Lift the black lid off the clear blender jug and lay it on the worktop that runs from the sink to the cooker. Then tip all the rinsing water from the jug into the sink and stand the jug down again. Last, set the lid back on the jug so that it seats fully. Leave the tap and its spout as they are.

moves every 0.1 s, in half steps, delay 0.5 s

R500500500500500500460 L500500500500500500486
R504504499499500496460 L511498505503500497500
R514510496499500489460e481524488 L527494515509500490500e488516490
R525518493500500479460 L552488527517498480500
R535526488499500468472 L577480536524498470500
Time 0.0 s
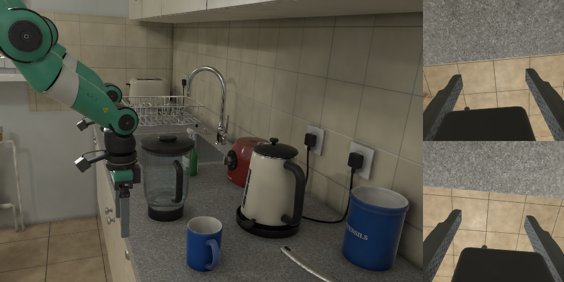C517 R454607429500600500537500407080e420503403 L427607504500600500538500407080e388503486

R540526485500500458500 L593470544528496463500
R545524485502500453500 L601460546532498458500
R544520480505498451500 L601452546533498456500
R541514477505498449500 L596442542533498454500
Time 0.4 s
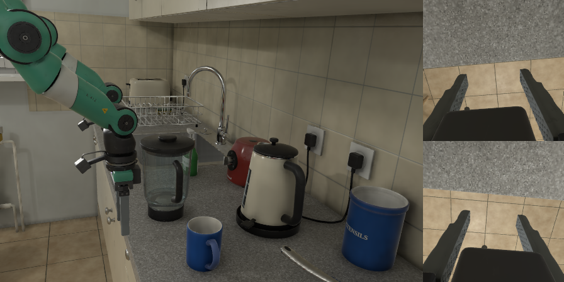C517 R455608429502600500537499407051e419504403 L429607506502600502538501407066e388503485

R536508473507496450500 L589434538533498454500
R530504472509496450500 L580428531533498454500
R527498468510496453500 L574422525532498451500
R523496467510494455500 L571416520532500451500
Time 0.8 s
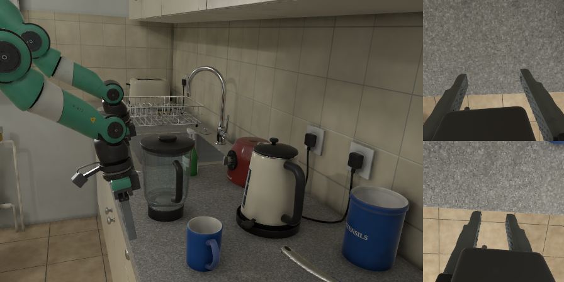C517 R460612427522598500536492407030e412511399 L442603512520597516540507408066e385508482

R521490465512492455500 L567412514532500451500
R520484462512490455500 L564408509532502451500
R519478460515488459500 L562406503530502451500
R517472457514486460500 L561402494530506451500
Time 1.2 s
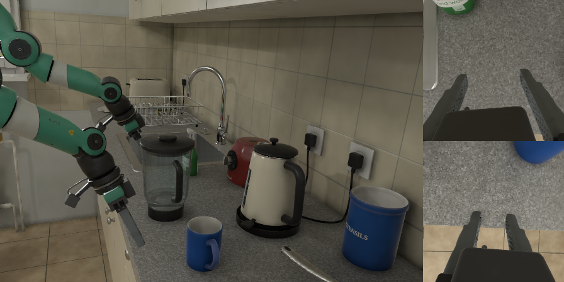C517 R466613422548588504534486407030e400521390 L456592518543584533543513411066e379514477

R511470457516484467500 L560400483527508452500
R505470456517484472500 L559398472527514452500
R500468452517484478500 L558396461525518453500
R499462449520484481500 L556394455523524453500
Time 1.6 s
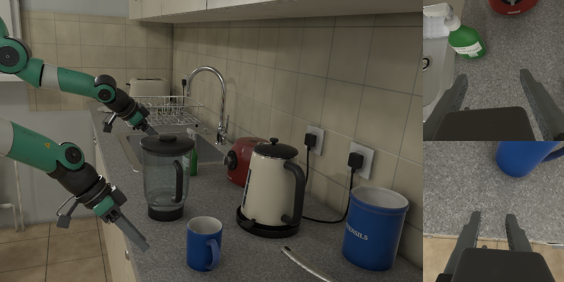C517 R469612418564576510534483408030e395524385 L465581520559568544546516413066e375517474

R503448449521486479500 L555394444518530455500
R510432449522486477500 L553396437513536458500
R514420450520486477500 L550398432507540463500
R513418452517486480500 L545402430504544466500
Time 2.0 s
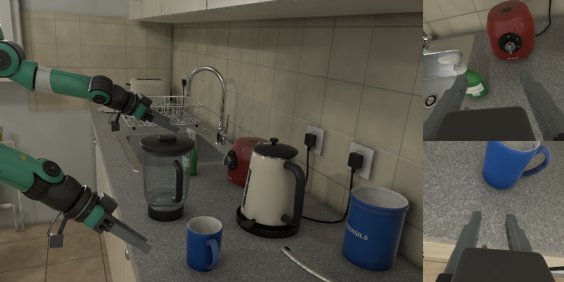C517 R471608412574563521539485409030e388527377 L474566518575544549547517413066e372519471

R507432456510486486500 L534414437503540470500
R501452463506488494500 L524430449501534475500
R498474474 L515450465501524484500
R497488484
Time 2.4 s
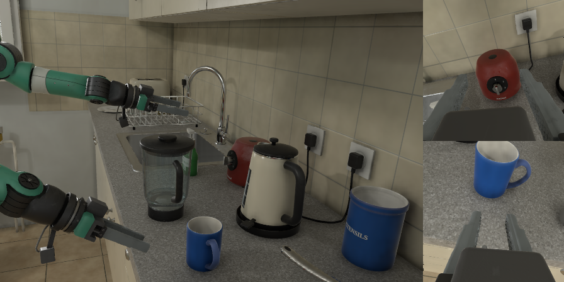C517 R472601404578552533544491411030e380528371 L482551510589522540538515409066e370520470

R498494493500498500500
hold
hold
hold
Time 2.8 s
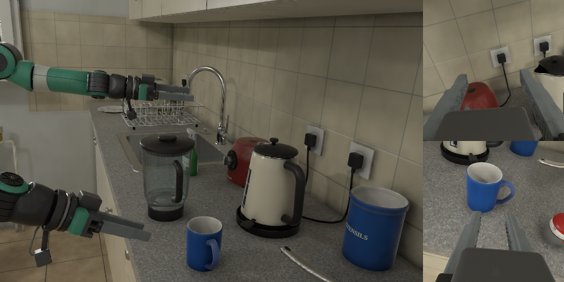C517 R473591398579545542550492414030e375528369 L487539501597507522521512403066e370520470

hold
B500503499
B500511497
B499522494
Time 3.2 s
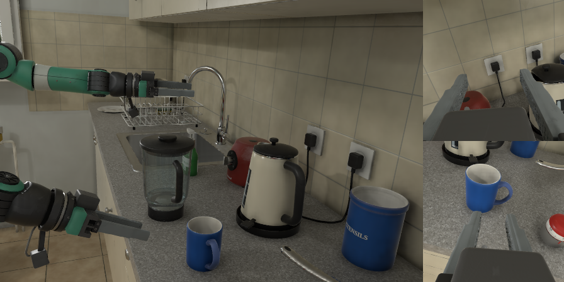C517 R473590397579544543551493414030e374528369 L488536499598504518517512402066e370520471

R499502502 B498534490
B498545487
B498555485
B498562483
R499500502 B498568481
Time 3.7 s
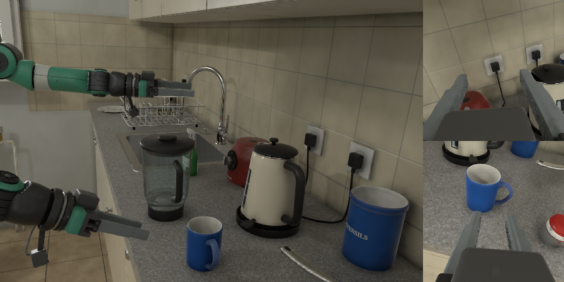C517 R472590397579545543551492414030e373528370 L488536500598504518517512402066e370520472

B498571479
B498573479
B498573479
B498571480
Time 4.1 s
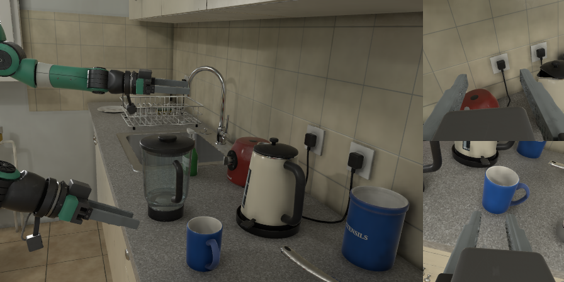C517 R465590408580545540548493413030e365528384 L484536510599504515514512402066e365520487

B498567481
L501500498 B498561483
B499553485
B499544487
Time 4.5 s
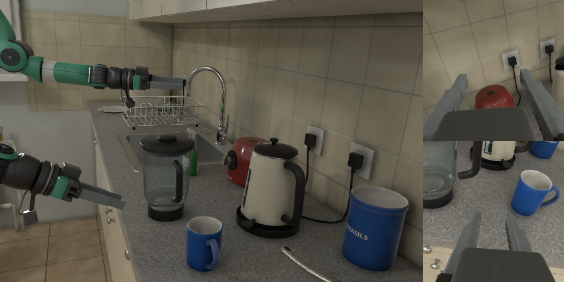C517 R454590428582545536543493410030e352528409 L478536529599504509509512401066e358520511

B499533490
B499522494
hold
hold
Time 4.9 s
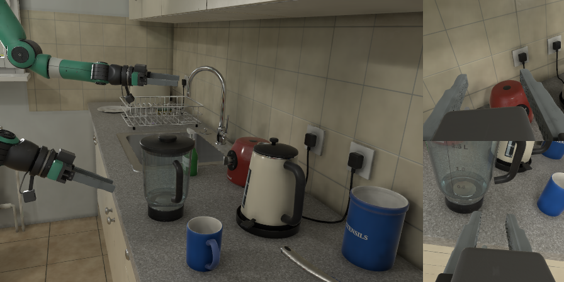C517 R443590448584545531538493408030e341528434 L473536547600504504503512401066e352520536

hold
hold
hold
hold
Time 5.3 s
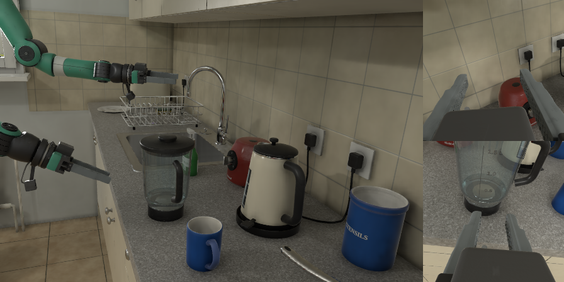C517 R439590459585545529535493407030e336528448 L471536557600504501500512401066e350520549

R500502500 L500502500
R500508500e500508500 L500508500e500508500
R500520500e500520500 L500520500e500520500
R500532500e500534500 L500534500e500534500
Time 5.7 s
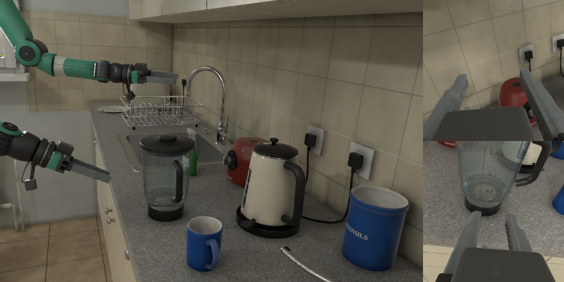C517 R439590459585545529535493407030e336528448 L471536557600504501500512401066e350520550

R500548500e500546500 L500548500e500546500
R500560500e504554499 L500560500e502554501
R500570500e507560498 L500570500e502558501
R500572500e507562498 L500572500e502560501
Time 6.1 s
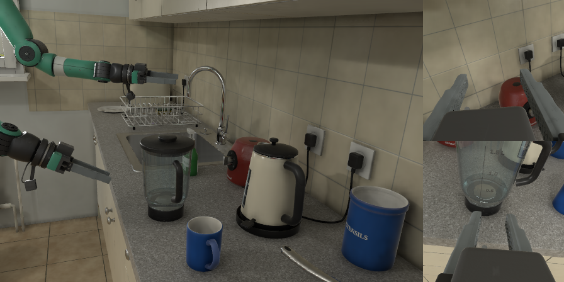C517 R439591459585545529535493407030e336529448 L471537557600504501500512401066e350520550

R500568500e504562499 L500568500e502562501
R500564500e502562501 L502564501e502562501
R500562500e500562500 L502564501e500562500
R500564500e500562500 L500564500e500562500
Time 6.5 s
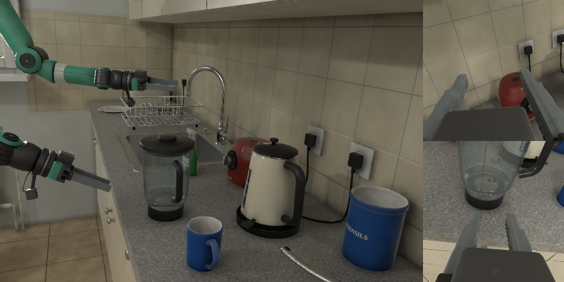C517 R439599459585545529535493407030e337536448 L471545557600504501500512401066e350528550

R500562500e500562500 L500562500e500562500
R500562500e500562500 L500562500e500562500
R500562500e500562500 L501564498e500562500
R500562500e500562500 L500562500e500562500
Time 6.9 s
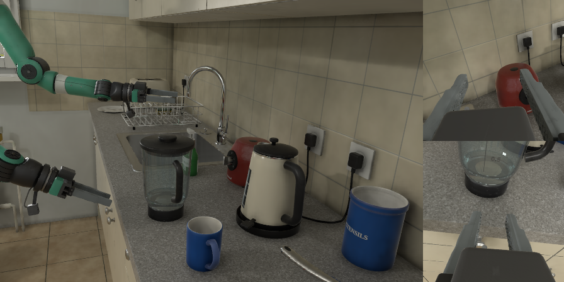C517 R439609459585544529535492407030e337546448 L471555557600504501500512401066e350537550

R500562500e500562500 L501562498e500562500
R500562500e500562500 L500562500e500562500
R500562500e500562500 L500562500e500562500
R500560500e500562500 L500560500e500562500
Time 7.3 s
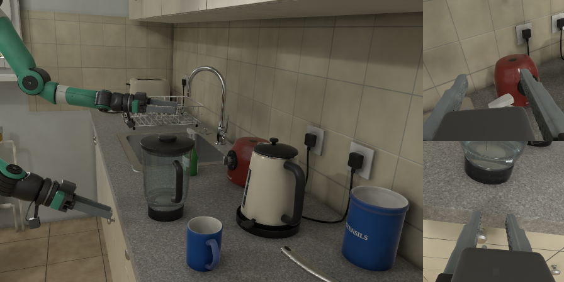C517 R439617459585544529535493407030e337552448 L471563557600504501500512401066e350544550

R500562500e500562500 L500562500e500562500
R500560500e500562500 L500560500e500562500
R500562500e500562500 L500562500e500562500
R500560500e500562500 L500560500e500562500
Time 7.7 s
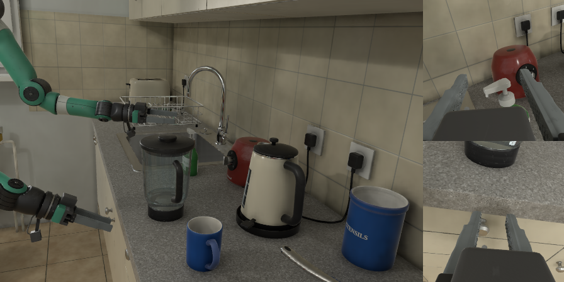C517 R439626459585544529535493407030e337561448 L471572557600504501500512401066e350553550

R500558500e497562501 L500558500e500562500
R500552500e494562500 L500552500e498562499
R500542500e491554501 L500542500e498556499
R500528500e493538502 L500528500e498540499
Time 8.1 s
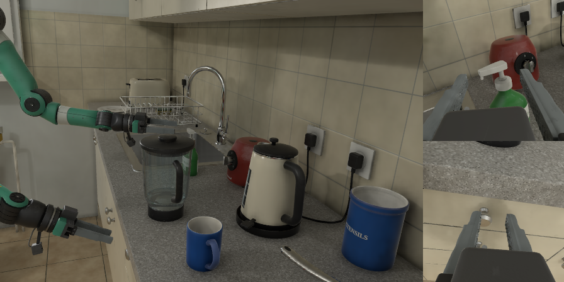C517 R439635459585545529535493407030e337571448 L471581557600504501500512401066e350562550

hold
hold
hold
hold
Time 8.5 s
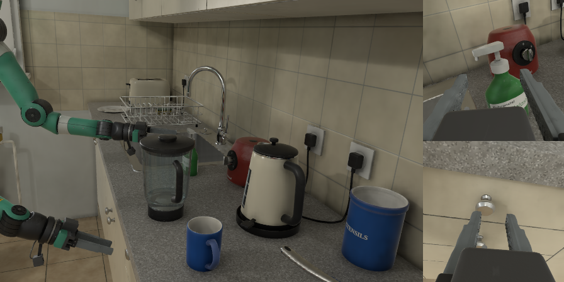C517 R439643459585544529535493407030e337580448 L471589557600504501500512401066e350571550

hold
R501492496 L500494494499504497500
R501480490501498498500 L499486483499512496500
R499460477500496500500 L499472464498524493500
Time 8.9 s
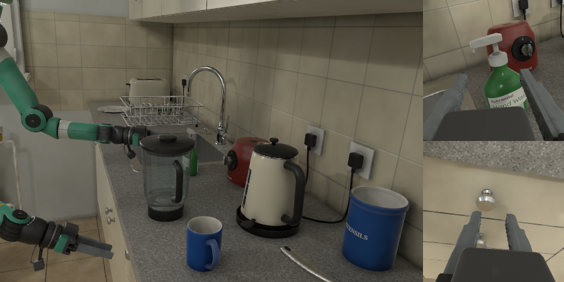C517 R439646459585544529535493407030e336584448 L471592557600504501500512401066e350576550

R498440466499492502500 L497458442499534491500
R503420455498490506500 L497446422499544496500
R512404449497490510500 L501438404502548501500
R522394448495490515500 L504430392503550509500
R532388451495490517500 L506426385505548516500
R547384456493490521500 L506424380506544523500
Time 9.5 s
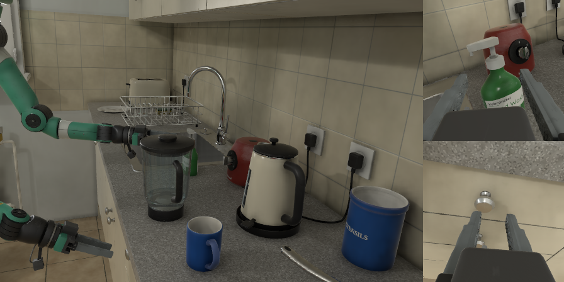C517 R439644458585544529536493407030e335584448 L471590555600503497496512401066e350576550

R561384465493490521500 L504424378508542528500
R575386473493490523500 L503426377509538530500
R584388480493490523500 L500426379509534532500
R588390486491490522500 L496430377510532535500
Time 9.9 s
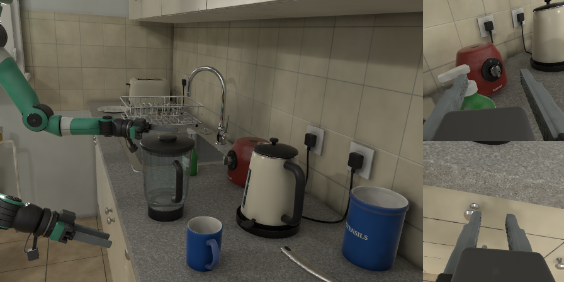C517 R440631451582547534541493409030e334584449 L471581543597501474474512404066e351575551

R591390491491492522500 L492436376510530535500
R592390495491492522500 L491448374512528535500
R593390497493492523500 L489460373513526533500
R592390501493494523500 L487478372515524532500
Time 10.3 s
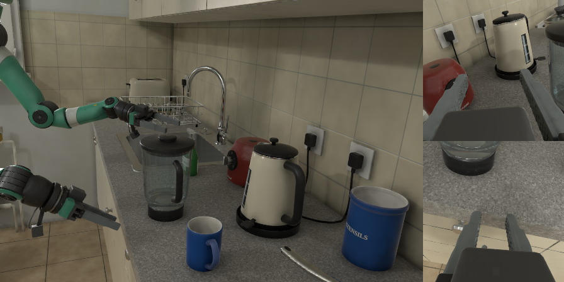C517 R448614446574556536547495412030e346584445 L472570524588513453452511413066e358572549

R587394502492494520500 L486494376518522531500
R574410506493496517500 L486506395517520526500
R555430505494496513500 L489510421513514519500
R532458504 L492508451509510511500
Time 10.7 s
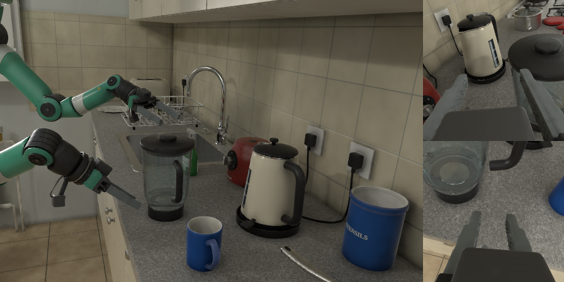C517 R461598444566566537552497414030e367577438 L471560506576530442438506422066e368564545

R516478503
hold
hold
hold
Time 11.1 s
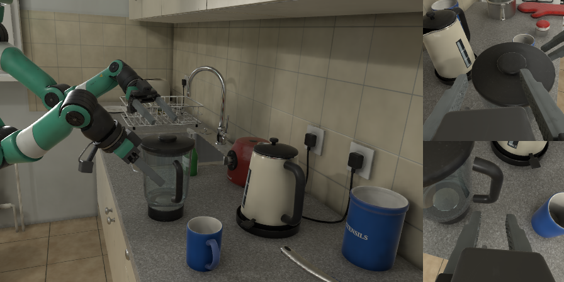C517 R474582444557574536555499416030e388563435 L470558488563546437429501430066e376553536

hold
R506512508 L507510490
R514526517 L515518479
R528550532500498500500 L525530468
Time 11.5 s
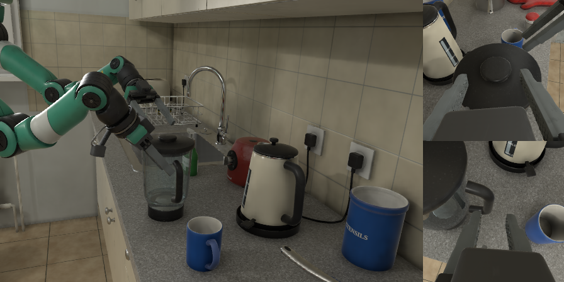C517 R478577445553577536556500417030e394557434 L469559482557551436426500433066e379550533

R539568542 L533534462
R547578544 L530530465
R548576540 L523522472
R539560531 L516514482
R527542521 L512508489
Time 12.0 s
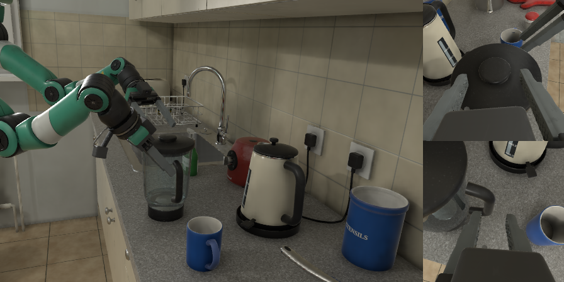C517 R479579446554576536556500417030e394557435 L470560480557551436425500433066e379549533

R517524512 L506506494
R511514505 L504506495
R507508504
R505506504
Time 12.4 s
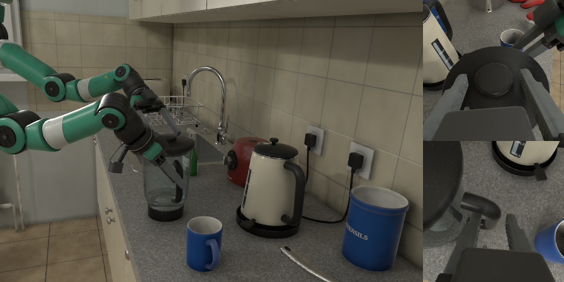C517 R486589452553577536556500417030e395556438 L474565475557551436425500433066e381545530

hold
hold
hold
R500500500500500500469 L500500500500500500460
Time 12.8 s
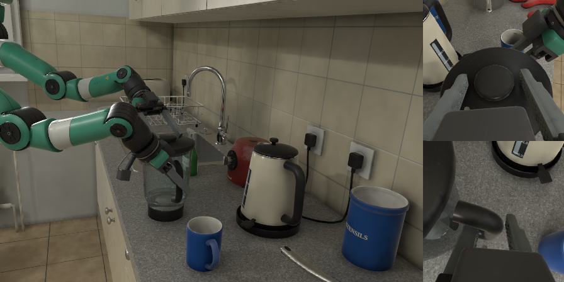C517 R489594454553576536556500417030e397554439 L475566474557551436425500433066e382543529

L500500500500500500460
L500500500500500500460
L500500500500500500460
L500500500499500502490
L500500500499500502490
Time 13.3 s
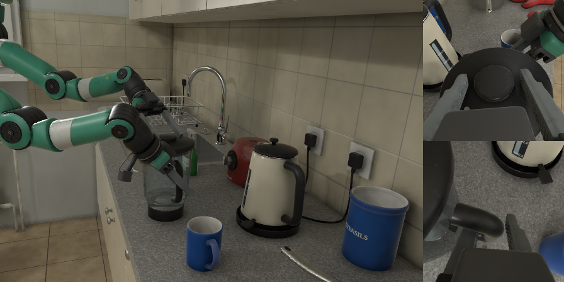C517 R489594454553577536556500417030e397554440 L475566474557551436426500433066e382543529

L500498500499500502490
L500494500
L502488501
L502480501
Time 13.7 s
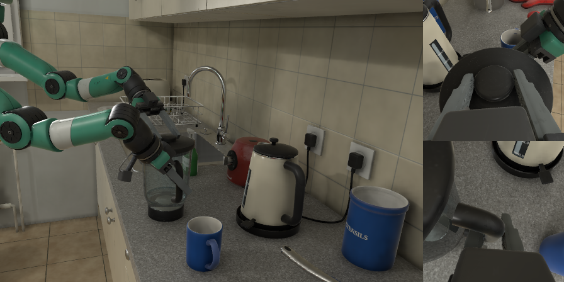C517 R489594454553577536556500417018e397554440 L475566474557551436425500433050e382543529

L503470499
L503456499
L503446497
L499456502
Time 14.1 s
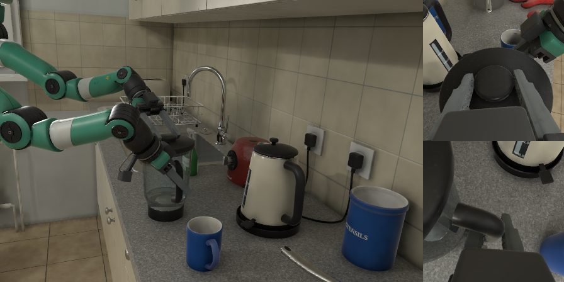C517 R489594454553577537556501417018e397554439 L475566474557551436425500433050e382542529

L499460502
L500470500
hold
hold
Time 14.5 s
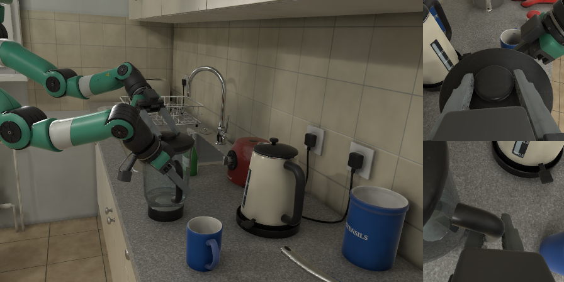C517 R489594454553577537556501417017e397554439 L475562474557552436425500433050e383541529

hold
hold
L495498515501498498500
L491496537499498497500
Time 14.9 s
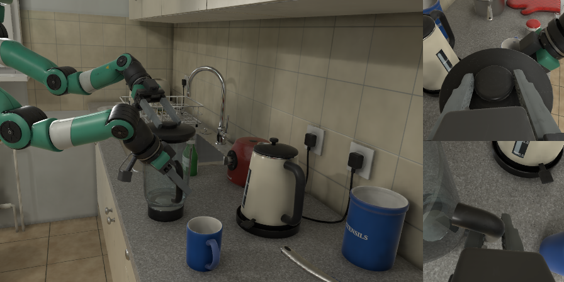C517 R489594454553577537556501417017e397554439 L475556474557552436425500433050e383539529

L482494572
L472494604499496497500
L465494627499496497500
L457500639499494497500
L454512643500492500500
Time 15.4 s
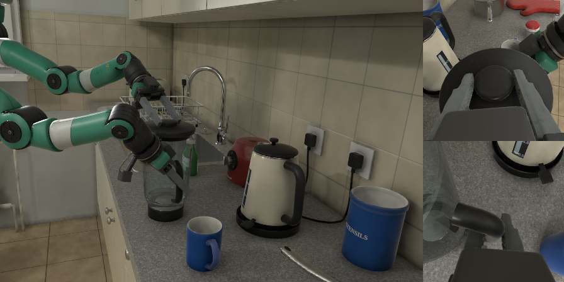C517 R489594454553577537556501417017e397554439 L475555474557552436426500433050e384539529

L450528640500492500500
L451558625500490500500
L453588605500490500500
L460620575500490500500
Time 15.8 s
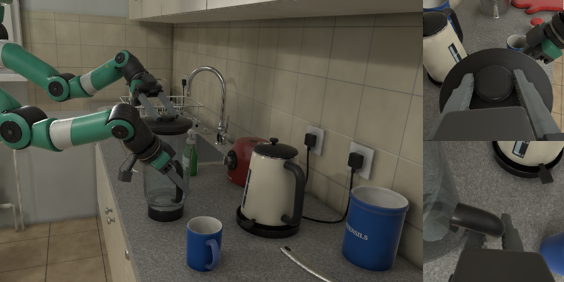C517 R489594454553577537556501417017e397554439 L472554486559550437427500432050e381546535

L466640548500490500500
L471650525500490500500
L474654509500490500500
L475656499502490501500
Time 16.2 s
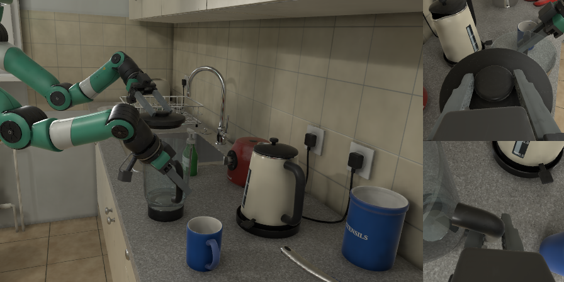C517 R489594454553577537556501417017e397554439 L465557507562550439430501429050e375556545

L477654493502490501500
L480646492502492501500
L483634493
L490606497500496500500
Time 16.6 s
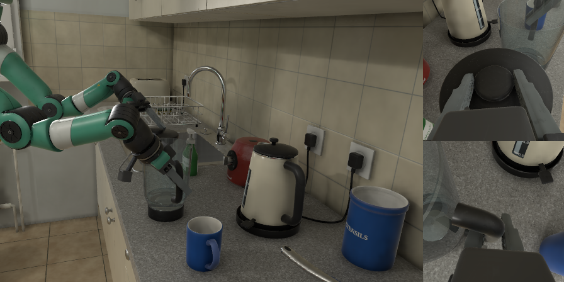C517 R489594454553577537556501417017e397554439 L460575516565550442433500426050e364567549

L494578500
L497548501
L497530501
L500518500
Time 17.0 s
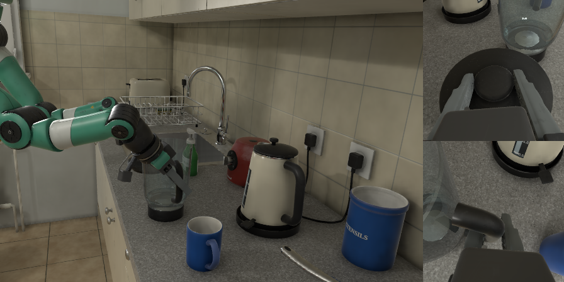C517 R489594454553577537556501417017e397554439 L457598515567550446437501422050e355574547

L500512500499500502517
hold
hold
hold
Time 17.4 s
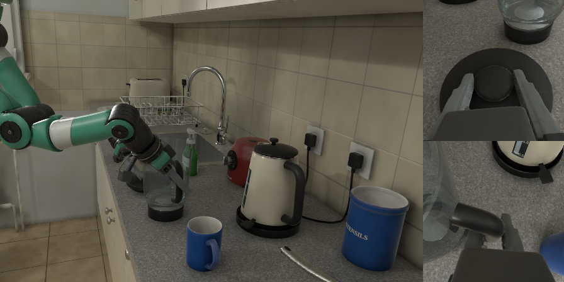C517 R489594454553577537556501417017e397554439 L455612515568550447438501421049e353575547

L499500502
R500490500 L492494506
R500478500 L481486513
R496456499 L467472525
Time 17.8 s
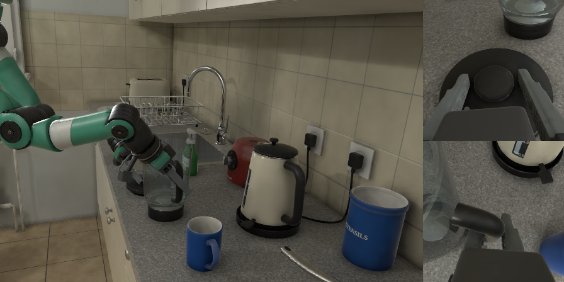C517 R489594454553577537556501417017e397554439 L455614515568550447438500421066e353575547

R491436495 L456462534
R480422492 L455460536
R464412487 L461466532
R448416478 L475478519
R437422474
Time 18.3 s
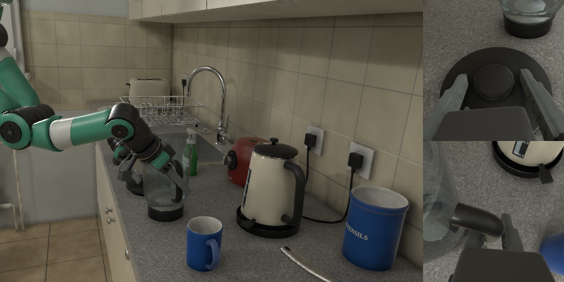C517 R489594454553577536556500417018e397554440 L454614516568550447438500421066e352575547

R437436474
R444450476
R461466484 L502498501
L502498501
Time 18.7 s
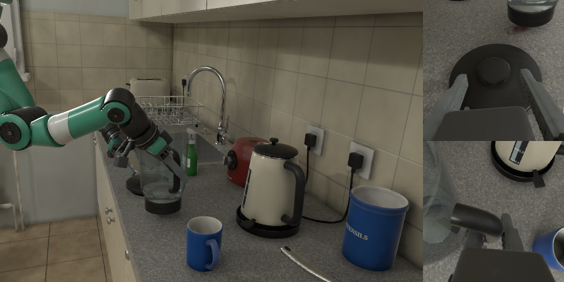C517 R487585453554577534556497417018e397554439 L448608521568550447438500421066e346578549

hold
hold
hold
R500494500507500504500
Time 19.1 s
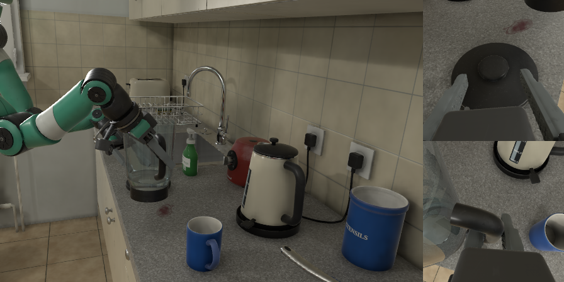C517 R478575450554577534556497417018e394557437 L446607522568550447438500421066e344579549

R500494500509500505500
hold
hold
R500496500507500504500
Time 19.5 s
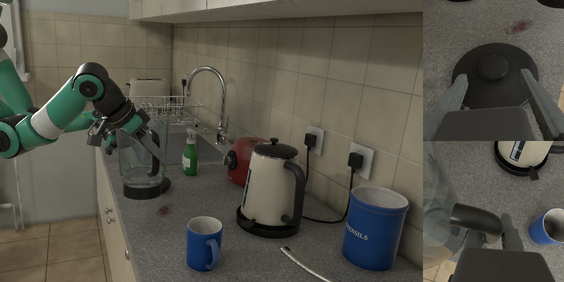C517 R475573448554577534556497417018e393558436 L446607522568550447438500421066e344579549

hold
hold
hold
hold
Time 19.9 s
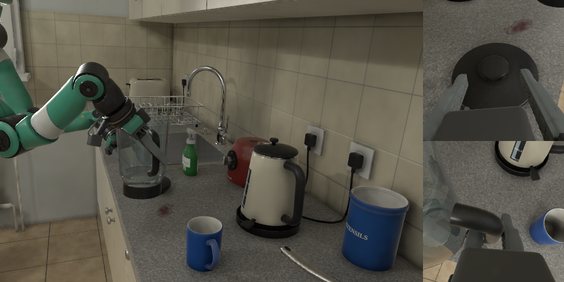C517 R475573448554577535556499417018e393558436 L446607522568550447438500421066e344579549

hold
hold
L503500499
hold
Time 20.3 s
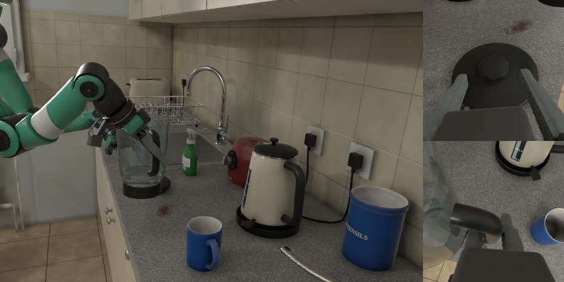C517 R475573448553577536556499417018e394557436 L446607522568550447438500421066e344579549

hold
L503498499 B500500501
B500501506
B501504517
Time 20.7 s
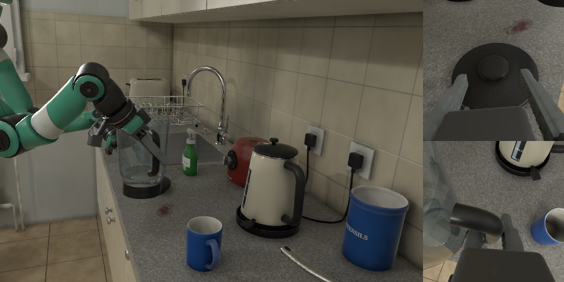C517 R475573448553577536556499417018e394557436 L446607522568550447438500421066e344579549

R499494502507500504500 B501508531
B501512544
B501515555
R497496501 B501518565
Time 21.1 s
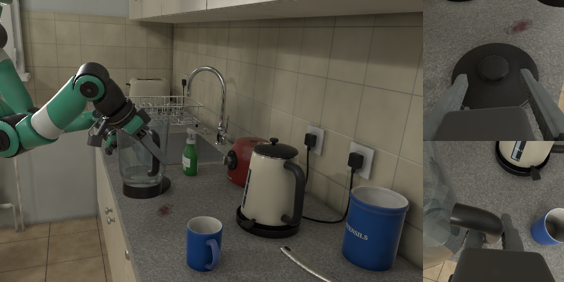C517 R475573449553577536557499417018e394557436 L446607522568550447438500421066e344579549

B501520573
B501521580
R497496501505500504500 B501522583
B502523585
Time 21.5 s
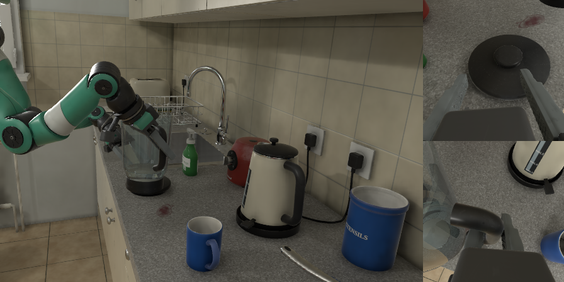C517 R478573462550577540563500422018e398557444 L444607533572550452444500417066e340579553

R498494499505500504500 B502523583
R498494499505500504500 B501521580
R499494497505500504500 B501520575
B501518568
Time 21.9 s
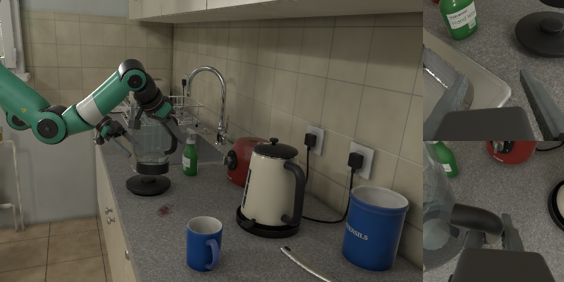C517 R480573505540577550578500438018e407557473 L431607567581550469464500407066e324579564

B501516559
B501513548
R501494496503500505500 B501509535
R501494498 B501506522
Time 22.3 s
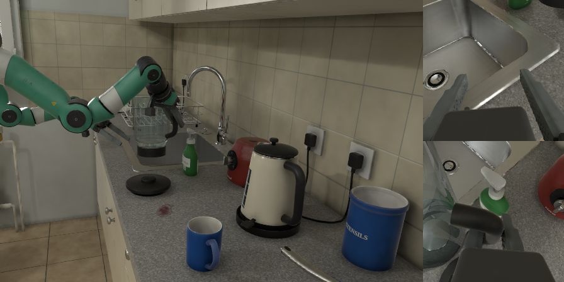C517 R474573544529577557589500454018e408558493 L414607595585550485483500401066e311579569

hold
R501494498503500505500
hold
R501494498502500507500
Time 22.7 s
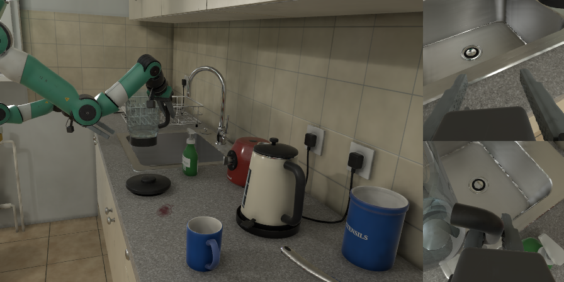C517 R463573574520576562595500470018e406558514 L395607614586550500500500400066e298579572

hold
hold
R500494500500500506500
hold
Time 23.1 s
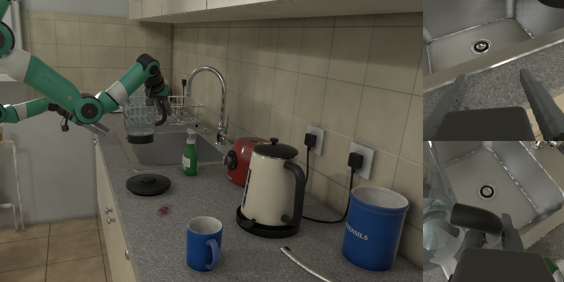C517 R459573581517576563596500474018e405558518 L390607618586550504504500400066e295579573

hold
hold
R503494499
R516492503503498503500
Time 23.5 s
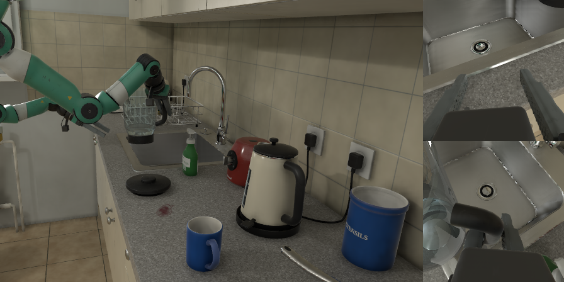C517 R460573581517576563596500474018e406558518 L390607618586550503504500400066e295579573

R534490506504496501500
R567486513504492495500
R597482520503490490500
R619480522501486484500
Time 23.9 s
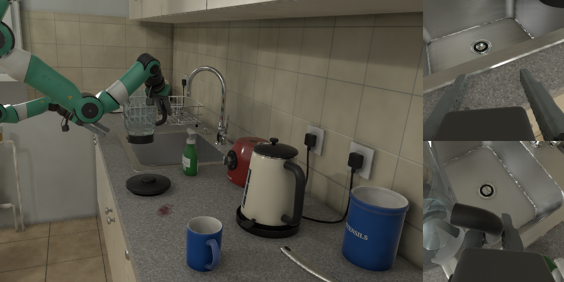C517 R460573581517577562596500474018e406558518 L390607618586550504504500400066e295579573

R628478525497486476500
R626478525493486469500
R619478522490488464500
R604480522490488459500
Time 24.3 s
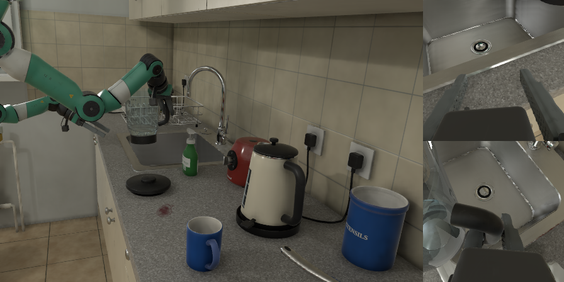C517 R463573582518576563597498475018e408555519 L390607618586550504504500400066e295579573

R588480521488488457500
R573482521489490455500
R562482523491490453500
R553484525494490452500
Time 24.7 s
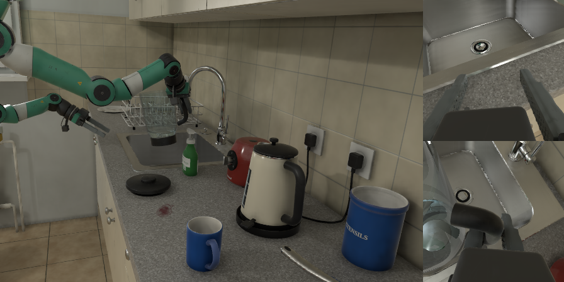C517 R481571586523574563597485483018e416542521 L390607618586550504504500400066e295579573

R546482527498490451500
R537484528498488451500
R530484530496488451500
R517486534493484454500
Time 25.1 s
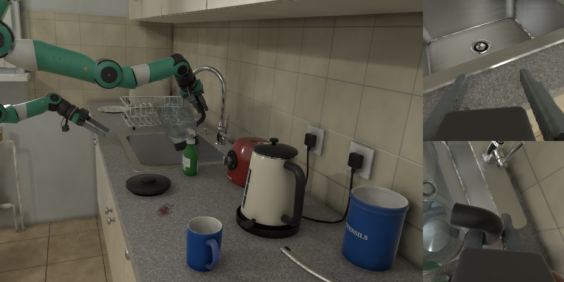C517 R496569589537571560592461490018e420530524 L390607618586550504504500400066e295579573

R505488537491482455500
R492488539490480457500
R484490539492480458500
R477490539494480458500
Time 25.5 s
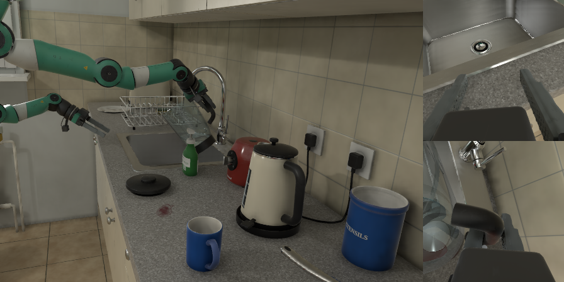C517 R503568593551561561579438495018e419531526 L390607618586550504504500400066e295579573

R472490537496480459500
R472490531497482461500
R469488526499484462500
R468488523501486465500
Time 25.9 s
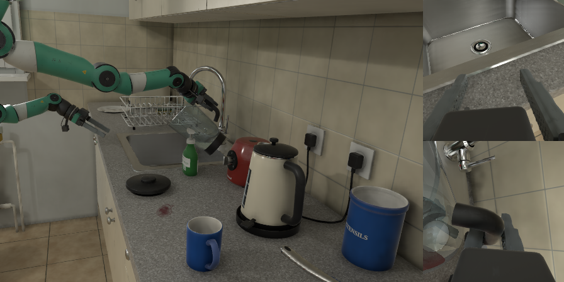C517 R505567598560549563561421504018e416535527 L390607618586550504504500400066e295579573

R464486520499486462500
R463484518499488462500
R462482513500488460500
R461482511502488461500
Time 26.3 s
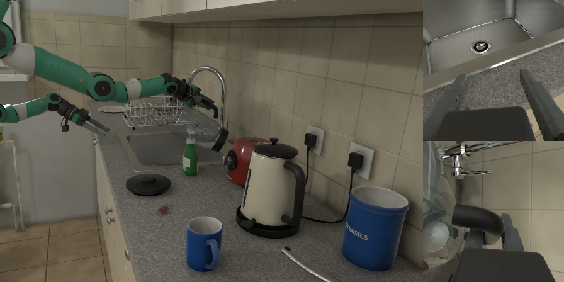C517 R501566603562538568542410511017e412543527 L390607618586550504504500400066e295579573

R457480510502488461500
R454478507504490461500
R450474505504490459500
R444470504505490456500
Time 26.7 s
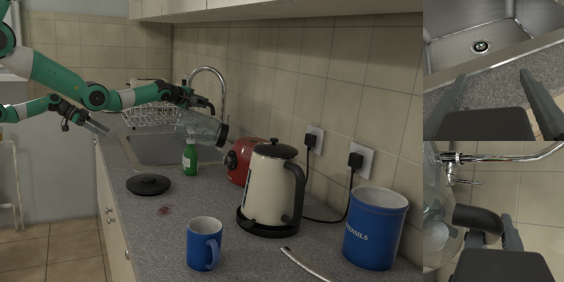C517 R496565606563526573524404513017e407551526 L390607618586550503504500400066e295579573

R439468502504490453500
R435464501505490451500
R434462498504492453500
R442466497504494459500
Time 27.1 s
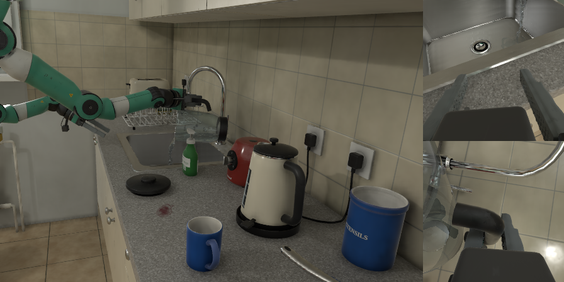C517 R490563608562513577504401513017e402558525 L390607618586550503504500400066e295579573

R455472497501498469500
R471480497500498479500
hold
hold
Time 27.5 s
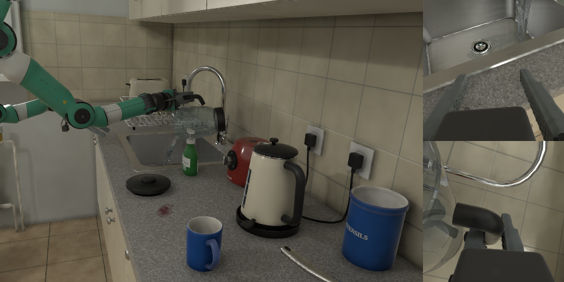C517 R481559608560497580482402510017e396564522 L390607618586550503504500400066e295579573

R498492499502500494500
hold
hold
hold
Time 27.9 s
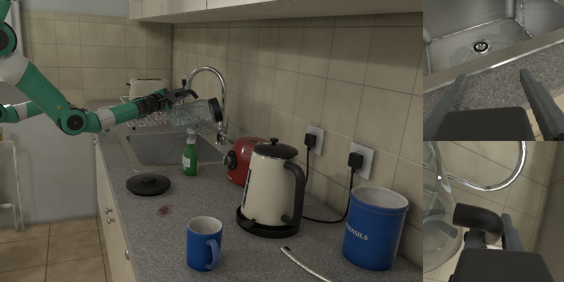C517 R474555608557487581466406508017e391569520 L390607618586550503504500400066e295579573

hold
hold
hold
hold
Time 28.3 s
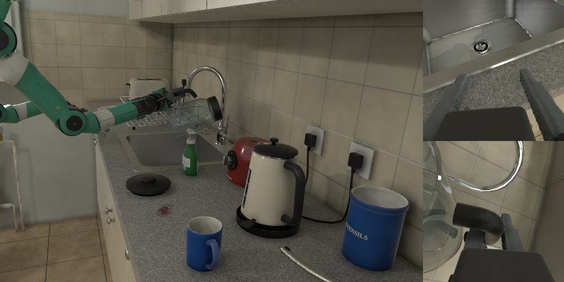C517 R473555608556485582465407508017e391569519 L390607618586550503504500400066e295579573

hold
hold
hold
hold
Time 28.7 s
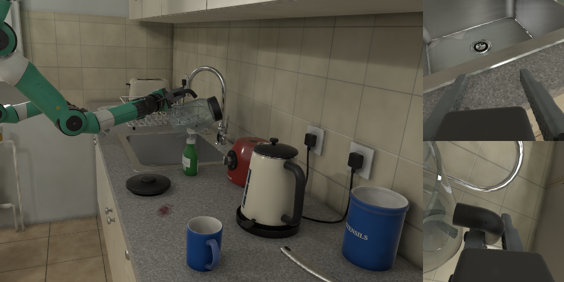C517 R473555608556485582465407508017e391569519 L390607618586550503504500400066e295579573

hold
hold
R508496500499500502500
R518504502500502508500
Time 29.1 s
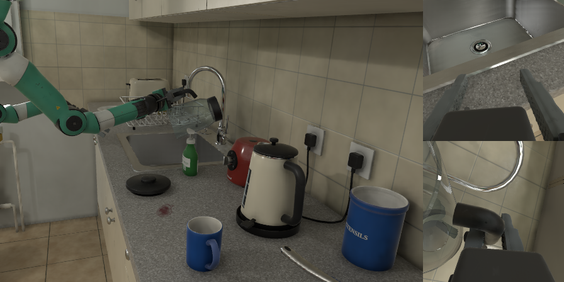C517 R473555608556485582465407508017e391569519 L390607618586550503504500400066e295579573

R539514502497504522500
R558522503496506532500
R570526503496508541500
R578528499495510544500
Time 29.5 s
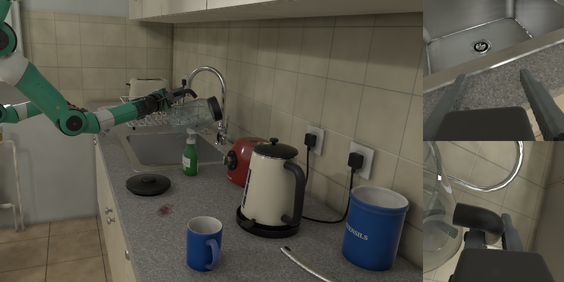C517 R473555608556485582465407508017e391569519 L390607618586550504504500400066e295579573

R576526497494512546500
R574524492493514548500
R568520490493516548500
R564516484495518549500
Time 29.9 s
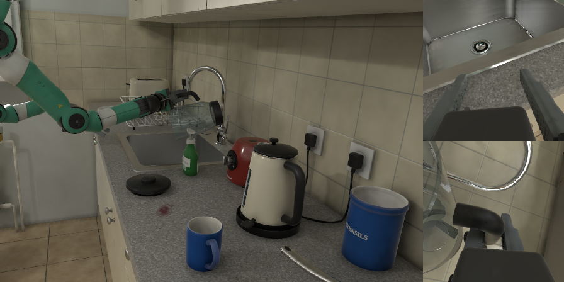C517 R478558608558494581477403510017e395565521 L390607618586550504504500400066e295579573

R561512479496520547500
R556508475498520547500
R551506472498522546500
R546504466500522546500
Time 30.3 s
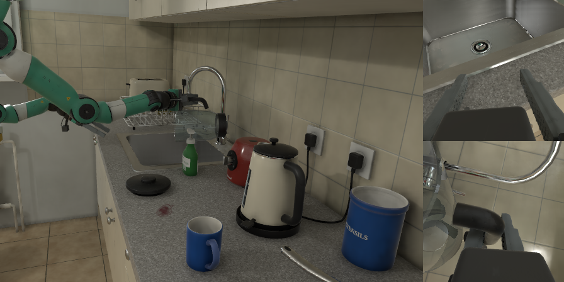C517 R488562608562510578500401513017e401559524 L390607618586550504504500400066e295579573

R541502462502522547500
R536500459507524546500
R526498458509524547500
R517498457511522545500
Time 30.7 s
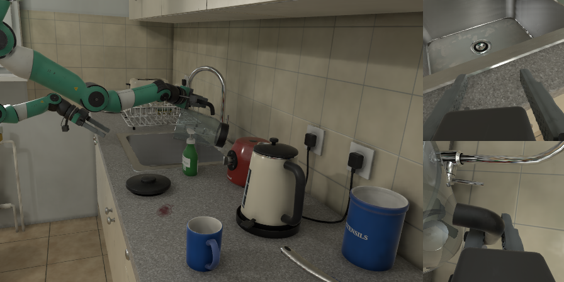C517 R497565606563529572527405515017e408549527 L390607618586550504504500400066e295579573

R502500461510520547500
R490502464508518549500
R478504468506514548500
R471504472504512547500
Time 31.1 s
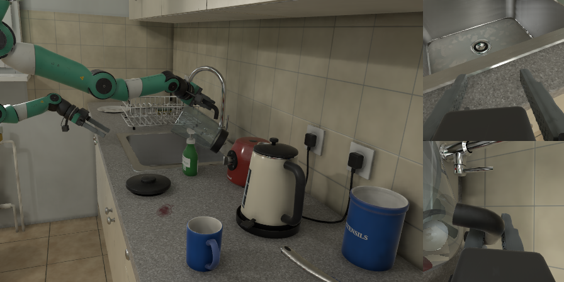C517 R503566601562544565551415509017e414539528 L390607618586550504504500400066e295579573

R462504474502510547500
R455504476504510547500
R448504478506510548500
R439506479510510549500
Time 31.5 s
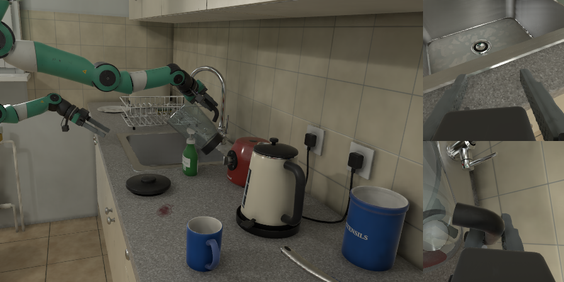C517 R505567595556555561571429499017e417533526 L390607618586550503504500400066e295579573

R431508481510510547500
R418508481512510548500
R400510477513510546500
R380512475514512544500
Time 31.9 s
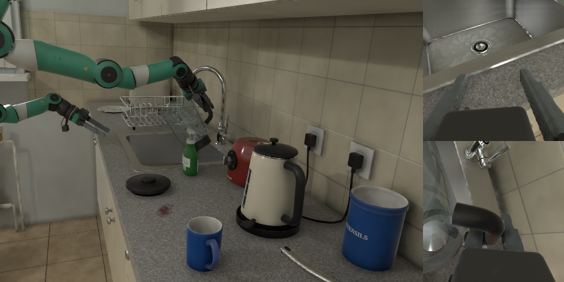C517 R500568590545567559585449493017e419531525 L390607618586550503504500400066e295579573

R362514472511514539500
R354516471506516533500
R369514476502514526500
R397512481500510521500
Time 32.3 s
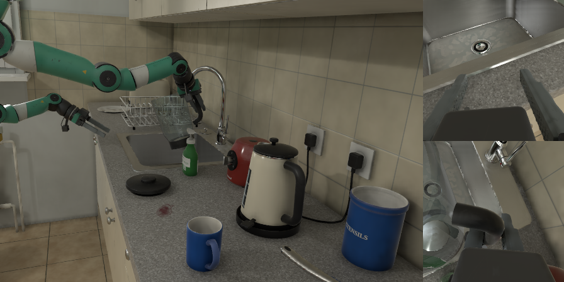C517 R491569587532573561595470486017e419535523 L390607618586550503504500400066e295579573

R435506488500506515500
hold
hold
hold
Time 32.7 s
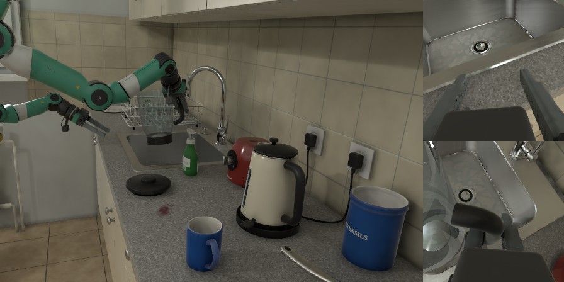C517 R473571583522575563597490478018e412550520 L390607618586550503504500400066e295579573

R496498501502500507500
hold
hold
R500496500502500507500
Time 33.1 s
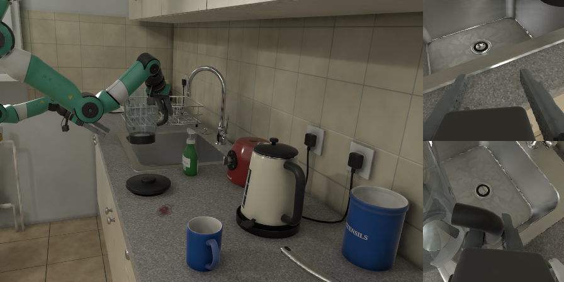C517 R461573581519576561596497474018e406558519 L390607618586550503504500400066e295579573

hold
hold
hold
R500496500503500505500
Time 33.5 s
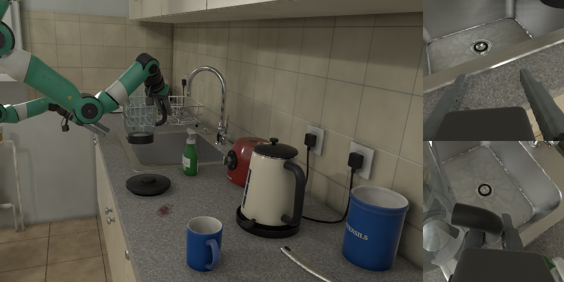C517 R460573581519577562596498473018e405558518 L390607618586550504504500400066e295579573

B500498494
B499495483
B499492469
R501496496 B498489456
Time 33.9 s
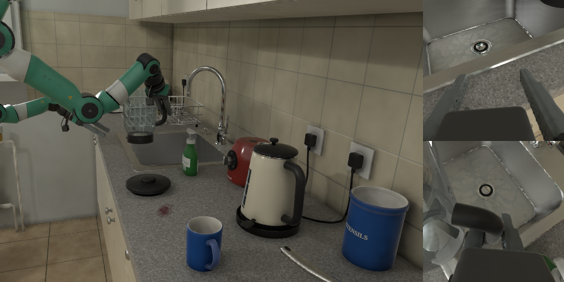C517 R460573581518577562596499473018e406558518 L390607618586550504504500400066e295579573

B497486444
B496483434
B496481426
B496479421
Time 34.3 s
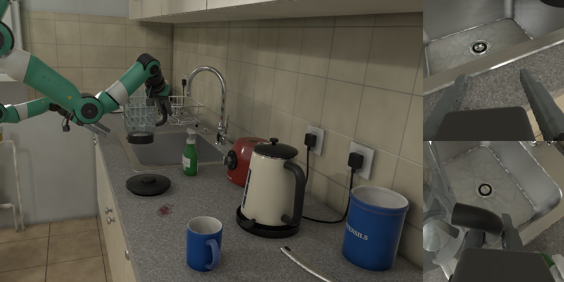C517 R462573576519576562596500471018e407558513 L394607615586550501501500400066e298579572

B496479417
R500496500501500504500 B496478416
B495479416
B495479420
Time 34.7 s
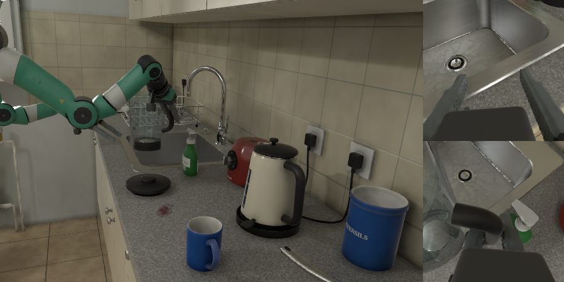C517 R471573552527576559591500458018e408558499 L409607600586550490488500401066e307579570

B496481425
B497482432
B497485441
B498488452
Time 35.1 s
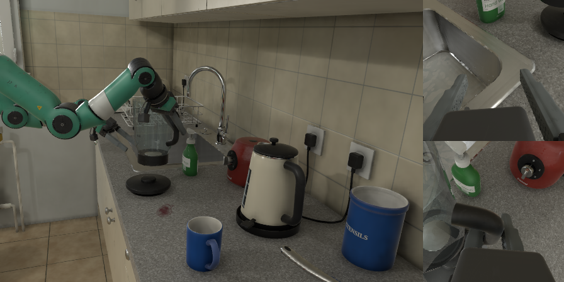C517 R480573510540576551579500439018e406558472 L430607571581550471466500406066e324579564

B498491465
R499496504503500503500 B499494478
R499496502
hold
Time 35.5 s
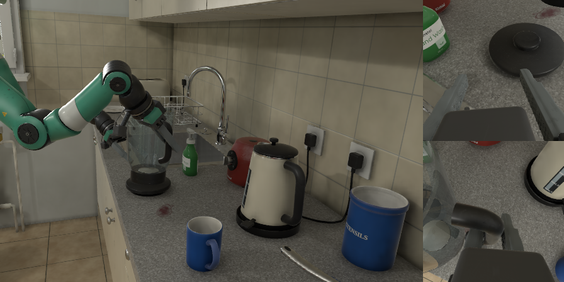C517 R479573469549577541565499424018e399558448 L442607539573550454447500415066e338579555

hold
hold
hold
R513506504506502502500
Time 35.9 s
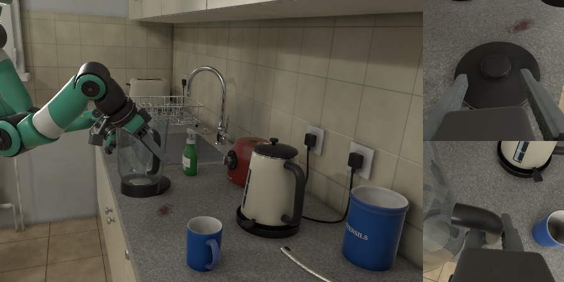C517 R475573449553577536556499417018e393557437 L446607522568550447438500421066e344579549

R528520511508504500500
R552540520511508497500
R569560528514512496500
R571578528514512496500
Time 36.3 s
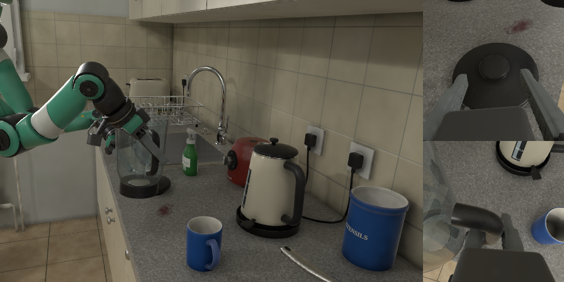C517 R475573449553577535556499417018e393557436 L446607522568550447438500421066e344579549

R564588524513510498500
R545578516
R526562510
R513540504
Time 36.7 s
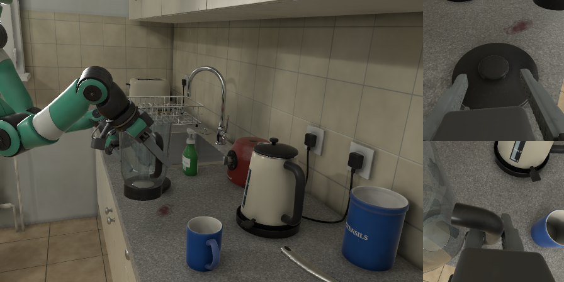C517 R479577450555576536554500416018e394557438 L446607522568550447438500421066e344579549

R504526501
R502512501506500502500
R500504500
hold
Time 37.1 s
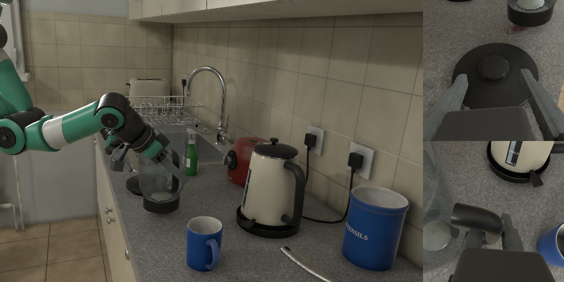C517 R488588453558573536550503414018e394557439 L446607522568550447438500421066e344579549

hold
R499502502498500499513
hold
hold
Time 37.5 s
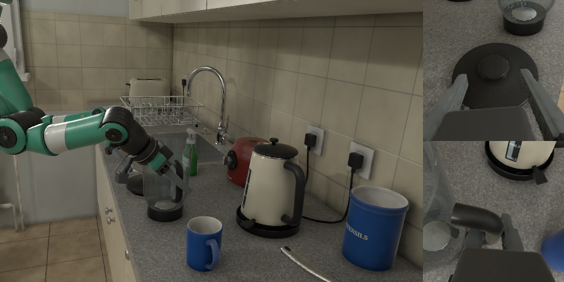C517 R489594454559572537550503413018e394557440 L446607522568550446438500421066e344579549

hold
R499500497 L503502499
R490490491 L509508492
R480476483 L520516483501500503500
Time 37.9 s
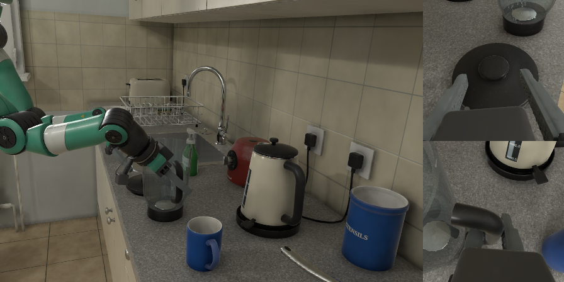C517 R489594454559572537550504413018e394557439 L446607522568550446438500421066e344579549

R465456472 L534528471
R452440464 L545536462
R445428456 L542532465
R441422446 L531524474
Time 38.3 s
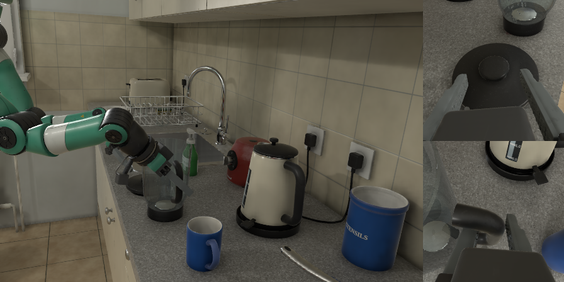C517 R489594454559572537550503413031e394557440 L446607522568550446438500421066e344579549

R439414435500500500500 L520516483
R439410427 L511510491
R446420431 L508506494
R459436443 L506504495
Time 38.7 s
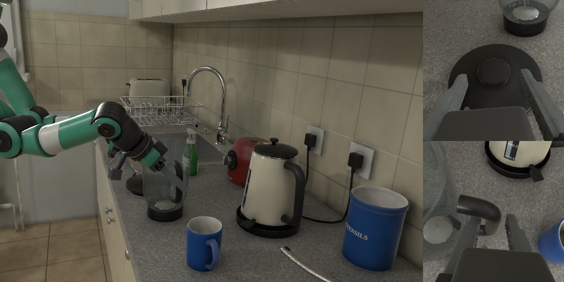C517 R486589451559572536550503413031e392559438 L450610519567551447438500422066e348577548

R473460464
hold
hold
L500500500499500502460
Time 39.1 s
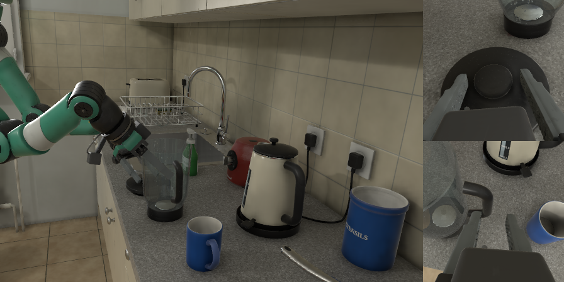C517 R477577442559572536549503413031e390561433 L454613515567551447438500422066e352575547

L500500500499500502460
L500500500500500500460
R500500500 L500500500500500500460
L500500500500500500490
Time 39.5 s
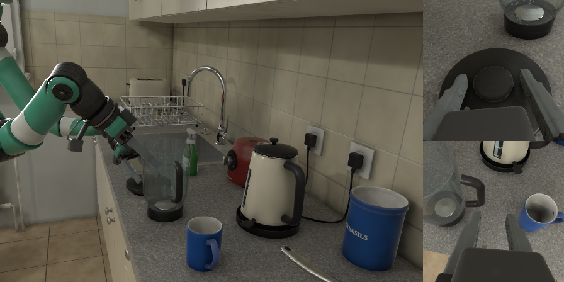C517 R472569435559572536550503413031e390559429 L455614515567551447438500421066e353574547

L500500500500500500490
L500500500500500500490
hold
hold
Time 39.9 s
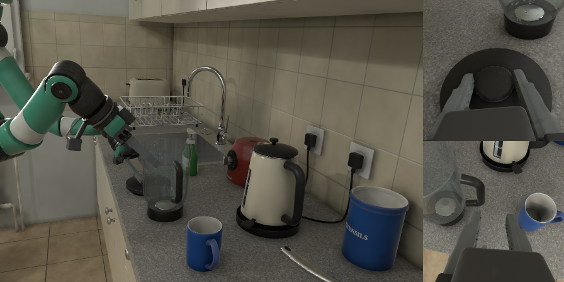C517 R471569435559572536550503413031e390559429 L455614515567551447438499421050e353574547

hold
hold
hold
hold
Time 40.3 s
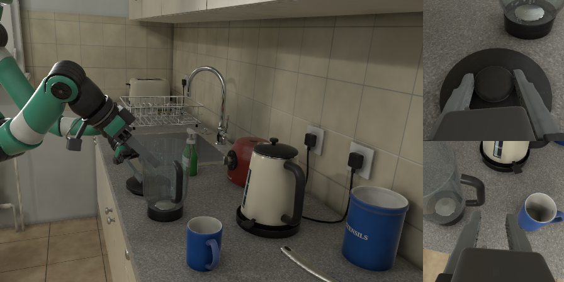C517 R471569435559572536550503413031e390559429 L455614515567551447438499421049e353574547

L497500501
hold
hold
hold
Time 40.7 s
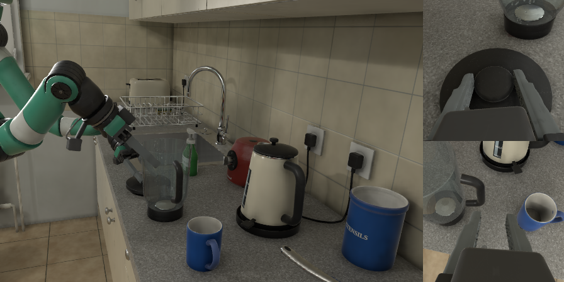C517 R471569435559572536550503413031e390559429 L455614515567551447438499421049e353574547

hold
L500486500
L502470501
L506440502
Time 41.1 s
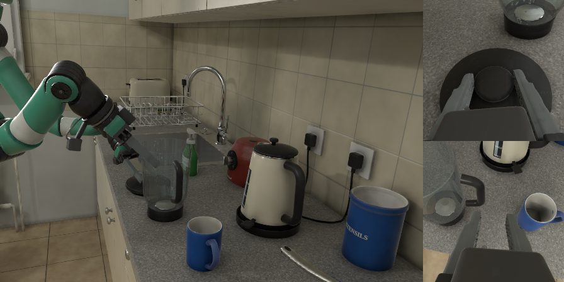C517 R471569435559572536550503413031e390559429 L455614515567551447438499421049e353574547

L511414504500502500500
L519388506498504499500
L525370508498506499500
L531358508498506499500
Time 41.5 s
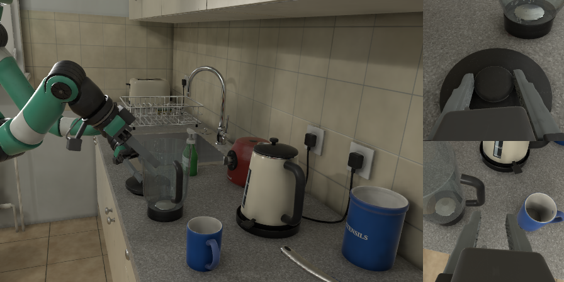C517 R471569435559572536550503413031e390559429 L455614515567551447438499421049e353574547

L534354506500506500500
L533352502500506500500
L533354496500506500500
L533360483500506500500
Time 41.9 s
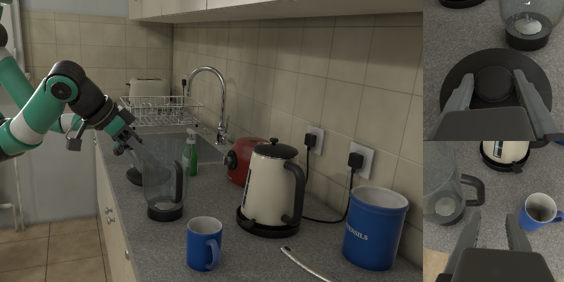C517 R471569435559572536550503413031e390559429 L456601515567552446437499422049e356573548

L533368466498506499500
L535386442498508499500
L536404417498510499500
L536430392500512500500
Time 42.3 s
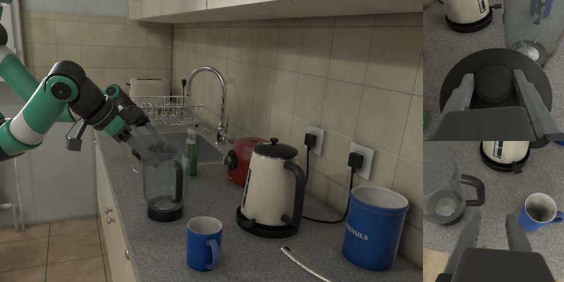C517 R471569435559572536550503413031e390559429 L461583516565551444435499424049e363568549

L535454373501512498500
L531476359501510498500
L529492354500510500500
L525508359500508500500
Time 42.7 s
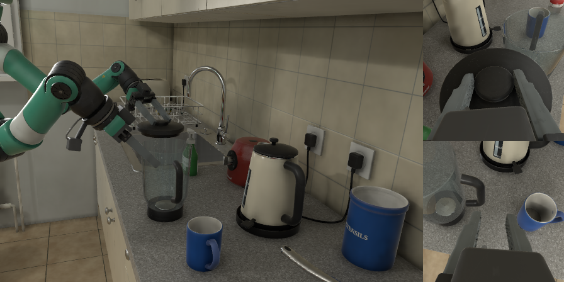C517 R471569435559572536550503413031e390559429 L465563513563551442433499426049e373558548

L521520372500508500500
L513534410
L508540446
L503534478
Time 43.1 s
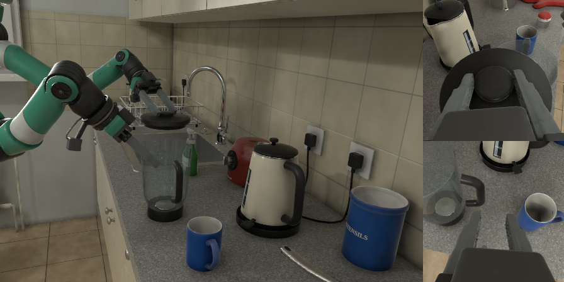C517 R471569435559572536550503413031e390559429 L471554496560551438429499430049e380548540

hold
L501510498
hold
L500502500
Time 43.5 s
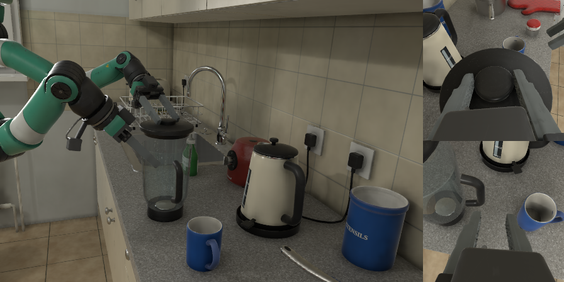C517 R471569435559572536550503413031e390559429 L474556476557551436426499433049e383540530

hold
L500502500
L500508500
L499516502
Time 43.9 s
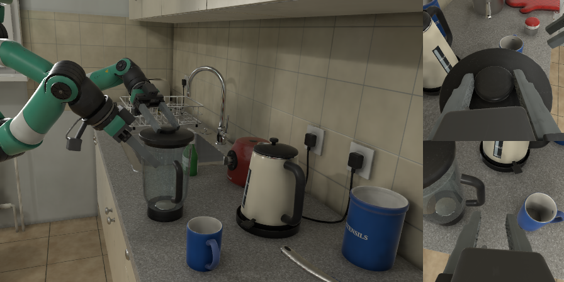C517 R471569435559572536550503413031e390559429 L475560474557551436425499433049e382541529

L499522502498500499500
L499526502
L500526500
L500526500
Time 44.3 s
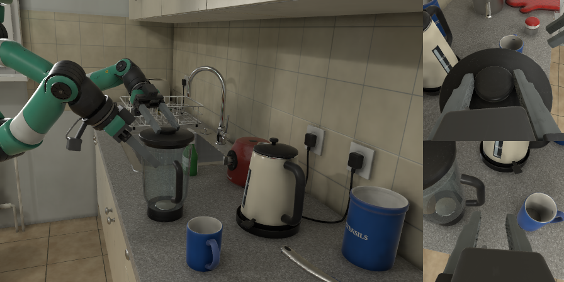C517 R471569435559572536550503413031e390559429 L475560474557551436425499433049e382541529

L500526500
L500524500
L500526500
L500530500
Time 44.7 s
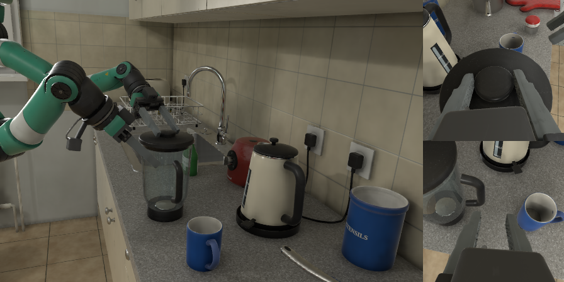C517 R471569435559572536550503413031e390559429 L475563474557551435425499433049e382542529

hold
hold
hold
hold
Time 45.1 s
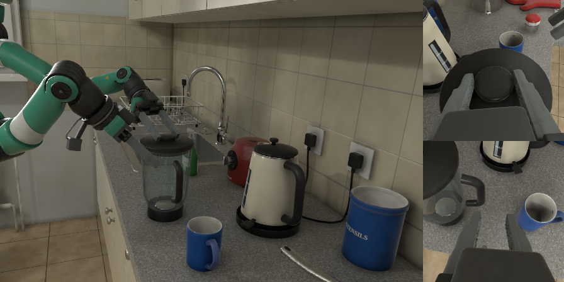C517 R471569435559572536550503413031e390559429 L475565474557550435425498433049e381543529

L497512501501500503500
L497500501499500502500
L497496501
L500496500
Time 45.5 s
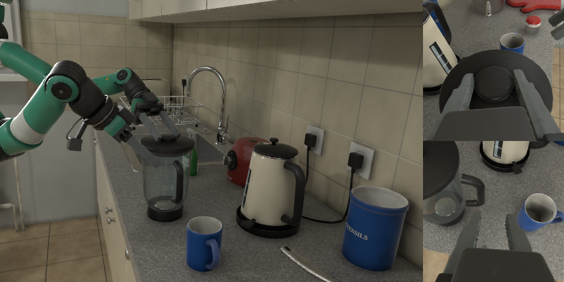C517 R472569435559572536550503413031e390559429 L475565474558549434425499434049e381543530

hold
hold
L500496500
hold
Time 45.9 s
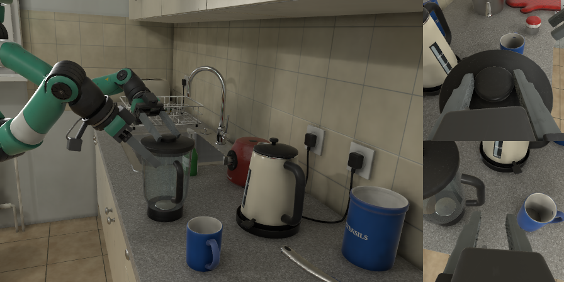C517 R472569435559572536550503413031e390559429 L475565474558548434425499434049e381543530

L500498500498500499517
hold
L499498502
L493494508
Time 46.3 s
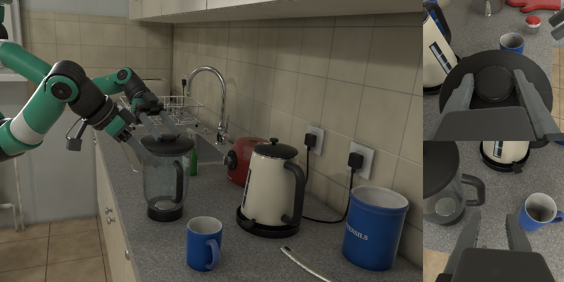C517 R471569435559572536550503413031e390559429 L475565474557549434425499434049e381543530

L484486518
L473468532
L461450544
L451432556
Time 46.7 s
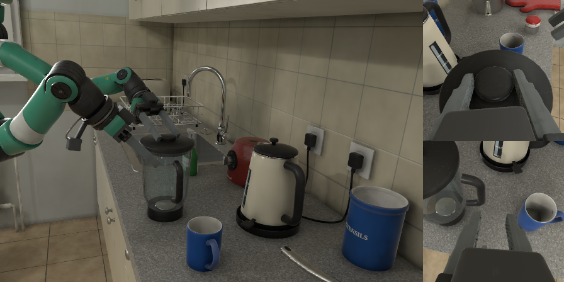C517 R471569435559572536550503413031e390559429 L475565474558549434425499434055e381543530

L444418564
L439412569
L439410569
L448424559
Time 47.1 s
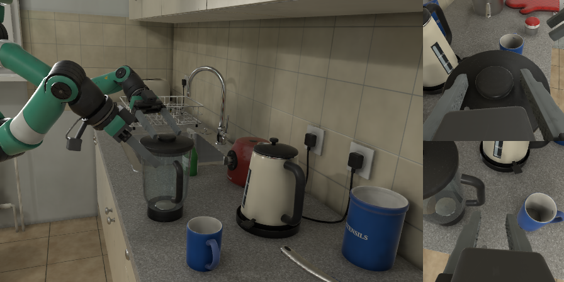C517 R471569435559572536550503413031e390559429 L473563476558548434425499434066e380545531

L459442546
L477464528
hold
hold
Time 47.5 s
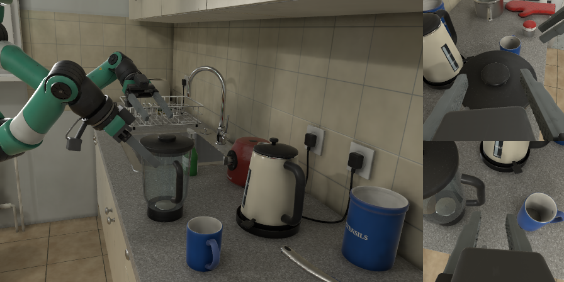C517 R471569435559572536550503413031e390559429 L466552484558548434425499433066e378550535

L497496501
hold
hold
hold
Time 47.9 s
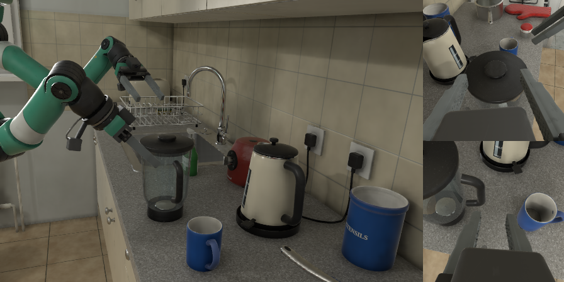C517 R471569435559572536550503413031e390559429 L459542492558548434425499433066e378551539

hold
hold
hold
hold
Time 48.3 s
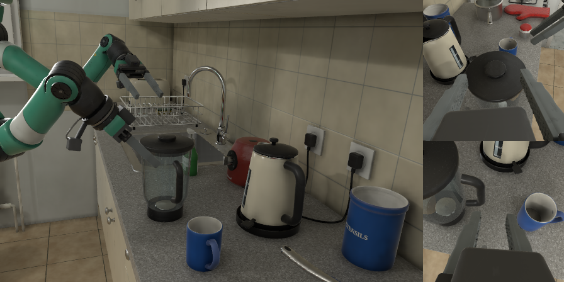C517 R471569435559572536550503413031e390559429 L459541493558548434425499434066e378551539

hold
hold
hold
hold
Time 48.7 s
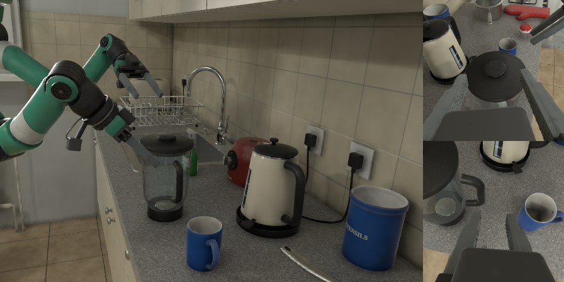C517 R471569435559572536550503413031e390559429 L458541493558548434425499434066e378551539

hold
hold
hold
hold
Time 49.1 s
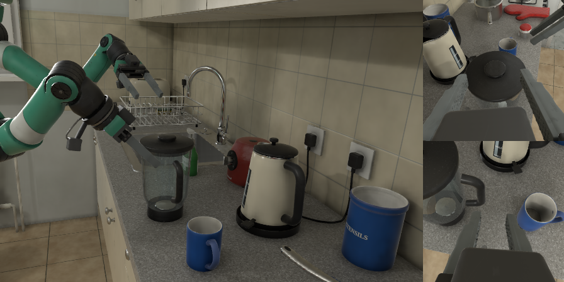C517 R471569435559572536550503413031e390559429 L458541493558548434425499434066e378551539

hold
hold
hold
hold
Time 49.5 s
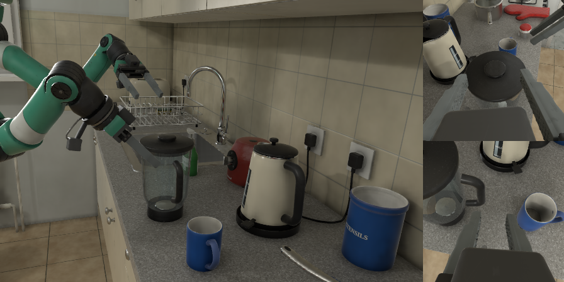C517 R471569435559572536550503413031e390559429 L458541493558548434425499434066e378551539

done
